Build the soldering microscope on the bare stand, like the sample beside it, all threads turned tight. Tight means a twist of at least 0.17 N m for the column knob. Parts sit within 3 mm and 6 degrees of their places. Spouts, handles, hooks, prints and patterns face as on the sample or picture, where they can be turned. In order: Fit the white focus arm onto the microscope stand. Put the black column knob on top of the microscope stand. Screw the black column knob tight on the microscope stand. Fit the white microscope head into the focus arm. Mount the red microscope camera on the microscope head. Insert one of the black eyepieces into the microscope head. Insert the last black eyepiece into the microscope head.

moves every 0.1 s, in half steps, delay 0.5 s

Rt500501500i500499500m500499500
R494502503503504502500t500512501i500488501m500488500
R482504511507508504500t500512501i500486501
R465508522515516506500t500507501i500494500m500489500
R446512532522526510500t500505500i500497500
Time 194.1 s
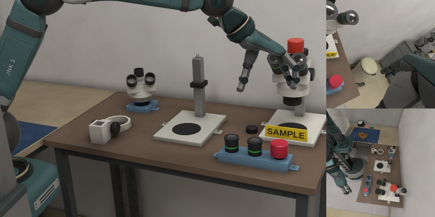C522 R552597507500600499600500508096t515488623i521606624m504606625e435534496

R431516542526534515500t500505500i500498500m500499500
R420520549530540517500t500514501i500491501m500498500
R413522552530544519500t500505500i500496500m500497500
R411522553529544521500t500497500i500501500m500499500
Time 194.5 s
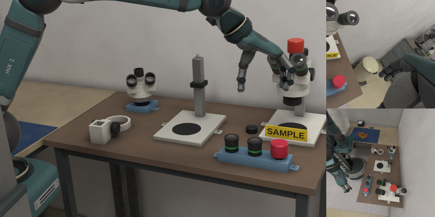C522 R548598510498600505600502501080t515499624i521593625m504594625e432533496

R411524553528542520500
R411524553525542521500
R410524555522542522500
R411524556522540522500
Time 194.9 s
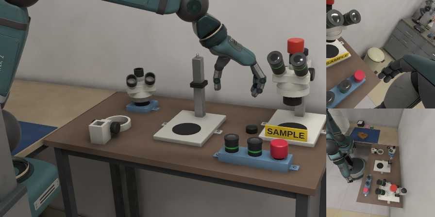C522 R531602520491595529595517474065t515509625i521587626m504591625e421528497

R411524556518538521500
R411524558518538521500
R411526560515538522500
R410526562512536523500
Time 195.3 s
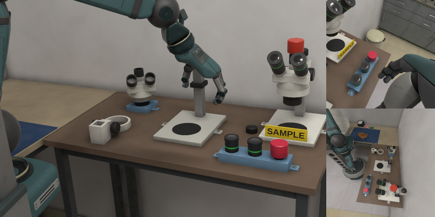C522 R511607532490586550579537451073t515503625i521591626m504591625e409526496

R410528562508532523500
R410528562506530522500
R411528565504530521500
R412528568503530520500
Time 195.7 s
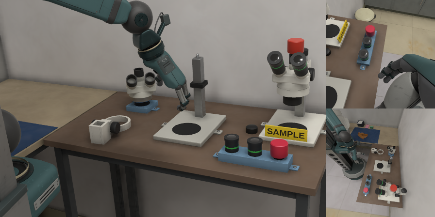C522 R492612545494577563556555438074t515502625i521591626m504591625e400525495

R412530568499528518500
R412530568497528517500
R415532567494528515500
R414536569492526514500
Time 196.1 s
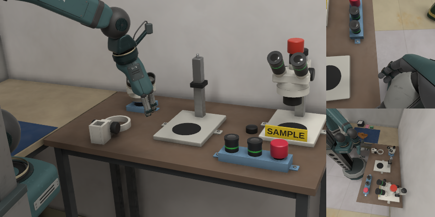C522 R473618557498573568530565430074t515502625i521591626m504591625e397525493

R421536564491526511500
R433534554491524509500
R452530542493518505500
R471526527496512503500
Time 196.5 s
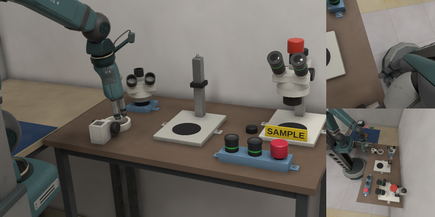C522 R455625571504575566505566425074t515502625i521591626m504591625e399525497

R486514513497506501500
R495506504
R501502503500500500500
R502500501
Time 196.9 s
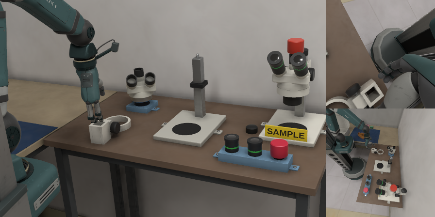C522 R441633582510579560487561422074t515502625i521591626m504591625e403526506

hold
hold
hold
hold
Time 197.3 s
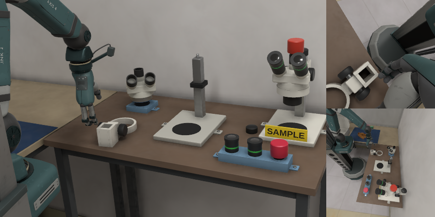C522 R439635583512580559484560422074t515502625i521591626m504591625e404526509

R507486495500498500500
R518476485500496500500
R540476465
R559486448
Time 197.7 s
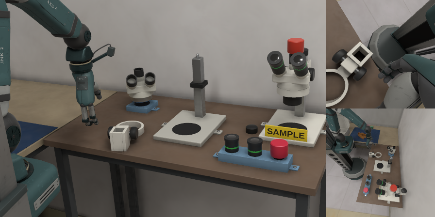C522 R440635583512580559485560422074t515502625i521591626m504591625e404526509

R567500441
R565514445500502500500
R547522460
R527522476500500500500
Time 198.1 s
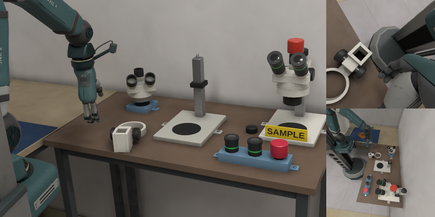C522 R446631578511580559486560421074t515502625i521591626m504591625e403526505

R512514491500498500500
hold
hold
hold
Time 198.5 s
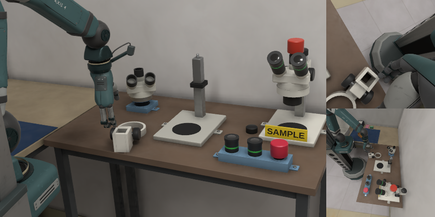C522 R457633568511580559486560421074t515502625i521591626m504591625e405526503

R500514500
R500532500
R500542500
R500544500
R500544500
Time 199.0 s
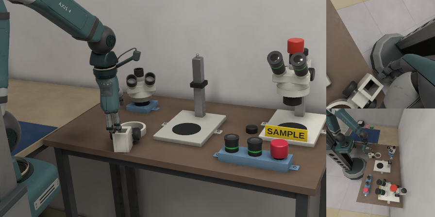C522 R458635567510580559486560421074t515502625i521591626m504591625e406526504

R500544500
R501540498
R501532498
R500518500
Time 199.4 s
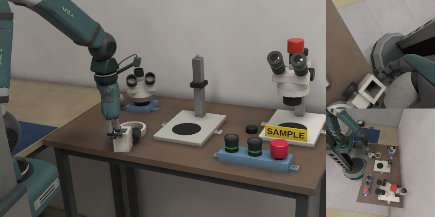C522 R458642567510580559486560421074t515502625i521591626m504591625e409527508

hold
hold
hold
Rt500503500i500496500m500495500
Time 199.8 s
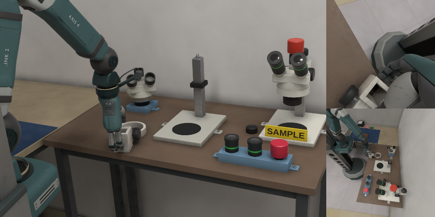C522 R458651567510580559486560421074t515502625i521591626m504591625e413529513

hold
Rt500503500i500496500m500495500
Rt500503500i500496500m500495500
Rt500503500i500496500m500495500
Rt500503500i500496500m500495500
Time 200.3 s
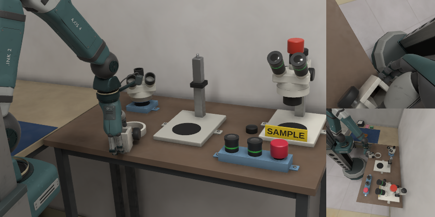C522 R458652567510580559486560421072t515503625i521590626m504590625e414529513

Rt500503500i500496500m500500499
Rt500499500i500495500m500501500
Rt500501500i500499500m500499500
Rt500505500i500497500m500497500
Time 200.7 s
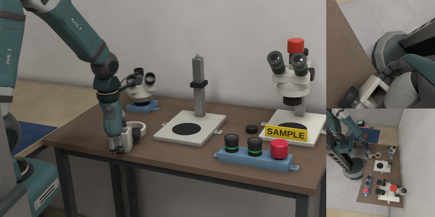C522 R458652567510580559486560421062t515507625i521584626m504584626e414529513

Rt500510499i500495499m500495499
Rt500511499
R498500508t501511499i500493499m500495499
R495500522m500495500
R491500541t500510500
R488500555
R493500553501486498500
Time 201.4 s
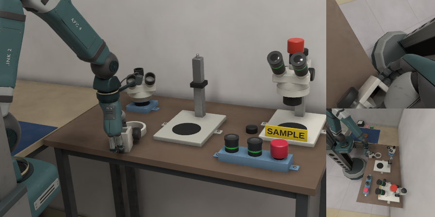C522 R458652567510580559486560421058t515509624i521581625m504582625e414529513

R506500538501460498500
R519500524501440498500
R526500524503432499500
R527500526501428498500
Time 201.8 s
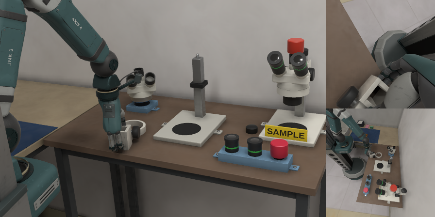C522 R457652573510580559486560421057t516510624i521581625m504582625e414530517

R525500530501426498500
R523500529501426498500
R522502526501426498500
R520502525501424498500
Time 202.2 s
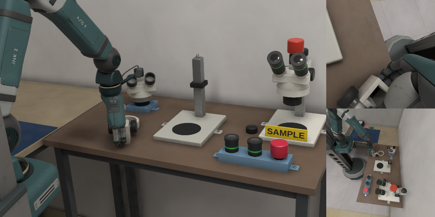C522 R458652581491580559512560421057t516510625i521581625m504582625e418532521

R519500527501422498500
R516500529500420500500
R509500533500418500500
R504500534501418498500
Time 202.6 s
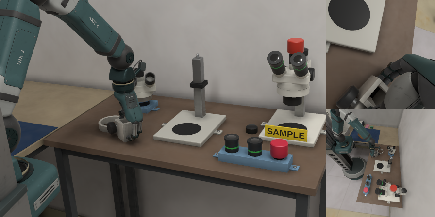C522 R462652586461580545552560439057t516509625i521581625m504581625e423536526

R499500534501416498500t499511499
R494500536500414500500
R488502534500412500500
R482502531500412500500
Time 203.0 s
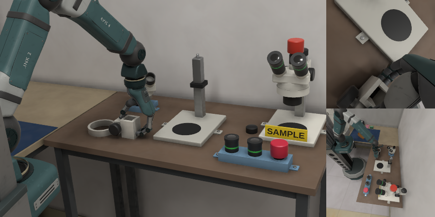C522 R465652591442580516577560478057t516509625i521581625m504581625e428541531

R477500529500410500500
R470500525500410500500
R466500520500410500500
R470502513500424500500
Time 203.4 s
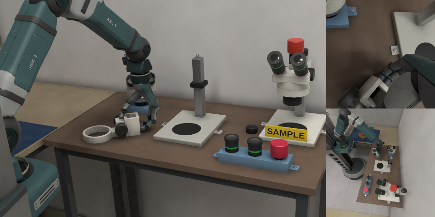C522 R465652597444580478575560528057t515509625i521581625m504581625e429545538

R478502506497444501500
R486500504497466501500
hold
hold
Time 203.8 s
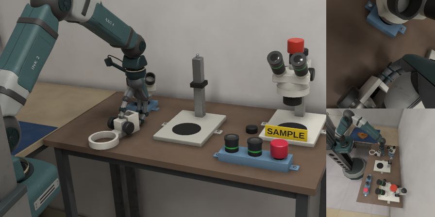C522 R460652602470580449541560569056t515509624i521581625m504581625e427548543

hold
hold
R497498496507498495500t500505500i500497500m500498500
R498494492518496489500t500501500i500501500m499500500
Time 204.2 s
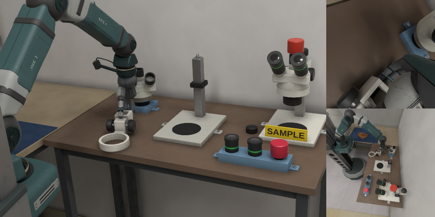C522 R457652603491580441513560579056t515509624i521580625m504581625e425548544

R497488489524498486500t500498500i500502500m500502500
R495486488528498483500t500495500i500504500m500505500
R495486488530496483500t500489500i500512500m500512500
R495488488530496483500t500487500i500516500m500516500
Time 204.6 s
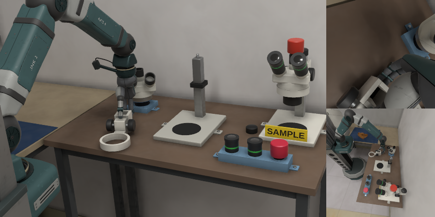C522 R457652603492582443514558581057t515509624i521580625m504581625e424547543

R495490488530498483500
R495490488530498483500
R495488488530498483500t501499500
R495492488529498482500
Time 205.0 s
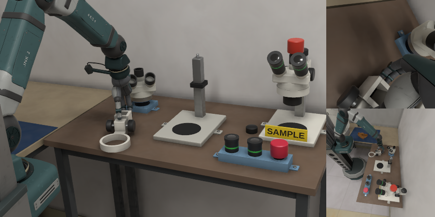C522 R456650601503592461517538591067t514505625i521586625m504587626e419538533

R496506491522498485500
R497518494515498490500
R499526497507498495500
R501526498
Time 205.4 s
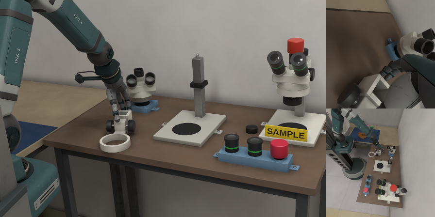C522 R456648600517597483519514597089t515495624i521598625m504599626e413532524

R500516500
hold
R500500500
hold
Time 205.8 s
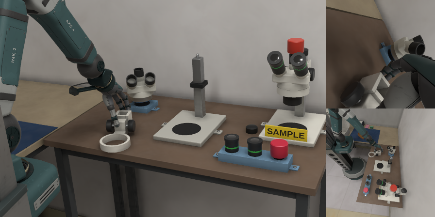C522 R456651599525597495518500598089t515495624i521598625m504599626e413532522

Rt500505500i500494500m500496500
R500500500502502501500
R499498497t500504500i500494500m500495500
Rt500504500i500494500m500495500
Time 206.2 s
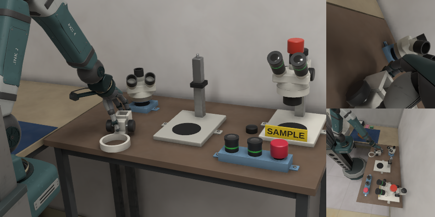C522 R456653599525597495518500598089t515495624i521598625m504599626e414532524

R501498498499498497500t500504500i500494500m500495500
Rt500504500i500494500m500495500
Rt500504500i500499500m500495500
Rt500499500m500495500
Rt500501500i500498501m500500499
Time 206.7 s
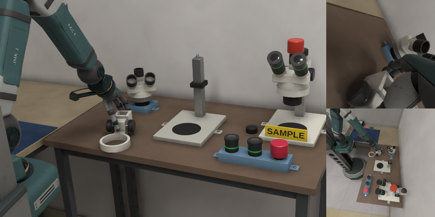C522 R456653598525597495519500598078t516500625i521592625m504594626e413532523

Rt500516500i500488500m500496499
Rt501532497i499479499m500491499
Rt502542493i499473496m500487498
hold
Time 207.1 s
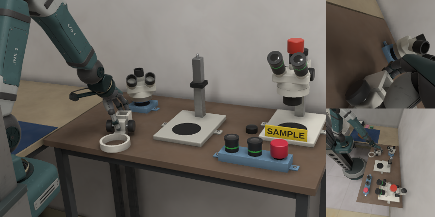C522 R456653598526597495518500598071t516503624i521589625m504588626e413532523

Rt503542492i499472495m501486498
R500496500i499472496
R500484500
R502468501
R510446506500502500500
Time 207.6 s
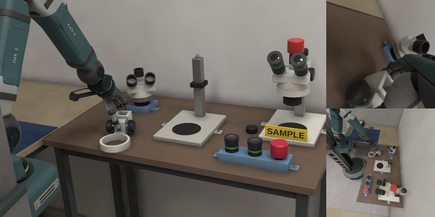C522 R456653598525597495518500598067t515505625i521586625m504587625e413532523

R525430512500504500500
R543418517500506500500
R558414523500508500500
R568418526500510500500
R571422528500510500500
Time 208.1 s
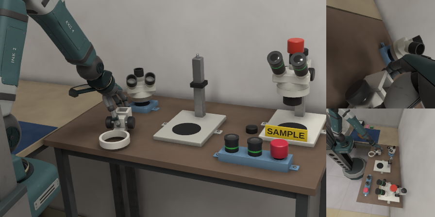C522 R457646599525597496519500598067t516505625i521587625m504587625e411530519

R575424526500510500500
R578424525498510499500
R579426523498508499500
R581426520501510498500
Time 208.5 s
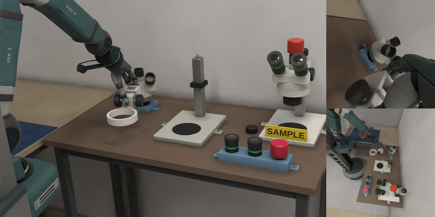C522 R470627605525597494525500597067t516505625i521587625m504587625e411529516

R581428515501510498500
R582428509500510500500
R583428503500510500500
R584430497501510498500
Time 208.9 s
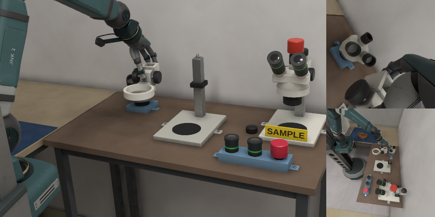C522 R484613610524597492531500595067t516505625i521587625m504587625e416531519

R583446487501512498500
R575468480500512500500
R550498484
R523518492
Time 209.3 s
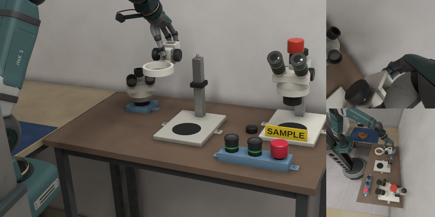C522 R501597612523597490539500592067t516505625i521586625m504587625e423535523

R505516496501500498500
hold
R500496496500500500500
R501498498
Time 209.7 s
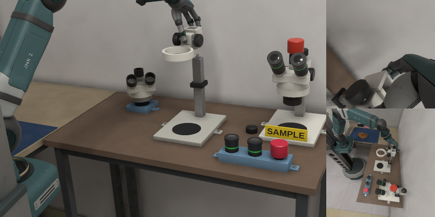C522 R516591609522597488546500589067t516505625i521587625m504587625e431540526

R500500500t501541492i500472496
R500508500
R500516500498498499500
R500520500
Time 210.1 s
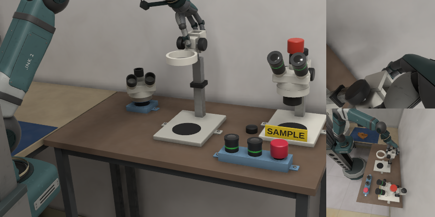C522 R517593609523597488546500589067t516505625i521587625m504587625e431539526

R500520500
R500518500
R500520500
R498526499
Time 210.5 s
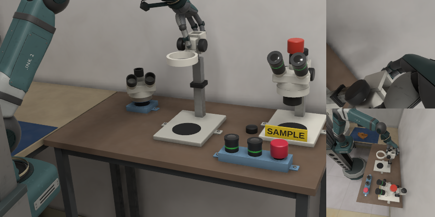C522 R517595609523596488545500589067t515505625i522586625m505587625e431540526

R500532500
R500536500
R500538500
R500540500
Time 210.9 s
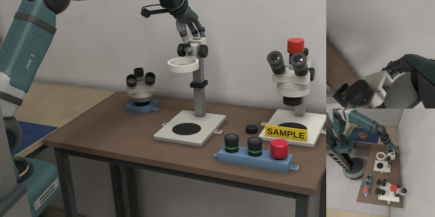C522 R517600609524596488545500589067t515505625i522586625m505587625e431540527

R500540500
R500536500t503541492m499486499
R500530500
R498522499
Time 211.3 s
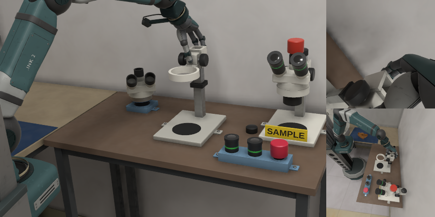C522 R517608609524596488545500589067t515505625i522586625m505587625e432541528

R500516500
R498508499
hold
R500500500499500502500
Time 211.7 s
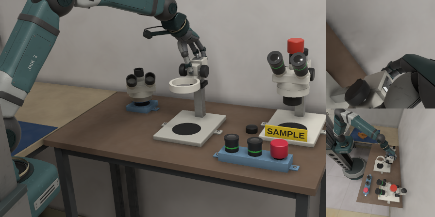C522 R517616609524596488545500589067t516505625i522586625m504587626e433542529

R500500500
hold
Rt502532496i499479498m500490499
Rt501511500i500493500m500496500
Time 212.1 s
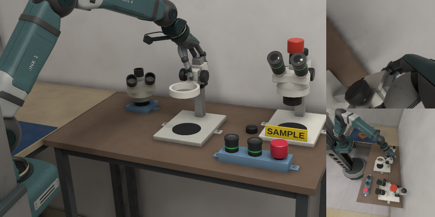C522 R517619609524596488545500589067t516505625i522586625m504587626e434542529

R500500500502502501500t500499500i500501500m500501500
Rt500497500i500503500m500503500
Rt500496500i500505500m500505500
Rt500493500i500510500m500509500
Rt499495500i500507500m500507500
Rt499498500
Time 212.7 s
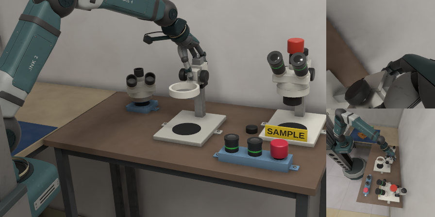C522 R517619609523597488545500589068t516504625i522587626m504587626e434542529

R501496498i499500500
R501484498498498499500t500501500
R500468500
R500446500
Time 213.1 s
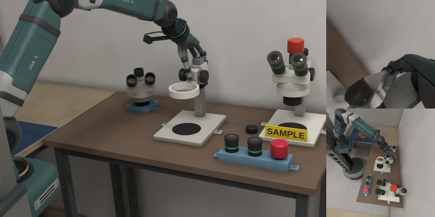C522 R517619609523597488546500589083t516497625i522595626m504595626e434542529

R500430500
R500438500
R500460500
R500482500
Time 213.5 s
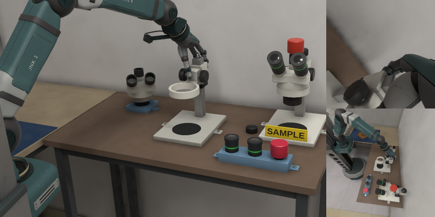C522 R517617609523596488545500589085t515497625i521597626m504597626e433542529

R500492500
hold
hold
R508492493500504500500t500505500i500495500m500495500
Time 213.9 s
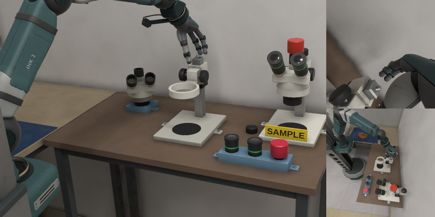C522 R517603609523596488545500589085t515497625i521597626m504597626e432540527

R522486485501508503500t500511500i500489500m500489500
R546498471503514504500t500511500i500489500m500489500
R567518457504520505500t500510500i500490500m500489500
R578538450504524505500t500503500i500498500m500499499
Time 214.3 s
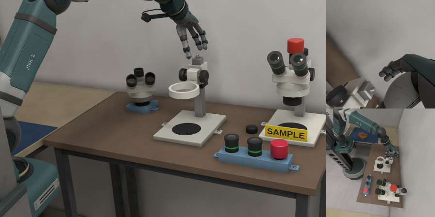C522 R517602609523596488545500589085t515497625i521597626m504597626e432540527

R578550447506526506500t501516499i500490500m500495499
R577562449506524506500t500503500i500497500m500497500
R573570451504522505500t500505500i500496500m500496500
R567576455506522506500t499496500i500502500m500499500
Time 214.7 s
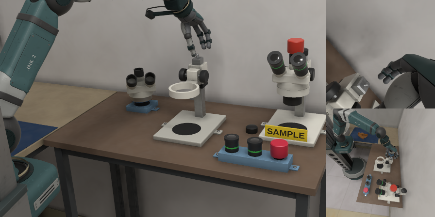C522 R524602605520597487552500585064t515507625i521586626m504586626e436542527

R560580458506522506500
R550588464506518506500
R543594472505516503500
R533592477505514503500t500499500
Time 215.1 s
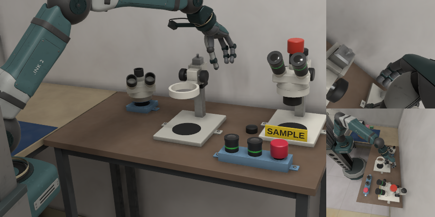C522 R540613594513598488567500574048t516517625i521579626m504581625e446549526

R520586484505512503500
R510566490503508502500
R505542496503506502500
R501518498
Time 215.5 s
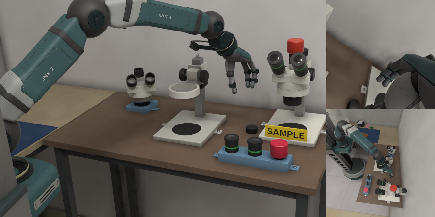C522 R553634585507599491578500562051t515514624i521580626m504580625e455558527

R500506500
hold
hold
R500510500
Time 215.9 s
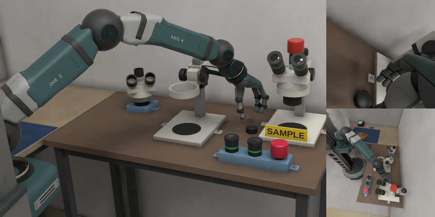C522 R556648583504600493582500557052t515513624i521580626m504580625e460564528

R500520500
R502528501
R502530501
R500528500
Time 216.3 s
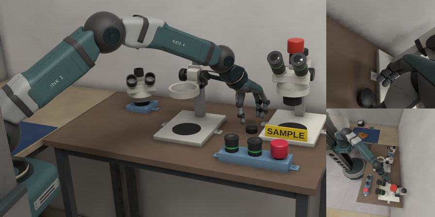C522 R556650583504600494583500556052t515513624i521580626m504580625e460565528

R498522499
R500512500
hold
hold
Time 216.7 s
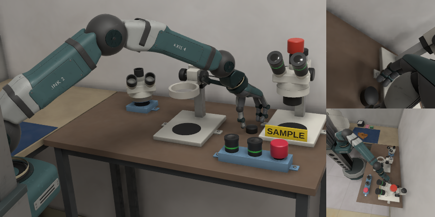C522 R556655583504600494583500556052t515513624i521580626m504580625e461567528

hold
Rt500505500i500495500m500495500
hold
Rt500505500i500495500m500495500
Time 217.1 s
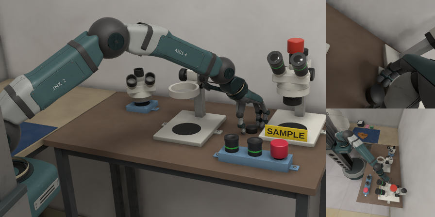C522 R556658583504600494583500556052t515513624i521580626m504580625e462569529

Rt500504500i500494500m500495500
Rt500504500i500493500m500495500
Rt500504500i500493500m500495500
Rt500505500i500493500m500495500
Rt500505500i500496500m500495500
Rt500499500i500499499m500495500
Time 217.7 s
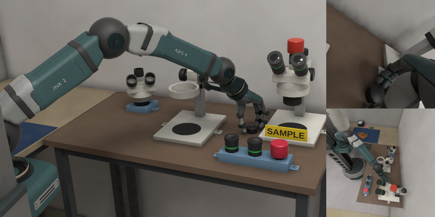C522 R556658583504600494583500556042t515518625i521575626m504575625e462569529

Rm500498500
Rt501510498i500491498m500499499
Rt501519496i500488498m500498499
Rm500497499
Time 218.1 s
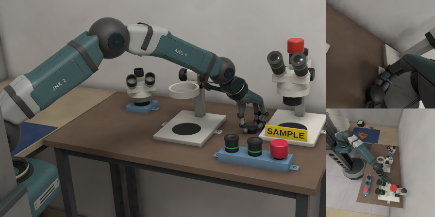C522 R556658583504600494583500556032t515522625i521568626m504568625e462569529

Ri499489497
R500494500t502516496i499488496m501496498
R500478500
R497460501t502517496
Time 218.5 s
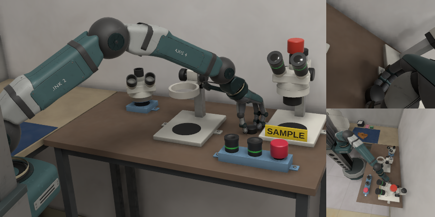C522 R556658583504600494583500556029t515522625i521566626m504567625e462569529

R496444503500498500500
R488428509t503518496i499487497m500495499
R477410517500496500500
R466400524500494500500i499487496
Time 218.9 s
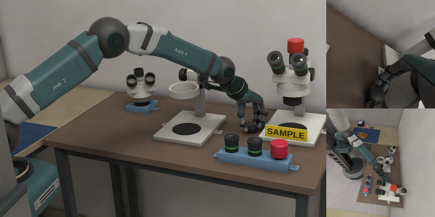C522 R556657583504600494583500556029t514523624i521566626m504567625e461568528

R459400532500492500500t502519495m500495498
R453404538500490500500i499486496
R448406540500490500500t502520495
R444408542500490500500
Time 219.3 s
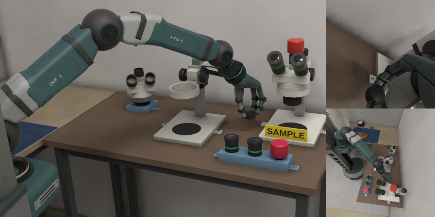C522 R553641585504600494582500558029t515523624i522566626m504567625e457561527

R443414544499490502500t502520495i499485495
R439418548499488502500t502521495
R435420551500486500500m500495498
R431434553500486500500
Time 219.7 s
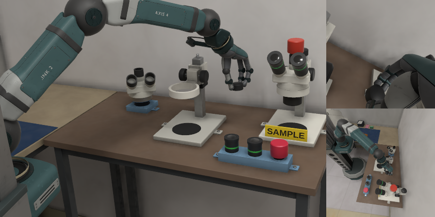C522 R542617594505600494577499564028t515523624i521566626m504566625e448551527

R429456554500486500500
R442484546500490500500
R467512525499494502500
R487522511
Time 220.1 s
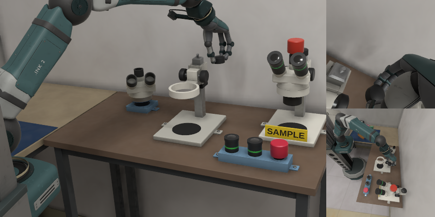C522 R531602603506600494571500570028t515523624i521566626m504566625e440546528

R495514504
hold
hold
hold
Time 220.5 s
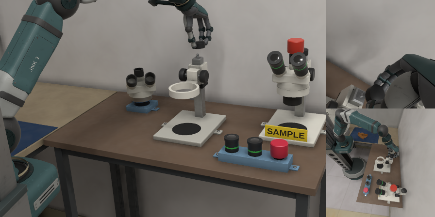C522 R519597611506600495566500575028t515523625i521566626m504566625e435543529

R502506501508510502500
R503510502513516505500
R502512501509512505500
R500514500503506502500
R500514500
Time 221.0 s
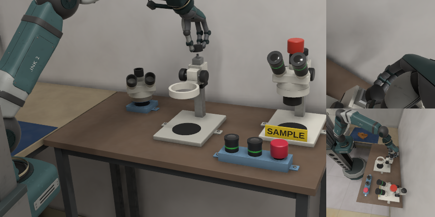C522 R519599612505600495566500576028t515523625i521566626m504566625e435544530

R501512498502502501500
R502508497505512507500
R502502497508522514500
R503502495513526514500
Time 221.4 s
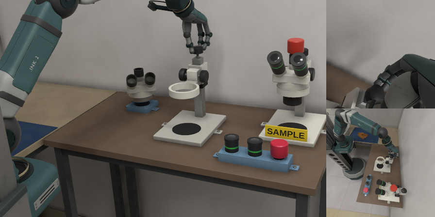C522 R519601612503600500572498570028t515523625i521566626m504566625e435543529

R501502494514526512500
R500502496509516508500
hold
hold
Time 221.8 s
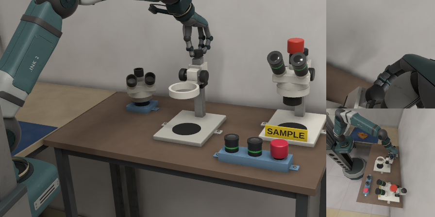C522 R519603612499600503576499565028t515523624i521566626m504567625e435543529

Rt502516496i499488497m501496499
Rt501505499i500496499m500499500
Rt500499500i500501500m500501500
Rt500497500i500503500m500503500
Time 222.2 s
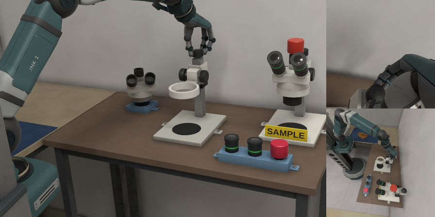C522 R519603612493599512585500553028t515524625i522567626m504567624e435543528

Rt499495500i500504500m500505500
Rt499491500i499511499m500510500
Rt500495500i499509499m500507501
Ri499505500
Ri500500499
Rt500501500i500499500
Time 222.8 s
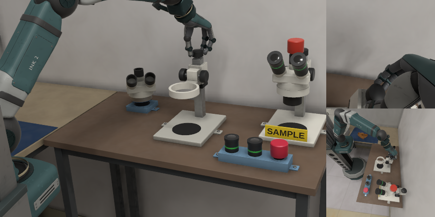C522 R519604612493599512585500553033t515521625i522570626m504569625e435543528

R500498500498498499500i500499500
R499500502494488494500
R498502503487478490500
R498500503484472489500
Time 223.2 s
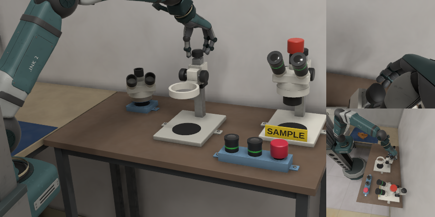C522 R519604611493599512585500553047t515516625i521578625m504577625e435543528

R498500508486474488500
R498500529497484489500
R503502548507494492500
R519502552
R534502542
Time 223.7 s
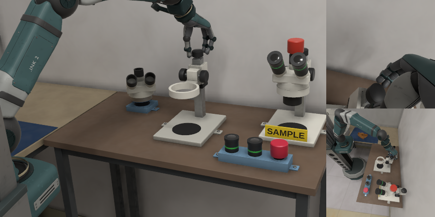C522 R519604612497600504578500562046t515516625i521577625m504577625e436543529

R547504519501502498500t498505500
R550502493501506498500t495505499
R535502469501508498500
R518502455500508500500t493498500
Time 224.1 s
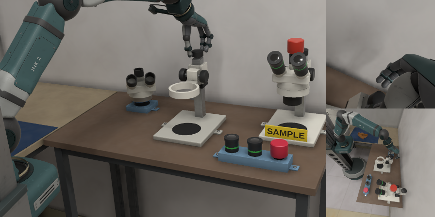C522 R520604618503600503571496570050t516513625i521577625m504577625e438547533

R490502453500504500500t494494500
R468502459t497492501
R453502481500498500500t501491501
R451500502500494500500t504492501
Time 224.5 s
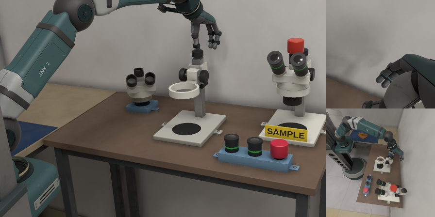C522 R529604621504600503573495568041t519521624i521577625m504577625e443553536

R464502528500494500500t506495501
R483502543500494500500t507499501
R509502546t507503500
R530502540t505506500
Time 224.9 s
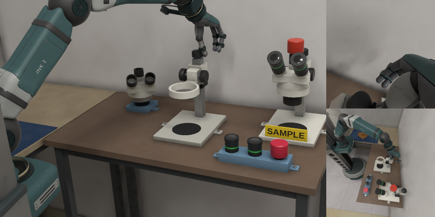C522 R526604612504600503575495566043t509519624i521577625m504577625e438545530

R546502521500504500500t501509500
R549502495500506500500t497508500
R537502470500508500500t494506499
R519502453500508500500t492501499
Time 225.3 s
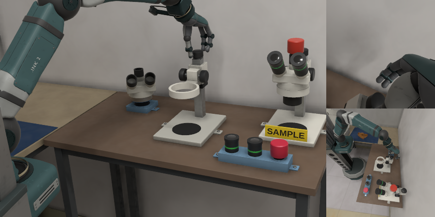C522 R520604618504600503571495570055t515508625i521577625m504577625e438547533

R490500453t493497500
R466500458t495493501
R452502480500498500500t500490501
R450502504500494500500t503490501
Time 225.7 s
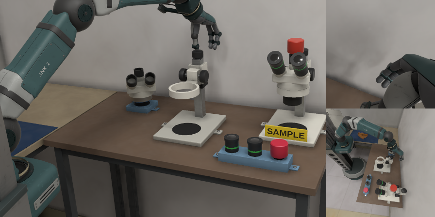C522 R529604621504600503573495568043t521520624i521577625m504577625e443553536

R464502528500494500500t506494501
R482502545500494500500t508498501
R510502547t507503501
R532502541t505506500
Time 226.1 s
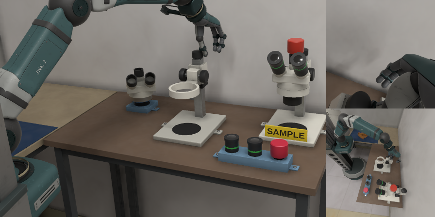C522 R526604612504600503575495566041t509522623i521577625m504577625e438545530

R545502518500504500500t501508500
R549502495500506500500t497508500
R535500469501508498500t494505500
R516502454501506498500t492501500
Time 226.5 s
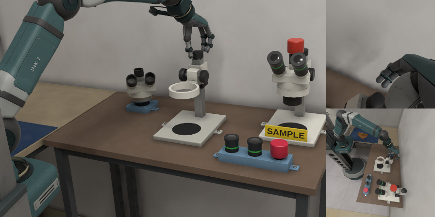C522 R520604619504600503571495570054t515509624i521577625m504577625e438547533

R488502452500504500500t493496500
R468502459t495492500
R453502481500498500500t500489501
R450502500500494500500t503490501
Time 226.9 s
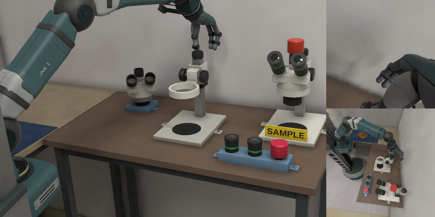C522 R529605621504600503573495568043t521520625i521577625m504577625e443553536

R468502505t507494501
R486502504t507498500
R500500500t505500500
Rt501503500
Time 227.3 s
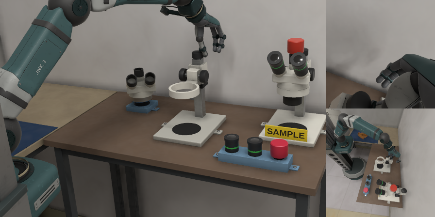C522 R527605612504600504575495566041t509521624i521577625m504577625e438545530

R498500503
R492500523500496500500t499503500
R490500543500494500500t500503500
R509502549t501505500
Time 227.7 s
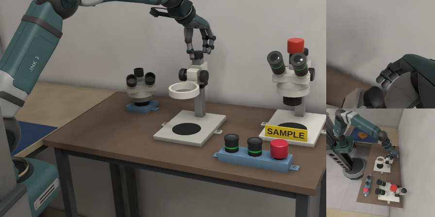C522 R521605613504600504573495568050t515513624i521577625m504577625e435543529

R534502542t501506500
R549502518500502500500t499507500
R551500494500506500500t497505499
R539500467500508500500t494503499
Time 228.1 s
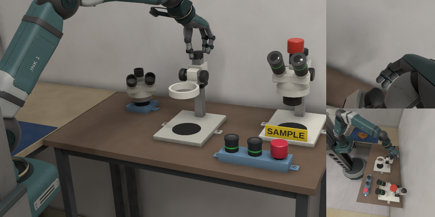C522 R519605617504600504571495570050t515512625i521577625m504577625e436545532

R520502452501508498500t495499500
R489500450t496496500
R465500455t498494501
R450502479500496500500t500492501
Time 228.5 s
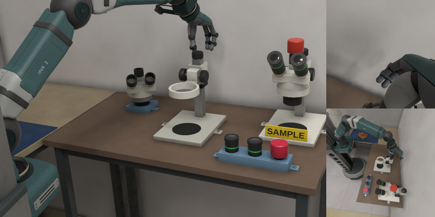C522 R527605623504600503572495569044t520519625i521577625m504577625e443554537

R447500500497492501500t502491501
R461500508492488498500t506493501
R480500503488480493500t507496500
R489500499482470488500t503500500
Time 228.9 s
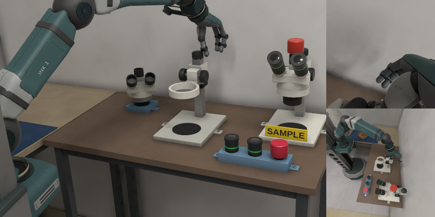C522 R529605613504600504575494566039t512524623i521577625m504577625e439547531

R489500499478462483500t501502500
R490500501479458477500t500503500
R493500501482460474500
R494502499487468479500
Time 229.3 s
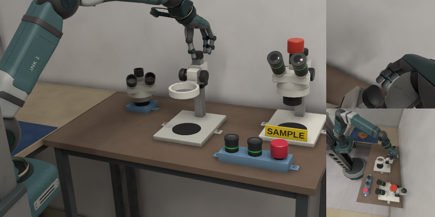C522 R520605613506600501570495571048t514514625i521577625m504577625e435543529

R496502500491478483500
hold
R498500499499498497500
R500500500
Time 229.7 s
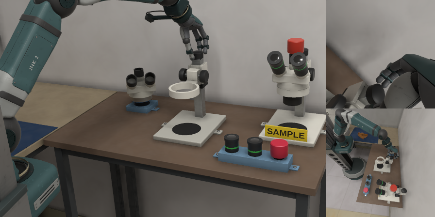C522 R519605612522597489547499588047t516515624i521577625m504577625e433542529

R499500502500500500500
hold
R500500500
Rt500505500i500495500m500495500
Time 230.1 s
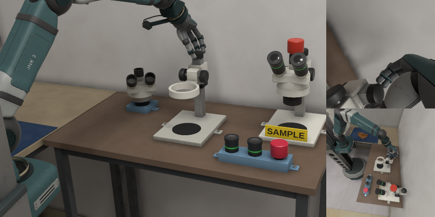C522 R518605612534593488534500594046t515516624i521577625m504577625e432541528

hold
Rt500505500i500495500m500495500
Rt500504500i500495500m500495500
Rt499504500i500495500m500495500
Rt499504500i500495500m500494500
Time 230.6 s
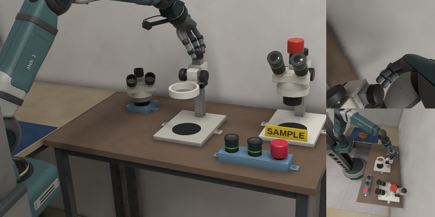C522 R518605612534593488534500594044t516517624i521576625m504576626e432541528

Rt500501500i500499500m500499500
Rt501509498i500494498m500497498
Rt502519495i500488496m500494497
Rt502525492i499484495m500492497
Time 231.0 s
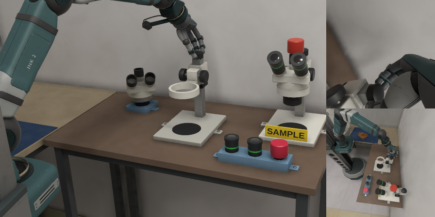C522 R518605612534593488534500594033t515522625i521570626m504569626e432541528

R502500501503504504500
R504498500505514512500i499483495m501491497
R507498499508522518500
R507498499511528522500t502524493
R508498498513532521500
R506498497515536522500
R507498495516536520500
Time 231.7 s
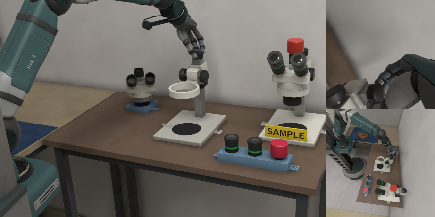C522 R518605612531594488537500593028t515525624i521568625m503568625e433542529

R507500495516536520500t506525492i499486496m500492498
R506500494515534518500
R506500494516528513500
R505500496511520509500
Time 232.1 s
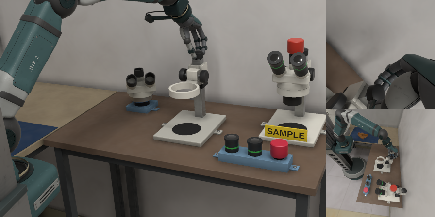C522 R519605612514599491556500583028t513524624i521567625m504567624e435544530

Rt508525493
hold
Rt510525493
hold
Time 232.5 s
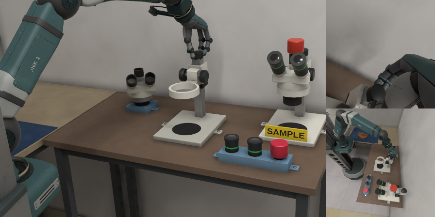C522 R519605612499600501575500566028t512524624i521567625m504567625e436544529

R503500495503506502500t511526492i499485495
R503500495509516508500
R504500493513522510500
R504500493515524511500t512527492
R504500493512520507500
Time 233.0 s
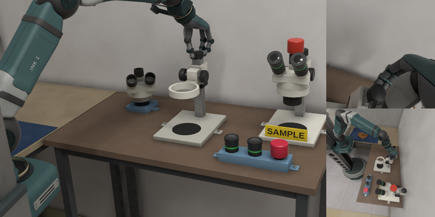C522 R519605612497600505578500562028t511524624i522567625m504567625e436543529

hold
Rt514526491m500490497
hold
hold
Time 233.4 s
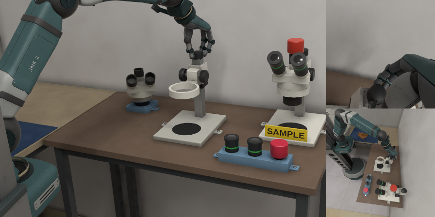C522 R519605612493599512585500553028t511525624i523566625m504568625e435542528

R506498494501504503500t503513497i498492498m500495499
Rt498500500i500499500m500499500
Rt499498500i500502500m500502500
Rt500496500i500504500m500504500
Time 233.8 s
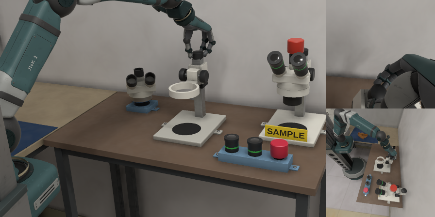C522 R519605612492598516588499548027t518526624i523566625m504569625e434542528

Rt500491500i500511500m500511500
Rt499484499i499518499m500514500
Rt499488500i499513500m500510500
R500496500t499494500i499506500
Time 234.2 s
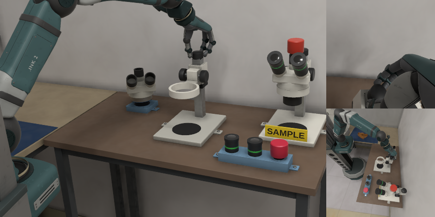C522 R519605612491598517588500547031t516523624i523568626m504570625e435542528

R500482500
R496468503499496497500
R475464520493482492500
R450472541486466488500
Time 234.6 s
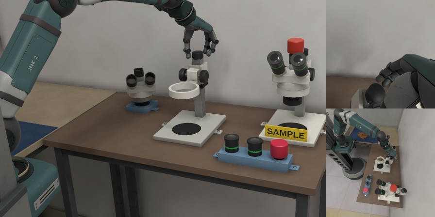C522 R520605611491598517589500546059t516510624i522584625m504583625e435542527

R428494559485454482500
R415520567482446479500
R410534571482444479500
R410540571483444477500
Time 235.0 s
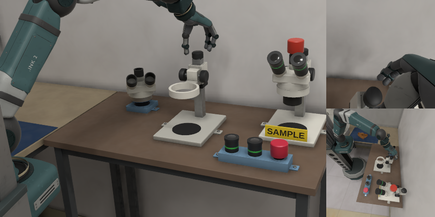C522 R516599614493599513584498554061t515509624i522584625m504584625e434541527

R411546569483444477500
R410546567486446476500
R410550567487446474500
R411554565487446474500
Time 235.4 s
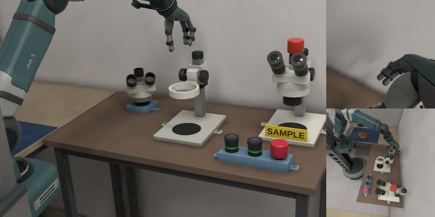C522 R501602626505600501560496580061t515509624i522584625m504584625e428541532

R421554559488450477500
R431554551489456478500
R451544534494468483500
R471532518497482489500
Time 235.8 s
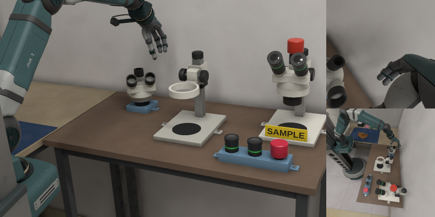C522 R483612640525597495521499598061t515509624i522584625m504584625e423543539

R487516507500492496500
hold
hold
hold
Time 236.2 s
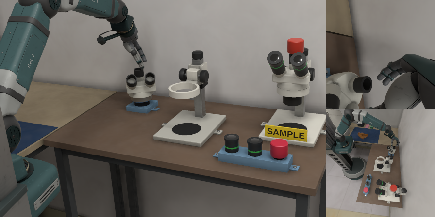C522 R470623650541591499489506599061t515509624i522584625m504584625e420547545

R499512502t500507500i499495500m500495500
R500526500499500502500
R500534500t500506500i500495500m500495500
R500534500t500504500i500495500m500495500
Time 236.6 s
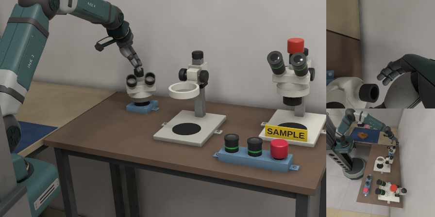C522 R469625651543590500486507599061t515509624i522584625m504584625e420547546

R500526500t500504500i500495500m500495500
R500518500500500500500i500495500m500495500
Rt500504500i500495500m500495500
Rt500504500i500495500m500495500
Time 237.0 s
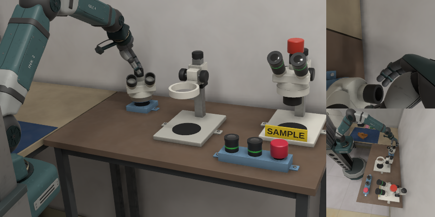C522 R468630651543590499486507599050t515515624i521580625m504579625e420549547

Rt500504500i500495500m500495500
Rt500504500i500494500m500495500
Rt500504500i500494500m500495500
Rt500499500i500497500m500495500
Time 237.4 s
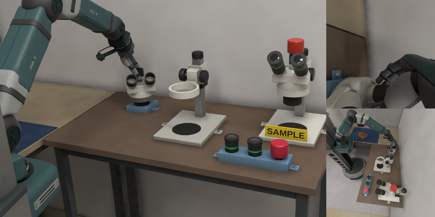C522 R468634651543590499486507599040t515519624i521573625m504573625e421550549

Ri500499500m500495500
Rt500512498i500492498m500497499
Rt501522495i500486496m500495498
Rt502524494i500485495m500495497
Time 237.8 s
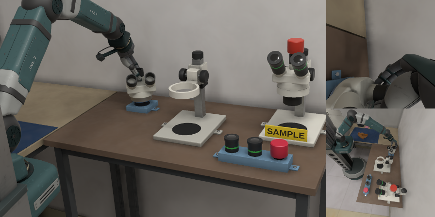C522 R468634651543590499486507599031t515522625i521569626m504567625e420550548

Rt502526492i499484495m500494497
Rt502528491i499482494m501493497
R501494498t503531490i499480493m501492497
R503488499m501492496
R503482499t502530490m500491496
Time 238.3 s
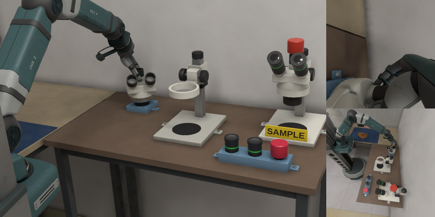C522 R468634651543590500486507599028t515523625i521567626m504565626e420550548

R503478499
R504480497
hold
hold
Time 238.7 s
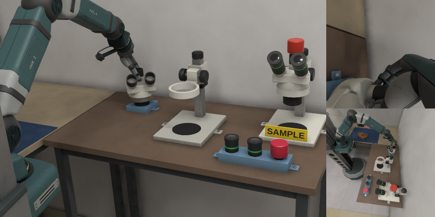C522 R468633651542591500486507599027t516524624i521567626m504565625e420550548

hold
R502478497t499529490
R503462495
R504436484500502500500
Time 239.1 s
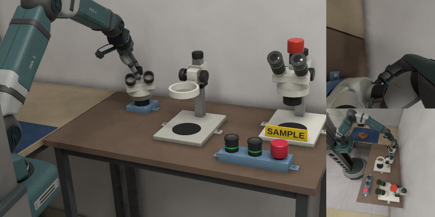C522 R468631652543591500486507599026t518524625i521567626m504564625e420549548

R508422470497504501500
R513418448497506501500t498529490
R518420430497508501500
R523426419497510501500
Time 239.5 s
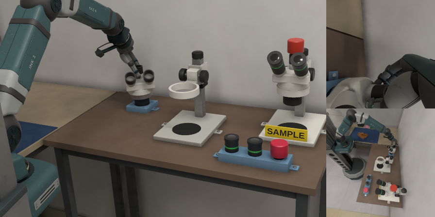C522 R468628651543590500486507599026t518524625i521567626m504564625e420548547

R529432415497510501500
R533436413497512501500
R538440411497514501500
R545444411497516501500t497529489
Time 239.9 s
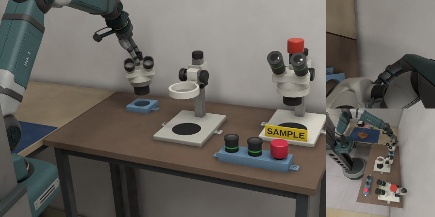C522 R470612642542591498491507599026t518524625i521567626m504564625e417540537

R552446415497516501500
R560448417497518501500
R568454419497520501500
R576462426497520501500
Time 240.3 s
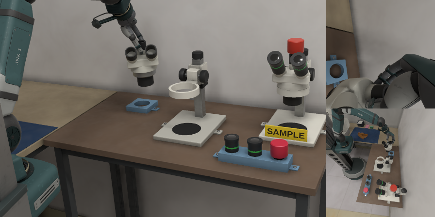C522 R476600624541591494500507600026t517524625i521567626m504564625e414532523

R583470429497520501500
R585490438497520501500
R579510448498516499500
R553526467498510499500
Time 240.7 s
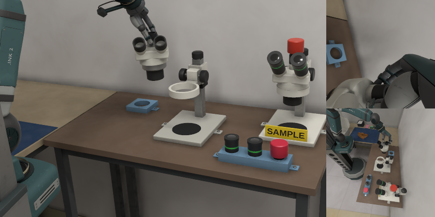C522 R487590607539591488513507599026t516525624i521567626m504565625e413529514

R526534482
R509536491498502499500
R504532493
R503524495
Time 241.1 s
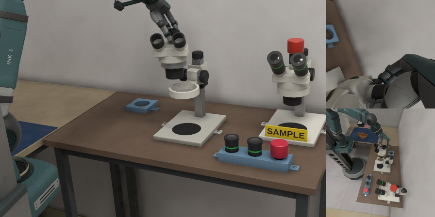C522 R504589594536592483527507596026t515525624i521567626m504565625e417530513

R500520496
R500510496497500501500
hold
hold
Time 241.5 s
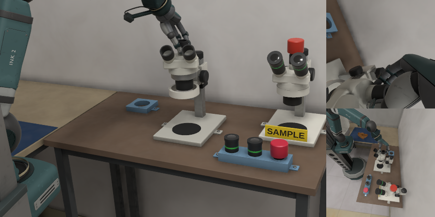C522 R507598592536591482529507595026t515525624i521566625m504565625e419530514

hold
hold
hold
hold
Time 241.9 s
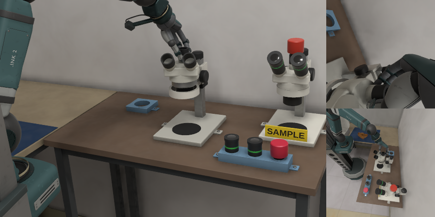C522 R507601592536592482529508595026t515525624i521566625m504565625e419531514

R504492493
hold
hold
hold
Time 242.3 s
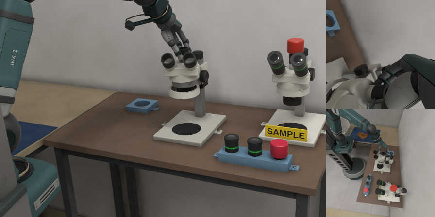C522 R507601592536592482529508595026t515525624i521566625m504565625e419531514

R497498498
R492504498497498501500
R494510499
R497512496
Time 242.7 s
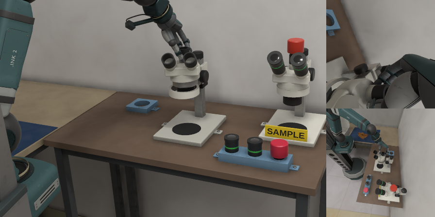C522 R507601592536591482529508595026t515525624i521566625m504565625e420531514

R500516496
R502516497
R501514498
R502510497
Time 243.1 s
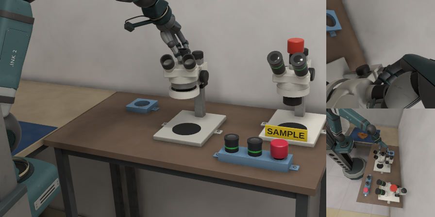C522 R506603592536591482528508596026t515525624i521566625m504565625e419531515

R500504496
R500498496
Rt501529490
hold
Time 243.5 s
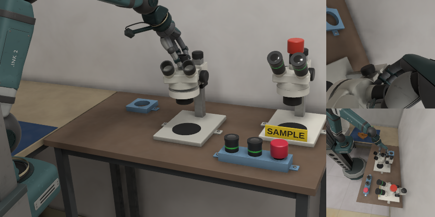C522 R506607593536592482528508596026t515525624i521566625m504565625e420531515

Rt502527491i499483495m501492497
Rt501524492i499485495m501493497
R503498495497502501500t501522493i499487496
R506498494500508504500t500520494i499488497m501494498
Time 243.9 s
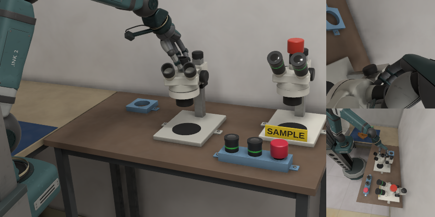C522 R506608593536592482528508596026t514524624i521565625m504565625e420531516

R510496494503518511500t500519494i499489497m501495498
R512496495506526517500t501519495i500490497
R512496495507530520500t501518495m500495498
R512494495506528517500m500496499
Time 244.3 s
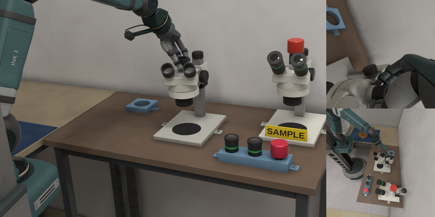C522 R506608593536592482529508596027t514524624i521565625m504565625e420531516

R509494496505522512500t502517496i499491498
R505494496502512505500
hold
R501496498i499490497
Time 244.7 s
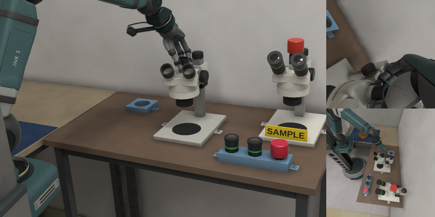C522 R507608592521596482543507590027t513523624i522565625m505565625e423532517

hold
R501502498501502498500t501512497i499492498m500496499
R501502498503502499500t500504499i500497499m500499499
R499500497t500499500i500501500m500501500
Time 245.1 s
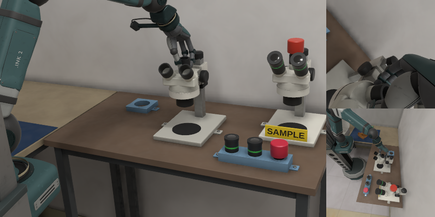C522 R508608592514597483552508585027t514524624i521566626m504566625e424533517

R500500500499502502500t500497500i500503500m500503500
Rt500495500i500505500m500505500
R500500500t500491500i500511500m500511500
Rt501494500i500509500m500509500
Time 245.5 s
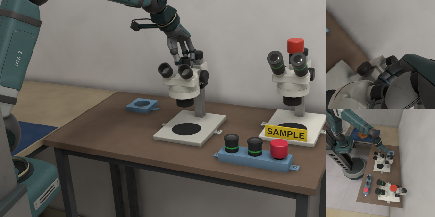C522 R508608592515598484552506585028t515524624i521567626m504566625e424533517

Rt501498500i500505500
hold
hold
Rt500501500
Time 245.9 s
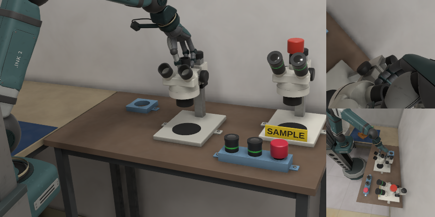C522 R508608592514598483553507585040t514518624i521573626m504572625e424533517

hold
R499500502
R498500503500500500500
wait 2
R500484500t500498500i500502499m500502500
R500466500500498500500t500488500i500512499m500512500
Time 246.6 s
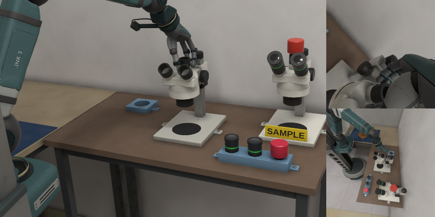C522 R508608592514598483553507585047t515516624i521578626m504578625e424533517

R501444498499496497500i500511500
R506430494498496495500m500508500
R522430473499498493500
R541440452499502490500
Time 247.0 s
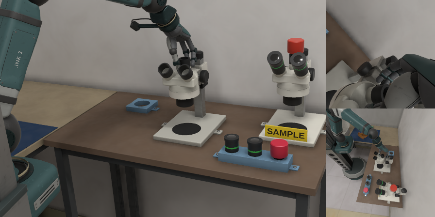C522 R508607592514598484553507585047t515516624i521578626m504578625e424533517

R557474435497504489500
R564506426497506489500
R566528422497506489500
R565540424495506488500
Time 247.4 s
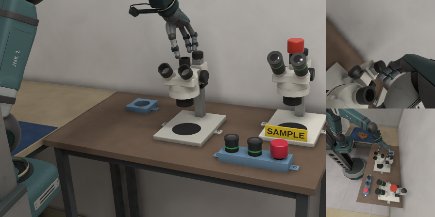C522 R510594590517597483551506586069t515505624i521589625m504589625e422532515

R564548426495506488500
R561552428495506488500
R558554429495504488500
R560556430495504488500
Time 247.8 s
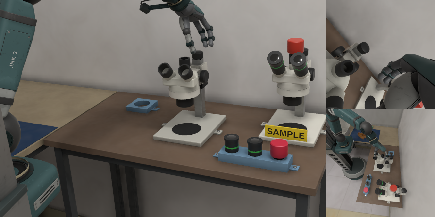C522 R523593575524595480555503584070t515504624i521589626m504589625e424531511

R559560432494504490500
R556564433492504489500
R554564436492504489500
R554564436492502489500
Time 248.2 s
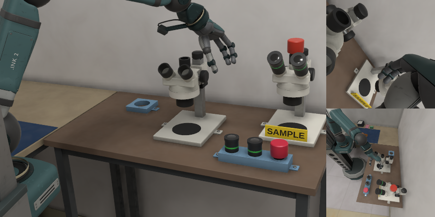C522 R536604560531592476558501581070t515504624i521589626m504589625e428533509

R553568438492502489500
R551568441492502489500
R546566446492502489500
R538562452493502492500
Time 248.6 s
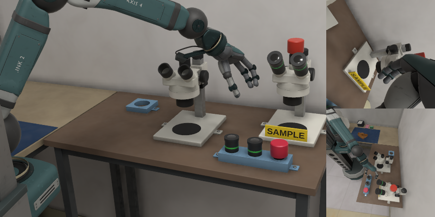C522 R548617546538588471561500579070t515504624i521589626m504589625e437536508

R525548468494500494500
R514532483496500495500
R507514492
hold
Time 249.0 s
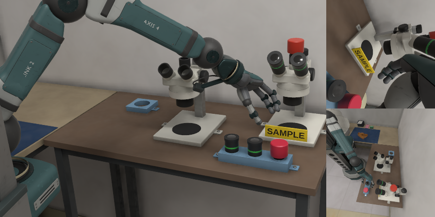C522 R560631533544583465562500578070t515504624i521589626m504589625e447543507

hold
hold
R500514500t500506500i500495500m500495500
R500530500
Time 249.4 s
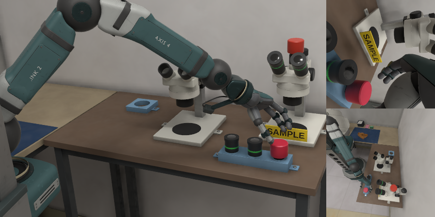C522 R564639528546581463562500578070t515504624i521589626m504589625e452546506

R500538500m500495500
R499538502t500505500i500495500m500495500
R499530502t500505500i500495500m500495500
R499520502i500495500m500495500
Rt500504500i500495500m500495500
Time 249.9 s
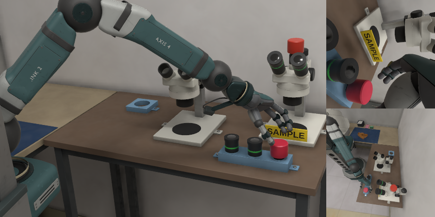C522 R564641528546581463562500578065t515507624i521586626m504587625e453548506

R500502500t500504500i500495500m500495500
Rt500504500i500495500m500495500
Rt500504500i500495500m500495500
Rt500499500i500499500m500495500
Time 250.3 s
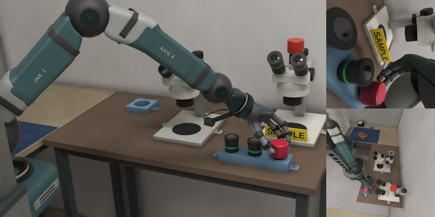C522 R564648528546581463562500578053t515513624i521581626m504581625e456550507

Rt500503500i500497500m500499500
Rt501513498i499492498m500497499
R500496500t501522496i499486497m500495498
R500486500t502524494i499485496m500493497
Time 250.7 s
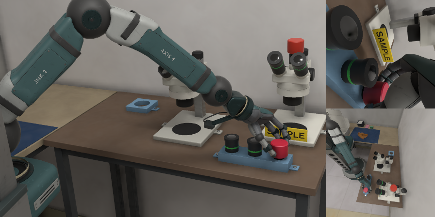C522 R564649528546581463562500578043t515517624i521575626m504575625e456551507

R500470500t501525494i500484496m500491497
R499458502i500483496
R494450506500498500500
R482440520499496497500m501492498
R464432535501492498500
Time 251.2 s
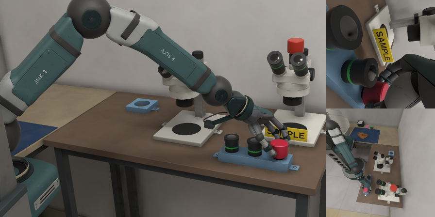C522 R564649528546581463562500578040t516519624i521573625m504573625e455550507

R455426548500490500500
R449426554500488500500
R445426557500488500500
R442428559500488500500
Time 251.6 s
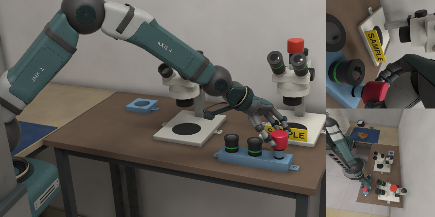C522 R563640529547580463561500579039t516519624i522573625m504572625e450545507

R443430562500486500500
R442432564500486500500
R442432564502486501500
R441434565502486501500
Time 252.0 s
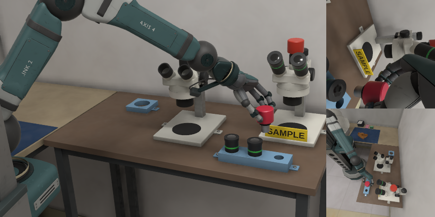C522 R553624540550580467555500584039t515519624i522573625m504573625e438537507

R440436567500484500500
R438438566500484500500
R437440568500484500500
R436442570500482500500
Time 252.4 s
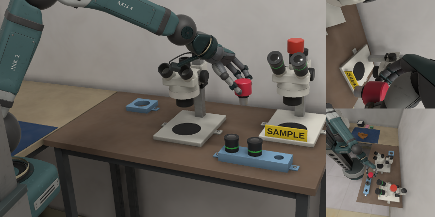C522 R541609553554580473546499589039t515519624i522573625m504573625e426531507

R435446571500482500500
R434452573502482501500
R435468571503482499500
R441484565501484498500
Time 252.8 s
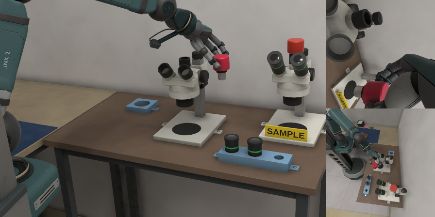C522 R528595567556580480535499594039t515519624i522573625m504573625e417528506

R459504546500488500500
R479518525
R492516509
hold
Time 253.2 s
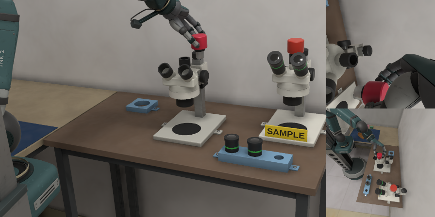C522 R514585583559580488522499597039t515519624i522573625m504573625e411527505

R497500501500500500500
hold
hold
hold
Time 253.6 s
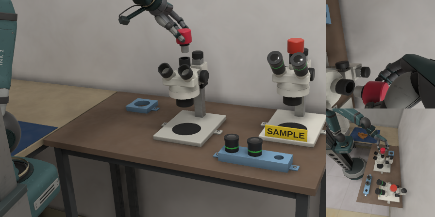C522 R507586591560580492515499599039t515519624i522573625m504573625e411527506

R501504498503504504500
R503512499503506506500
R502516501
R500516500502502501500
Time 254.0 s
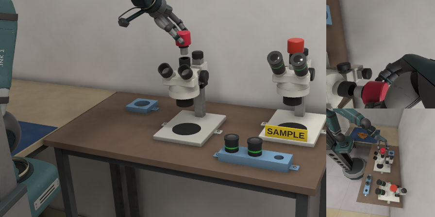C522 R507587591559580492515499599039t515519624i522573625m504573625e411527507

R498514499
R500514500
R500516500t502524494i498484496
R500516500
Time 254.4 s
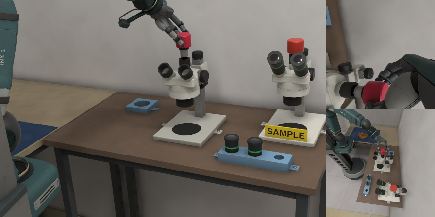C522 R507589591557582492518498598039t515519624i522573625m504573625e412527507

R500512500
R500510500
R500506500
hold
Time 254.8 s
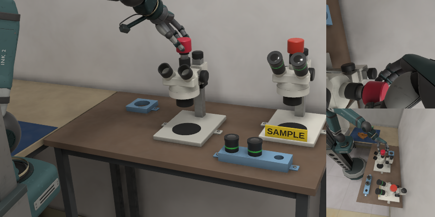C522 R507593591557582492518497598039t516519624i522573625m504573625e412527508

R498500499
hold
hold
hold
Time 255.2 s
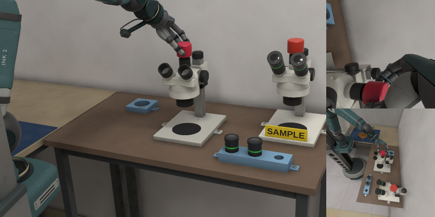C522 R507596591557582492518497598039t516519624i521573625m504572625e413528508

hold
Rt501517497i500488498m500494499
R500498500501502503500t500505500i500497500m500498500
Rt500499500i500501500m500501500
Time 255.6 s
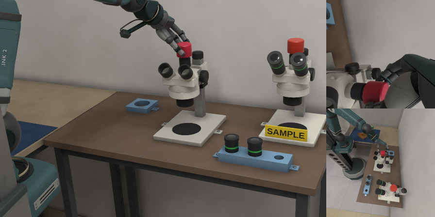C522 R507596591557582492518497598039t516519624i521573625m504573625e413528508

Rt500497500i500503500m500503500
Rt500495500i500505500m500506500
R500498500t500488499i500513499m500513499
R500486500t500491500i500510500m500511500
R501470498499498497500i500506500m500506500
R511454492499500497500
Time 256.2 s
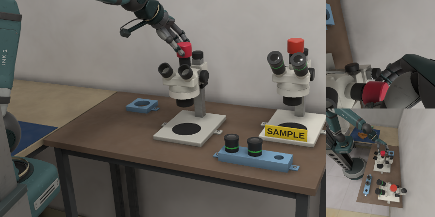C522 R507595591556583492519497598042t516517625i521575626m504574626e413528508

R528450483498506499500
R554478468499510502500
R575512452498516499500
R579534441498516499500
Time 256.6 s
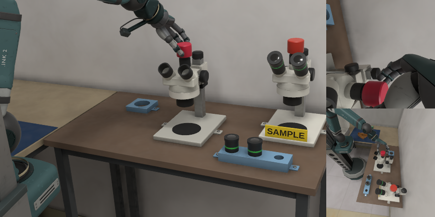C522 R507593591556582492519497598064t516508624i521586625m504586625e412527508

R572546433498516499500
R559556427498516499500
R548562426498516499500
R536566424498514499500
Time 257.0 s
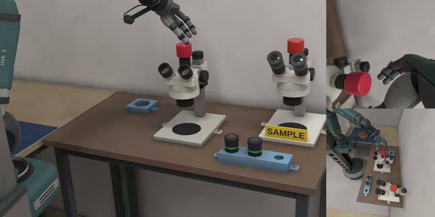C522 R515587586556582488524498597065t516507625i521587626m504587626e416528508

R527570423498514499500
R517574425498514499500
R510578428498512499500
R507584435498510499500
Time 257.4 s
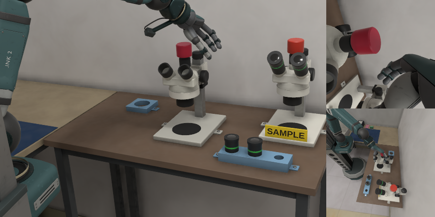C522 R529597572554582480536499593065t516507625i521587626m504587626e422530508

R504588443498508499500
R502588455498506499500
R500582468498504499500
R500564484
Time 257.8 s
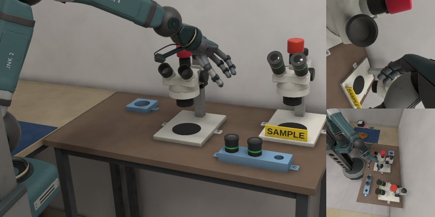C522 R534613555552581475545499589065t516507625i521587626m504587626e425531507

R499542493
R499518497
R501506498
hold
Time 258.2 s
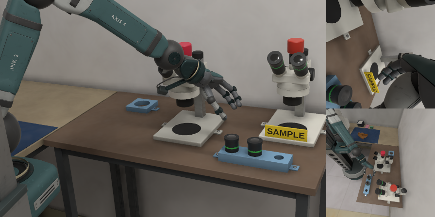C522 R535632545551581471550500587065t516507625i521587626m504587626e432534507

hold
R499512502t499505500i500496500m500495500
R499528502
R500540500t500505500i500496500m500495500
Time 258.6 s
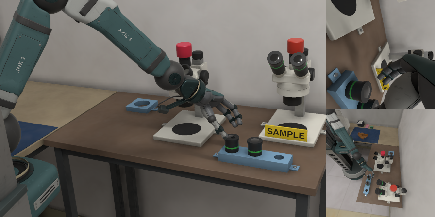C522 R535640543551580470550500586065t516507625i521587626m504587626e435536508

R500540500t500504500i500495500m500495500
R500530500t500504500i500495500m500495500
R499520502t500504500i500495500m500494500
Rt500504500i500495500m500494500
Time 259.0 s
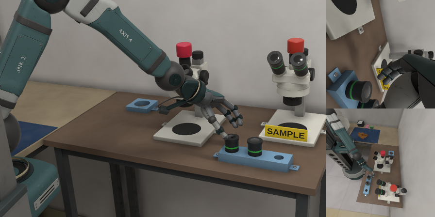C522 R535642543551580470550500586061t515509625i521585626m504584626e437537509

R500502500t500504500i500495500m500494500
Rt500504500i500494500m500494500
Rt500504500i500494500m500494500
Rt500505500i500494500m500494500
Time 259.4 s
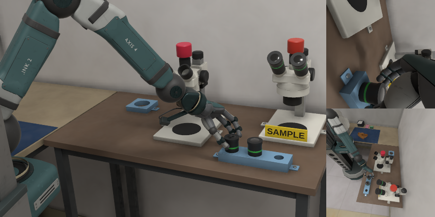C522 R535649543551580470550500586049t515514625i521579626m504578626e441539511

Rt500500499i500494500m500500499
Rt500505499i500496499m500497499
Rt501514497i499492497m500494497
Rt501523495i499487496m501491497
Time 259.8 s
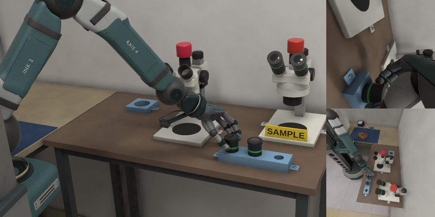C522 R535650543551580470550500586038t515519625i521572626m504571626e441540511

R500498500t502525494i499485496m501491497
R500486500
R500470500502502501500
R498460499503504504500t501524494
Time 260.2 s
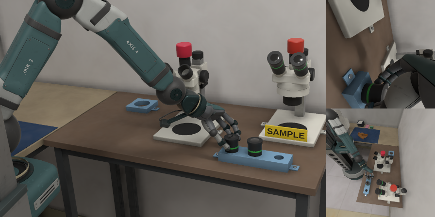C522 R535650543551580470550500586035t515519624i521569626m504569626e441540511

R497458498507508508500
R487454499519522520500
R472448501528538532500
R462446499535548540500
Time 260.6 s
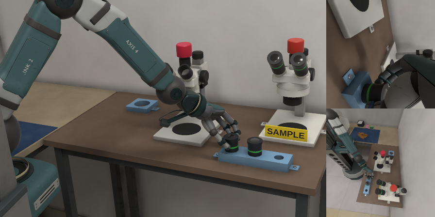C522 R535648543551581470550500586033t516521624i521568625m504568625e439538510

R453448499536556543500
R449448501536560543500
R448450503532562541500
R447450505529564542500
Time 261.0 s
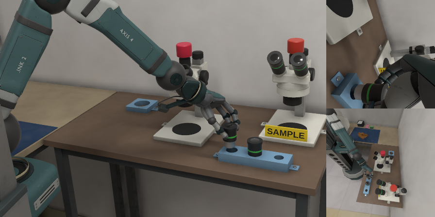C522 R532639543538588473561498579033t515521624i521568625m504568625e433534507

R447450505525566541500
R448452507521566539500
R448452512518566538500
R449452517514566536500
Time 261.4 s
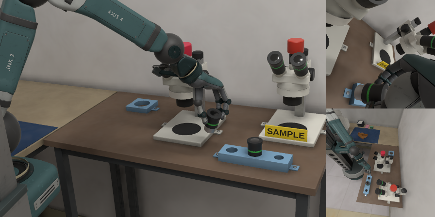C522 R519627544496600494591506542033t515521624i521568625m504568625e424530504

R449450522510566535500
R453450527507566533500
R455448532502566533500
R460448539499564531500
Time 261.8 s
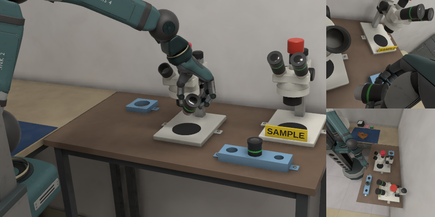C522 R507617546473595516596527503033t515521624i521568625m504568625e417528501

R466450545493560528500
R474458550491556525500
R482466549489548519500
R489482540489534515500t503524494
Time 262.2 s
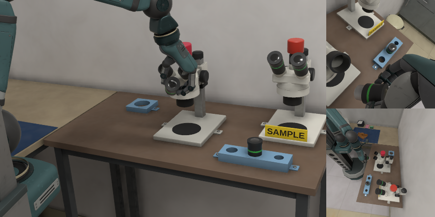C522 R496606552464584540577551461033t515521624i521568625m504568625e413527501

R497496526492522510500
R502500513
hold
R501500498500500500500
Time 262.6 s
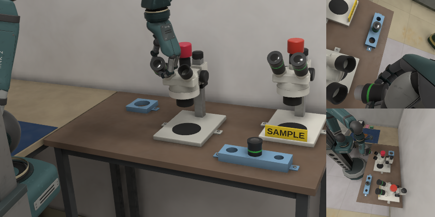C522 R490595562469580551542560432033t515521624i521568625m504568625e417528506

hold
R500502500
R501506503502502497500
R503512506503504495500
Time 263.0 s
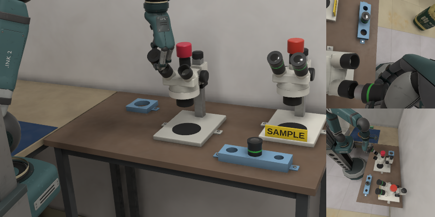C522 R489594567471581552528559424033t515521624i521568625m504568625e419529509

R505512507502504497500
R504512509501502498500
R506512510
R506512510
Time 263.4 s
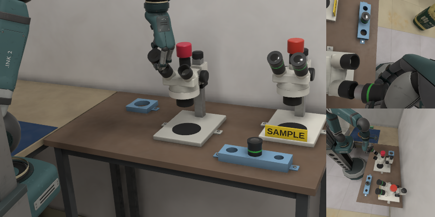C522 R489594567472581552528559424033t515521624i521568625m504568625e419529509

R505512512
R505512512
R504510509
R505510507
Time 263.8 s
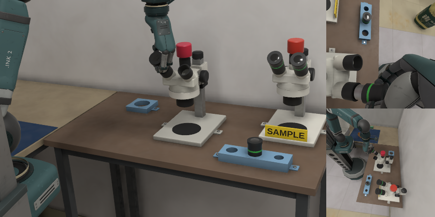C522 R490597569475580554528559424033t515521624i521568625m504568625e420530510

hold
R501502503
hold
hold
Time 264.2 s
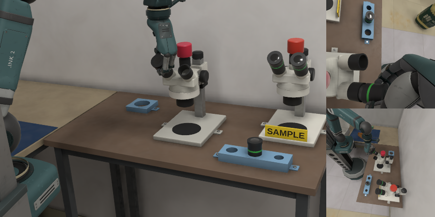C522 R491600571475580554528559424033t515521624i521568625m504568625e422531511

hold
hold
hold
R500500500500502500500t502516497i500491498m500495499
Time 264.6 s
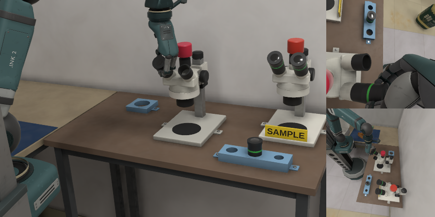C522 R492601572475580554528559424033t515521624i521568625m504568625e422531512

R499500497t500504500i500498500m500499500
R499500497500502500500t500498500i500501500m500501500
R500500500t500497500i500504500m500503500
Rt500495500i500508500m500508500
R498498499t500485499i500518499m500517499
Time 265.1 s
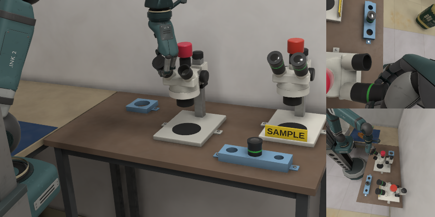C522 R492601572475580554528559424033t515520624i521568625m504568625e422531512

R494488490t500490500i500514500m500514500
R491478479500498500500
R490472465502492497500
R493474450506484494500t500501500
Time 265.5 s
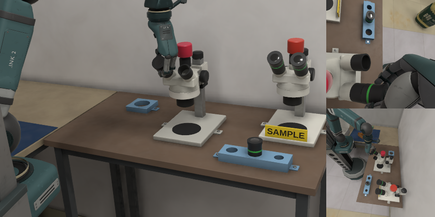C522 R492601572476580554527559424039t515517625i521571626m504571626e422531512

R508496440508468486500
R528524438509454480500
R543540444506446476500
R549546449504442472500
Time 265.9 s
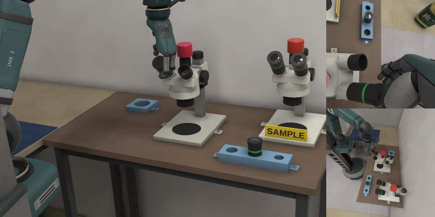C522 R491597569475580554528559425065t515506625i521587626m504586626e419529508

R553546454499440469500
R557546459494440469500
R563546464491438467500
R567548471487438465500
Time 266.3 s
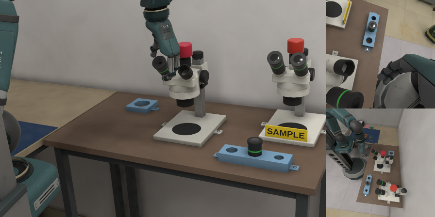C522 R494599556470580552553559439064t515507624i521587626m504586626e414527502

R566546475483438465500
R566546480478436465500
R567544482475436463500
R568544485473438462500
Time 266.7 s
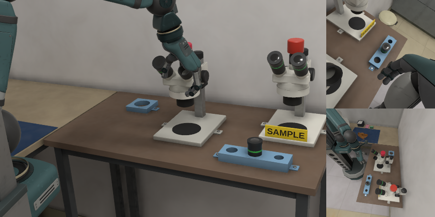C522 R505609547468588536585543470064t515507624i521587626m504586626e417528501

R566546489469440462500
R567548491467440461500
R567548494462440461500
R565550495461442460500
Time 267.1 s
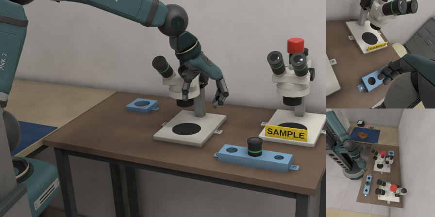C522 R520619541481598510598518512064t515507624i521587626m504586626e425530502

R557548497461450462500
R545544498466460467500
R531534499474472476500
R516524500484482484500
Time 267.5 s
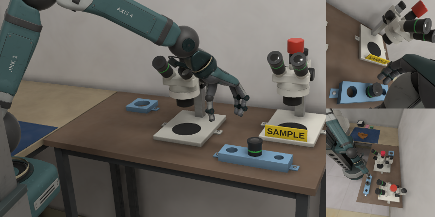C522 R535629537510598484585500552064t515507624i521587626m504586626e435535505

R506512501
R500504500497498496500
R500500500
R500498500500500500500
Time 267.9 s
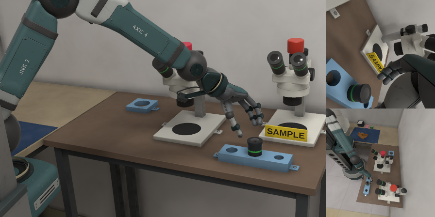C522 R548638536542585468562499579064t515507624i521587626m504586626e443540507

hold
R500502500t500505500i500496500m500495500
R499514502
R501528503i500496500m500495500
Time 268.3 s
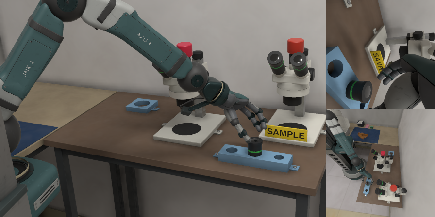C522 R549640535549580466557500582064t515507624i521587626m504586626e444541507

R501538503t500504500i500496500m500494500
R500538500t500504500i500495500m500494500
R500530500t500504500i500495500m500494500
R500518500t500504500i500495500m500494500
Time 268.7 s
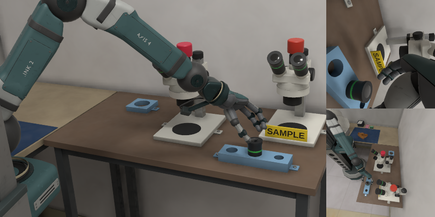C522 R549641535549580466557500582060t515509624i521585626m504584626e444541508

R499510502t500504500i500494500m500494500
Rt500504500i500494500m500494500
Rt500504500i500494500m500494500
R500498500t500505500i500494500m500494500
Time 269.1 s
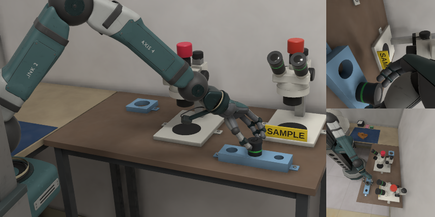C522 R549648536549581466557500582049t515514624i521579626m504577626e448544509

Rt500499500i500494500m500499499
Rt500502500i500498500m500498499
Rt500511498i499494498m500495498
Rt501521495i499489496m500492497
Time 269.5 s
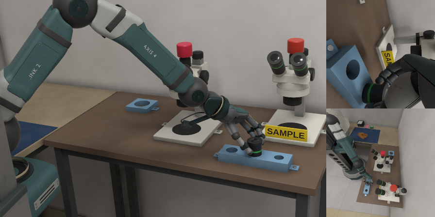C522 R549650536549581466557500582037t515519625i521571626m504569626e449545509

Rt502526493i499485495m500491497
R500498500
R500486500m501490497
R500472500t501524494i500485496
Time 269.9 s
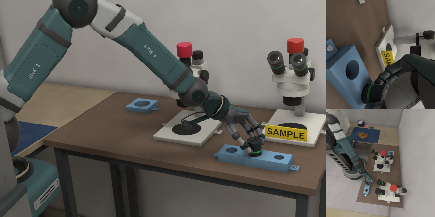C522 R549650536549581466557500582036t515518625i521569626m504568626e449545509

R498462499503502504500
R496456500508508507500
R487454499518520517500
R472450501530534528500
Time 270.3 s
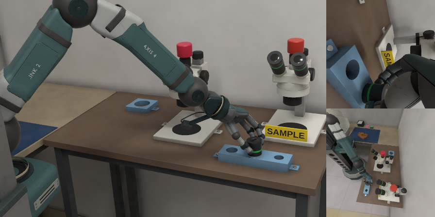C522 R549650536549581466557500582032t516521624i521568625m503568625e448544509

R461448501537546537500
R452446500539554540500
R448448503537558541500
R445452504535560540500
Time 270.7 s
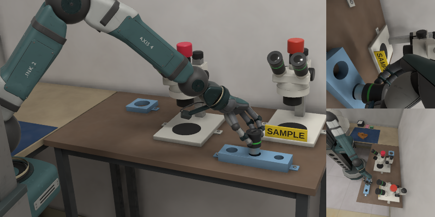C522 R548641536544584468561499579032t516521624i522568625m504568626e443540507

R446452506530562540500
R446452506529564539500
R445452508524566539500
R445452513521566537500
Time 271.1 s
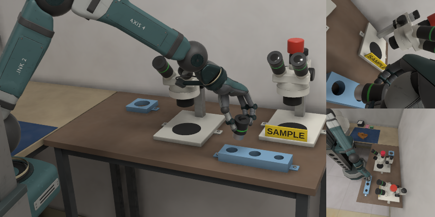C522 R538631537510598483585500552032t515521624i522568625m504568626e435535505

R447450516517566535500
R450450520513566535500
R451450526508564534500
R455450532505564532500
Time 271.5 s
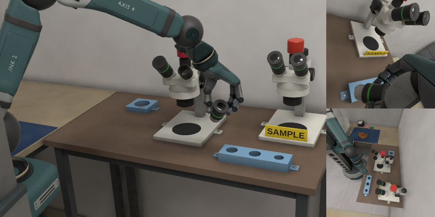C522 R525620539479597509597520510032t515521624i522568625m504568626e428531503

R460448539500562532500
R464448544495560529500
R474456547493556526500
R481464547490548522500
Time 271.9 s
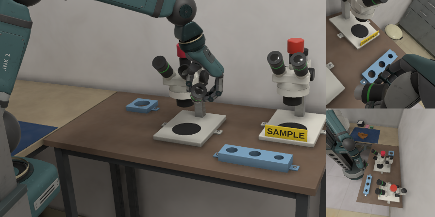C522 R511608545466586537580548463032t515521624i522568625m504568626e423530503

R490480538491534516500
R497496526493520508500
R500502512
R501500503499502502500
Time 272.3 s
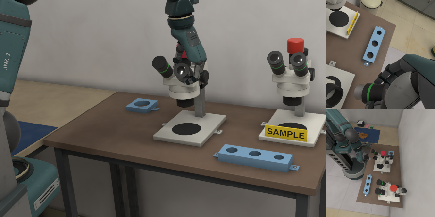C522 R504598553468580550548560436032t515521624i522568625m504568626e424530506

hold
hold
R505506503501500498500
R508512507501502498500
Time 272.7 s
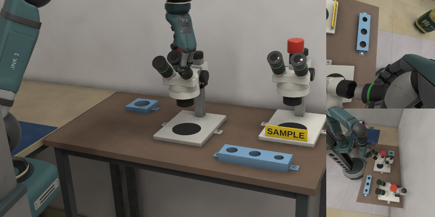C522 R503594560472580553527559424032t515521624i522568625m504568626e428533510

R506516510501502498500
R506514510
R506512510
R506510510
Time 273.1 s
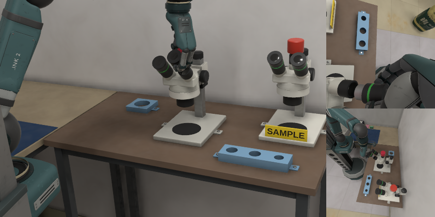C522 R503594560472580553526559424032t515521624i522568625m504568626e428533510

R505512512
R505512512
R506510510
R504508509
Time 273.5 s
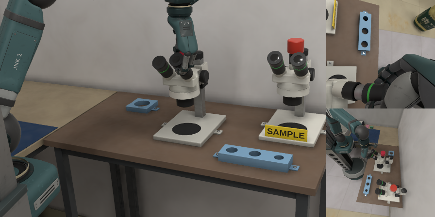C522 R504597562473580553526559424032t515521624i522568625m504568626e430534512

R502506505
hold
hold
R502500501
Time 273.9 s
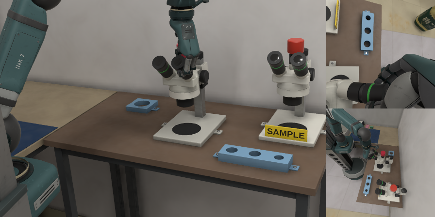C522 R506600565473580553526559424032t515521624i522568625m504568626e432535513

hold
Rt503525494i498485496
hold
hold
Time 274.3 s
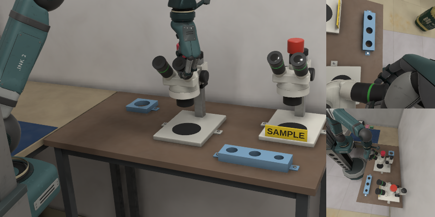C522 R506601565473580553526559424032t515521624i522568625m504568626e432535514

hold
hold
hold
hold
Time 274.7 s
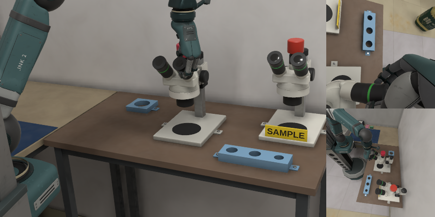C522 R506601565473580553526559424032t515521624i521568625m504568626e432535514

hold
hold
hold
hold
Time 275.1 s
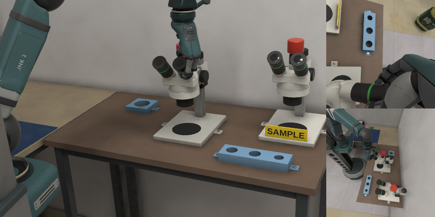C522 R506601565473580553526559424032t515521624i521568625m504568626e432535514

hold
hold
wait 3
R500500500500502500500t502516496i500490497m500494498
R498500499t500504500i500498500m500498500
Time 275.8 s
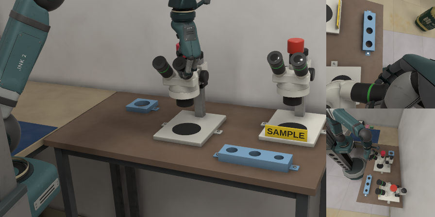C522 R506601565473580553526559424032t515521624i521568625m504568626e432535514

Rt500498500i500502500m500502500
Rt500497500i500504500m500504500
Rt500495500i500507500m500509500
R499498497t500492500i500510500m500511500
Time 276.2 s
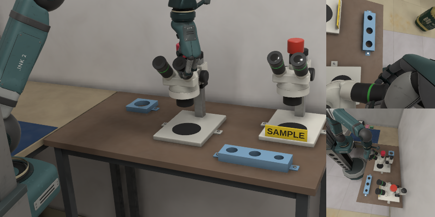C522 R506601565473580553526559424032t515521624i521568625m504568626e432535514

R494488490t500497500i500507500m500507499
R488476480500502500500
R478460469
R469450462500504500500
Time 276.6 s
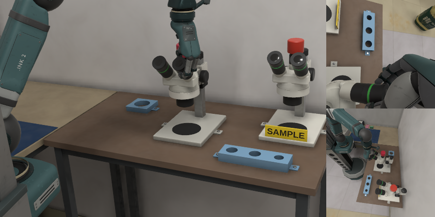C522 R506601565474580554526559424041t515517625i521573626m504573626e432535513

R457444462t500501500
R452442466
R461454476
R474470485
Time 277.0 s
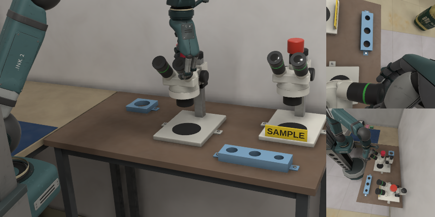C522 R504597562474580554525559423051t515513625i521579626m504579625e428533511

R490486494
R497496498
hold
hold
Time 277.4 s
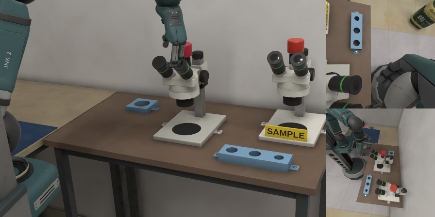C522 R495585555476580554524559423051t515514625i521579626m504579625e418528505

hold
hold
hold
hold
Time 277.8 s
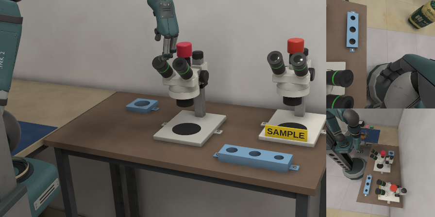C522 R493583553475580554524559423050t515514625i521579626m504579625e417528504

hold
hold
hold
hold
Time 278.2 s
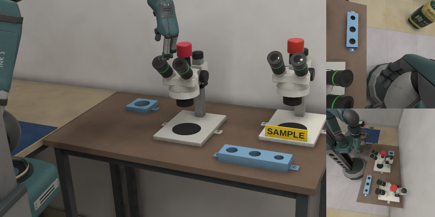C522 R493583553475580554524559423050t515514625i521579626m504579625e417528504

hold
hold
hold
hold
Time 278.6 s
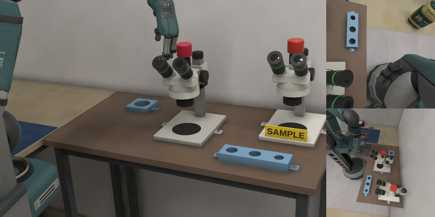C522 R493583553475580554524559423050t515514625i521579626m504579625e417528504

done
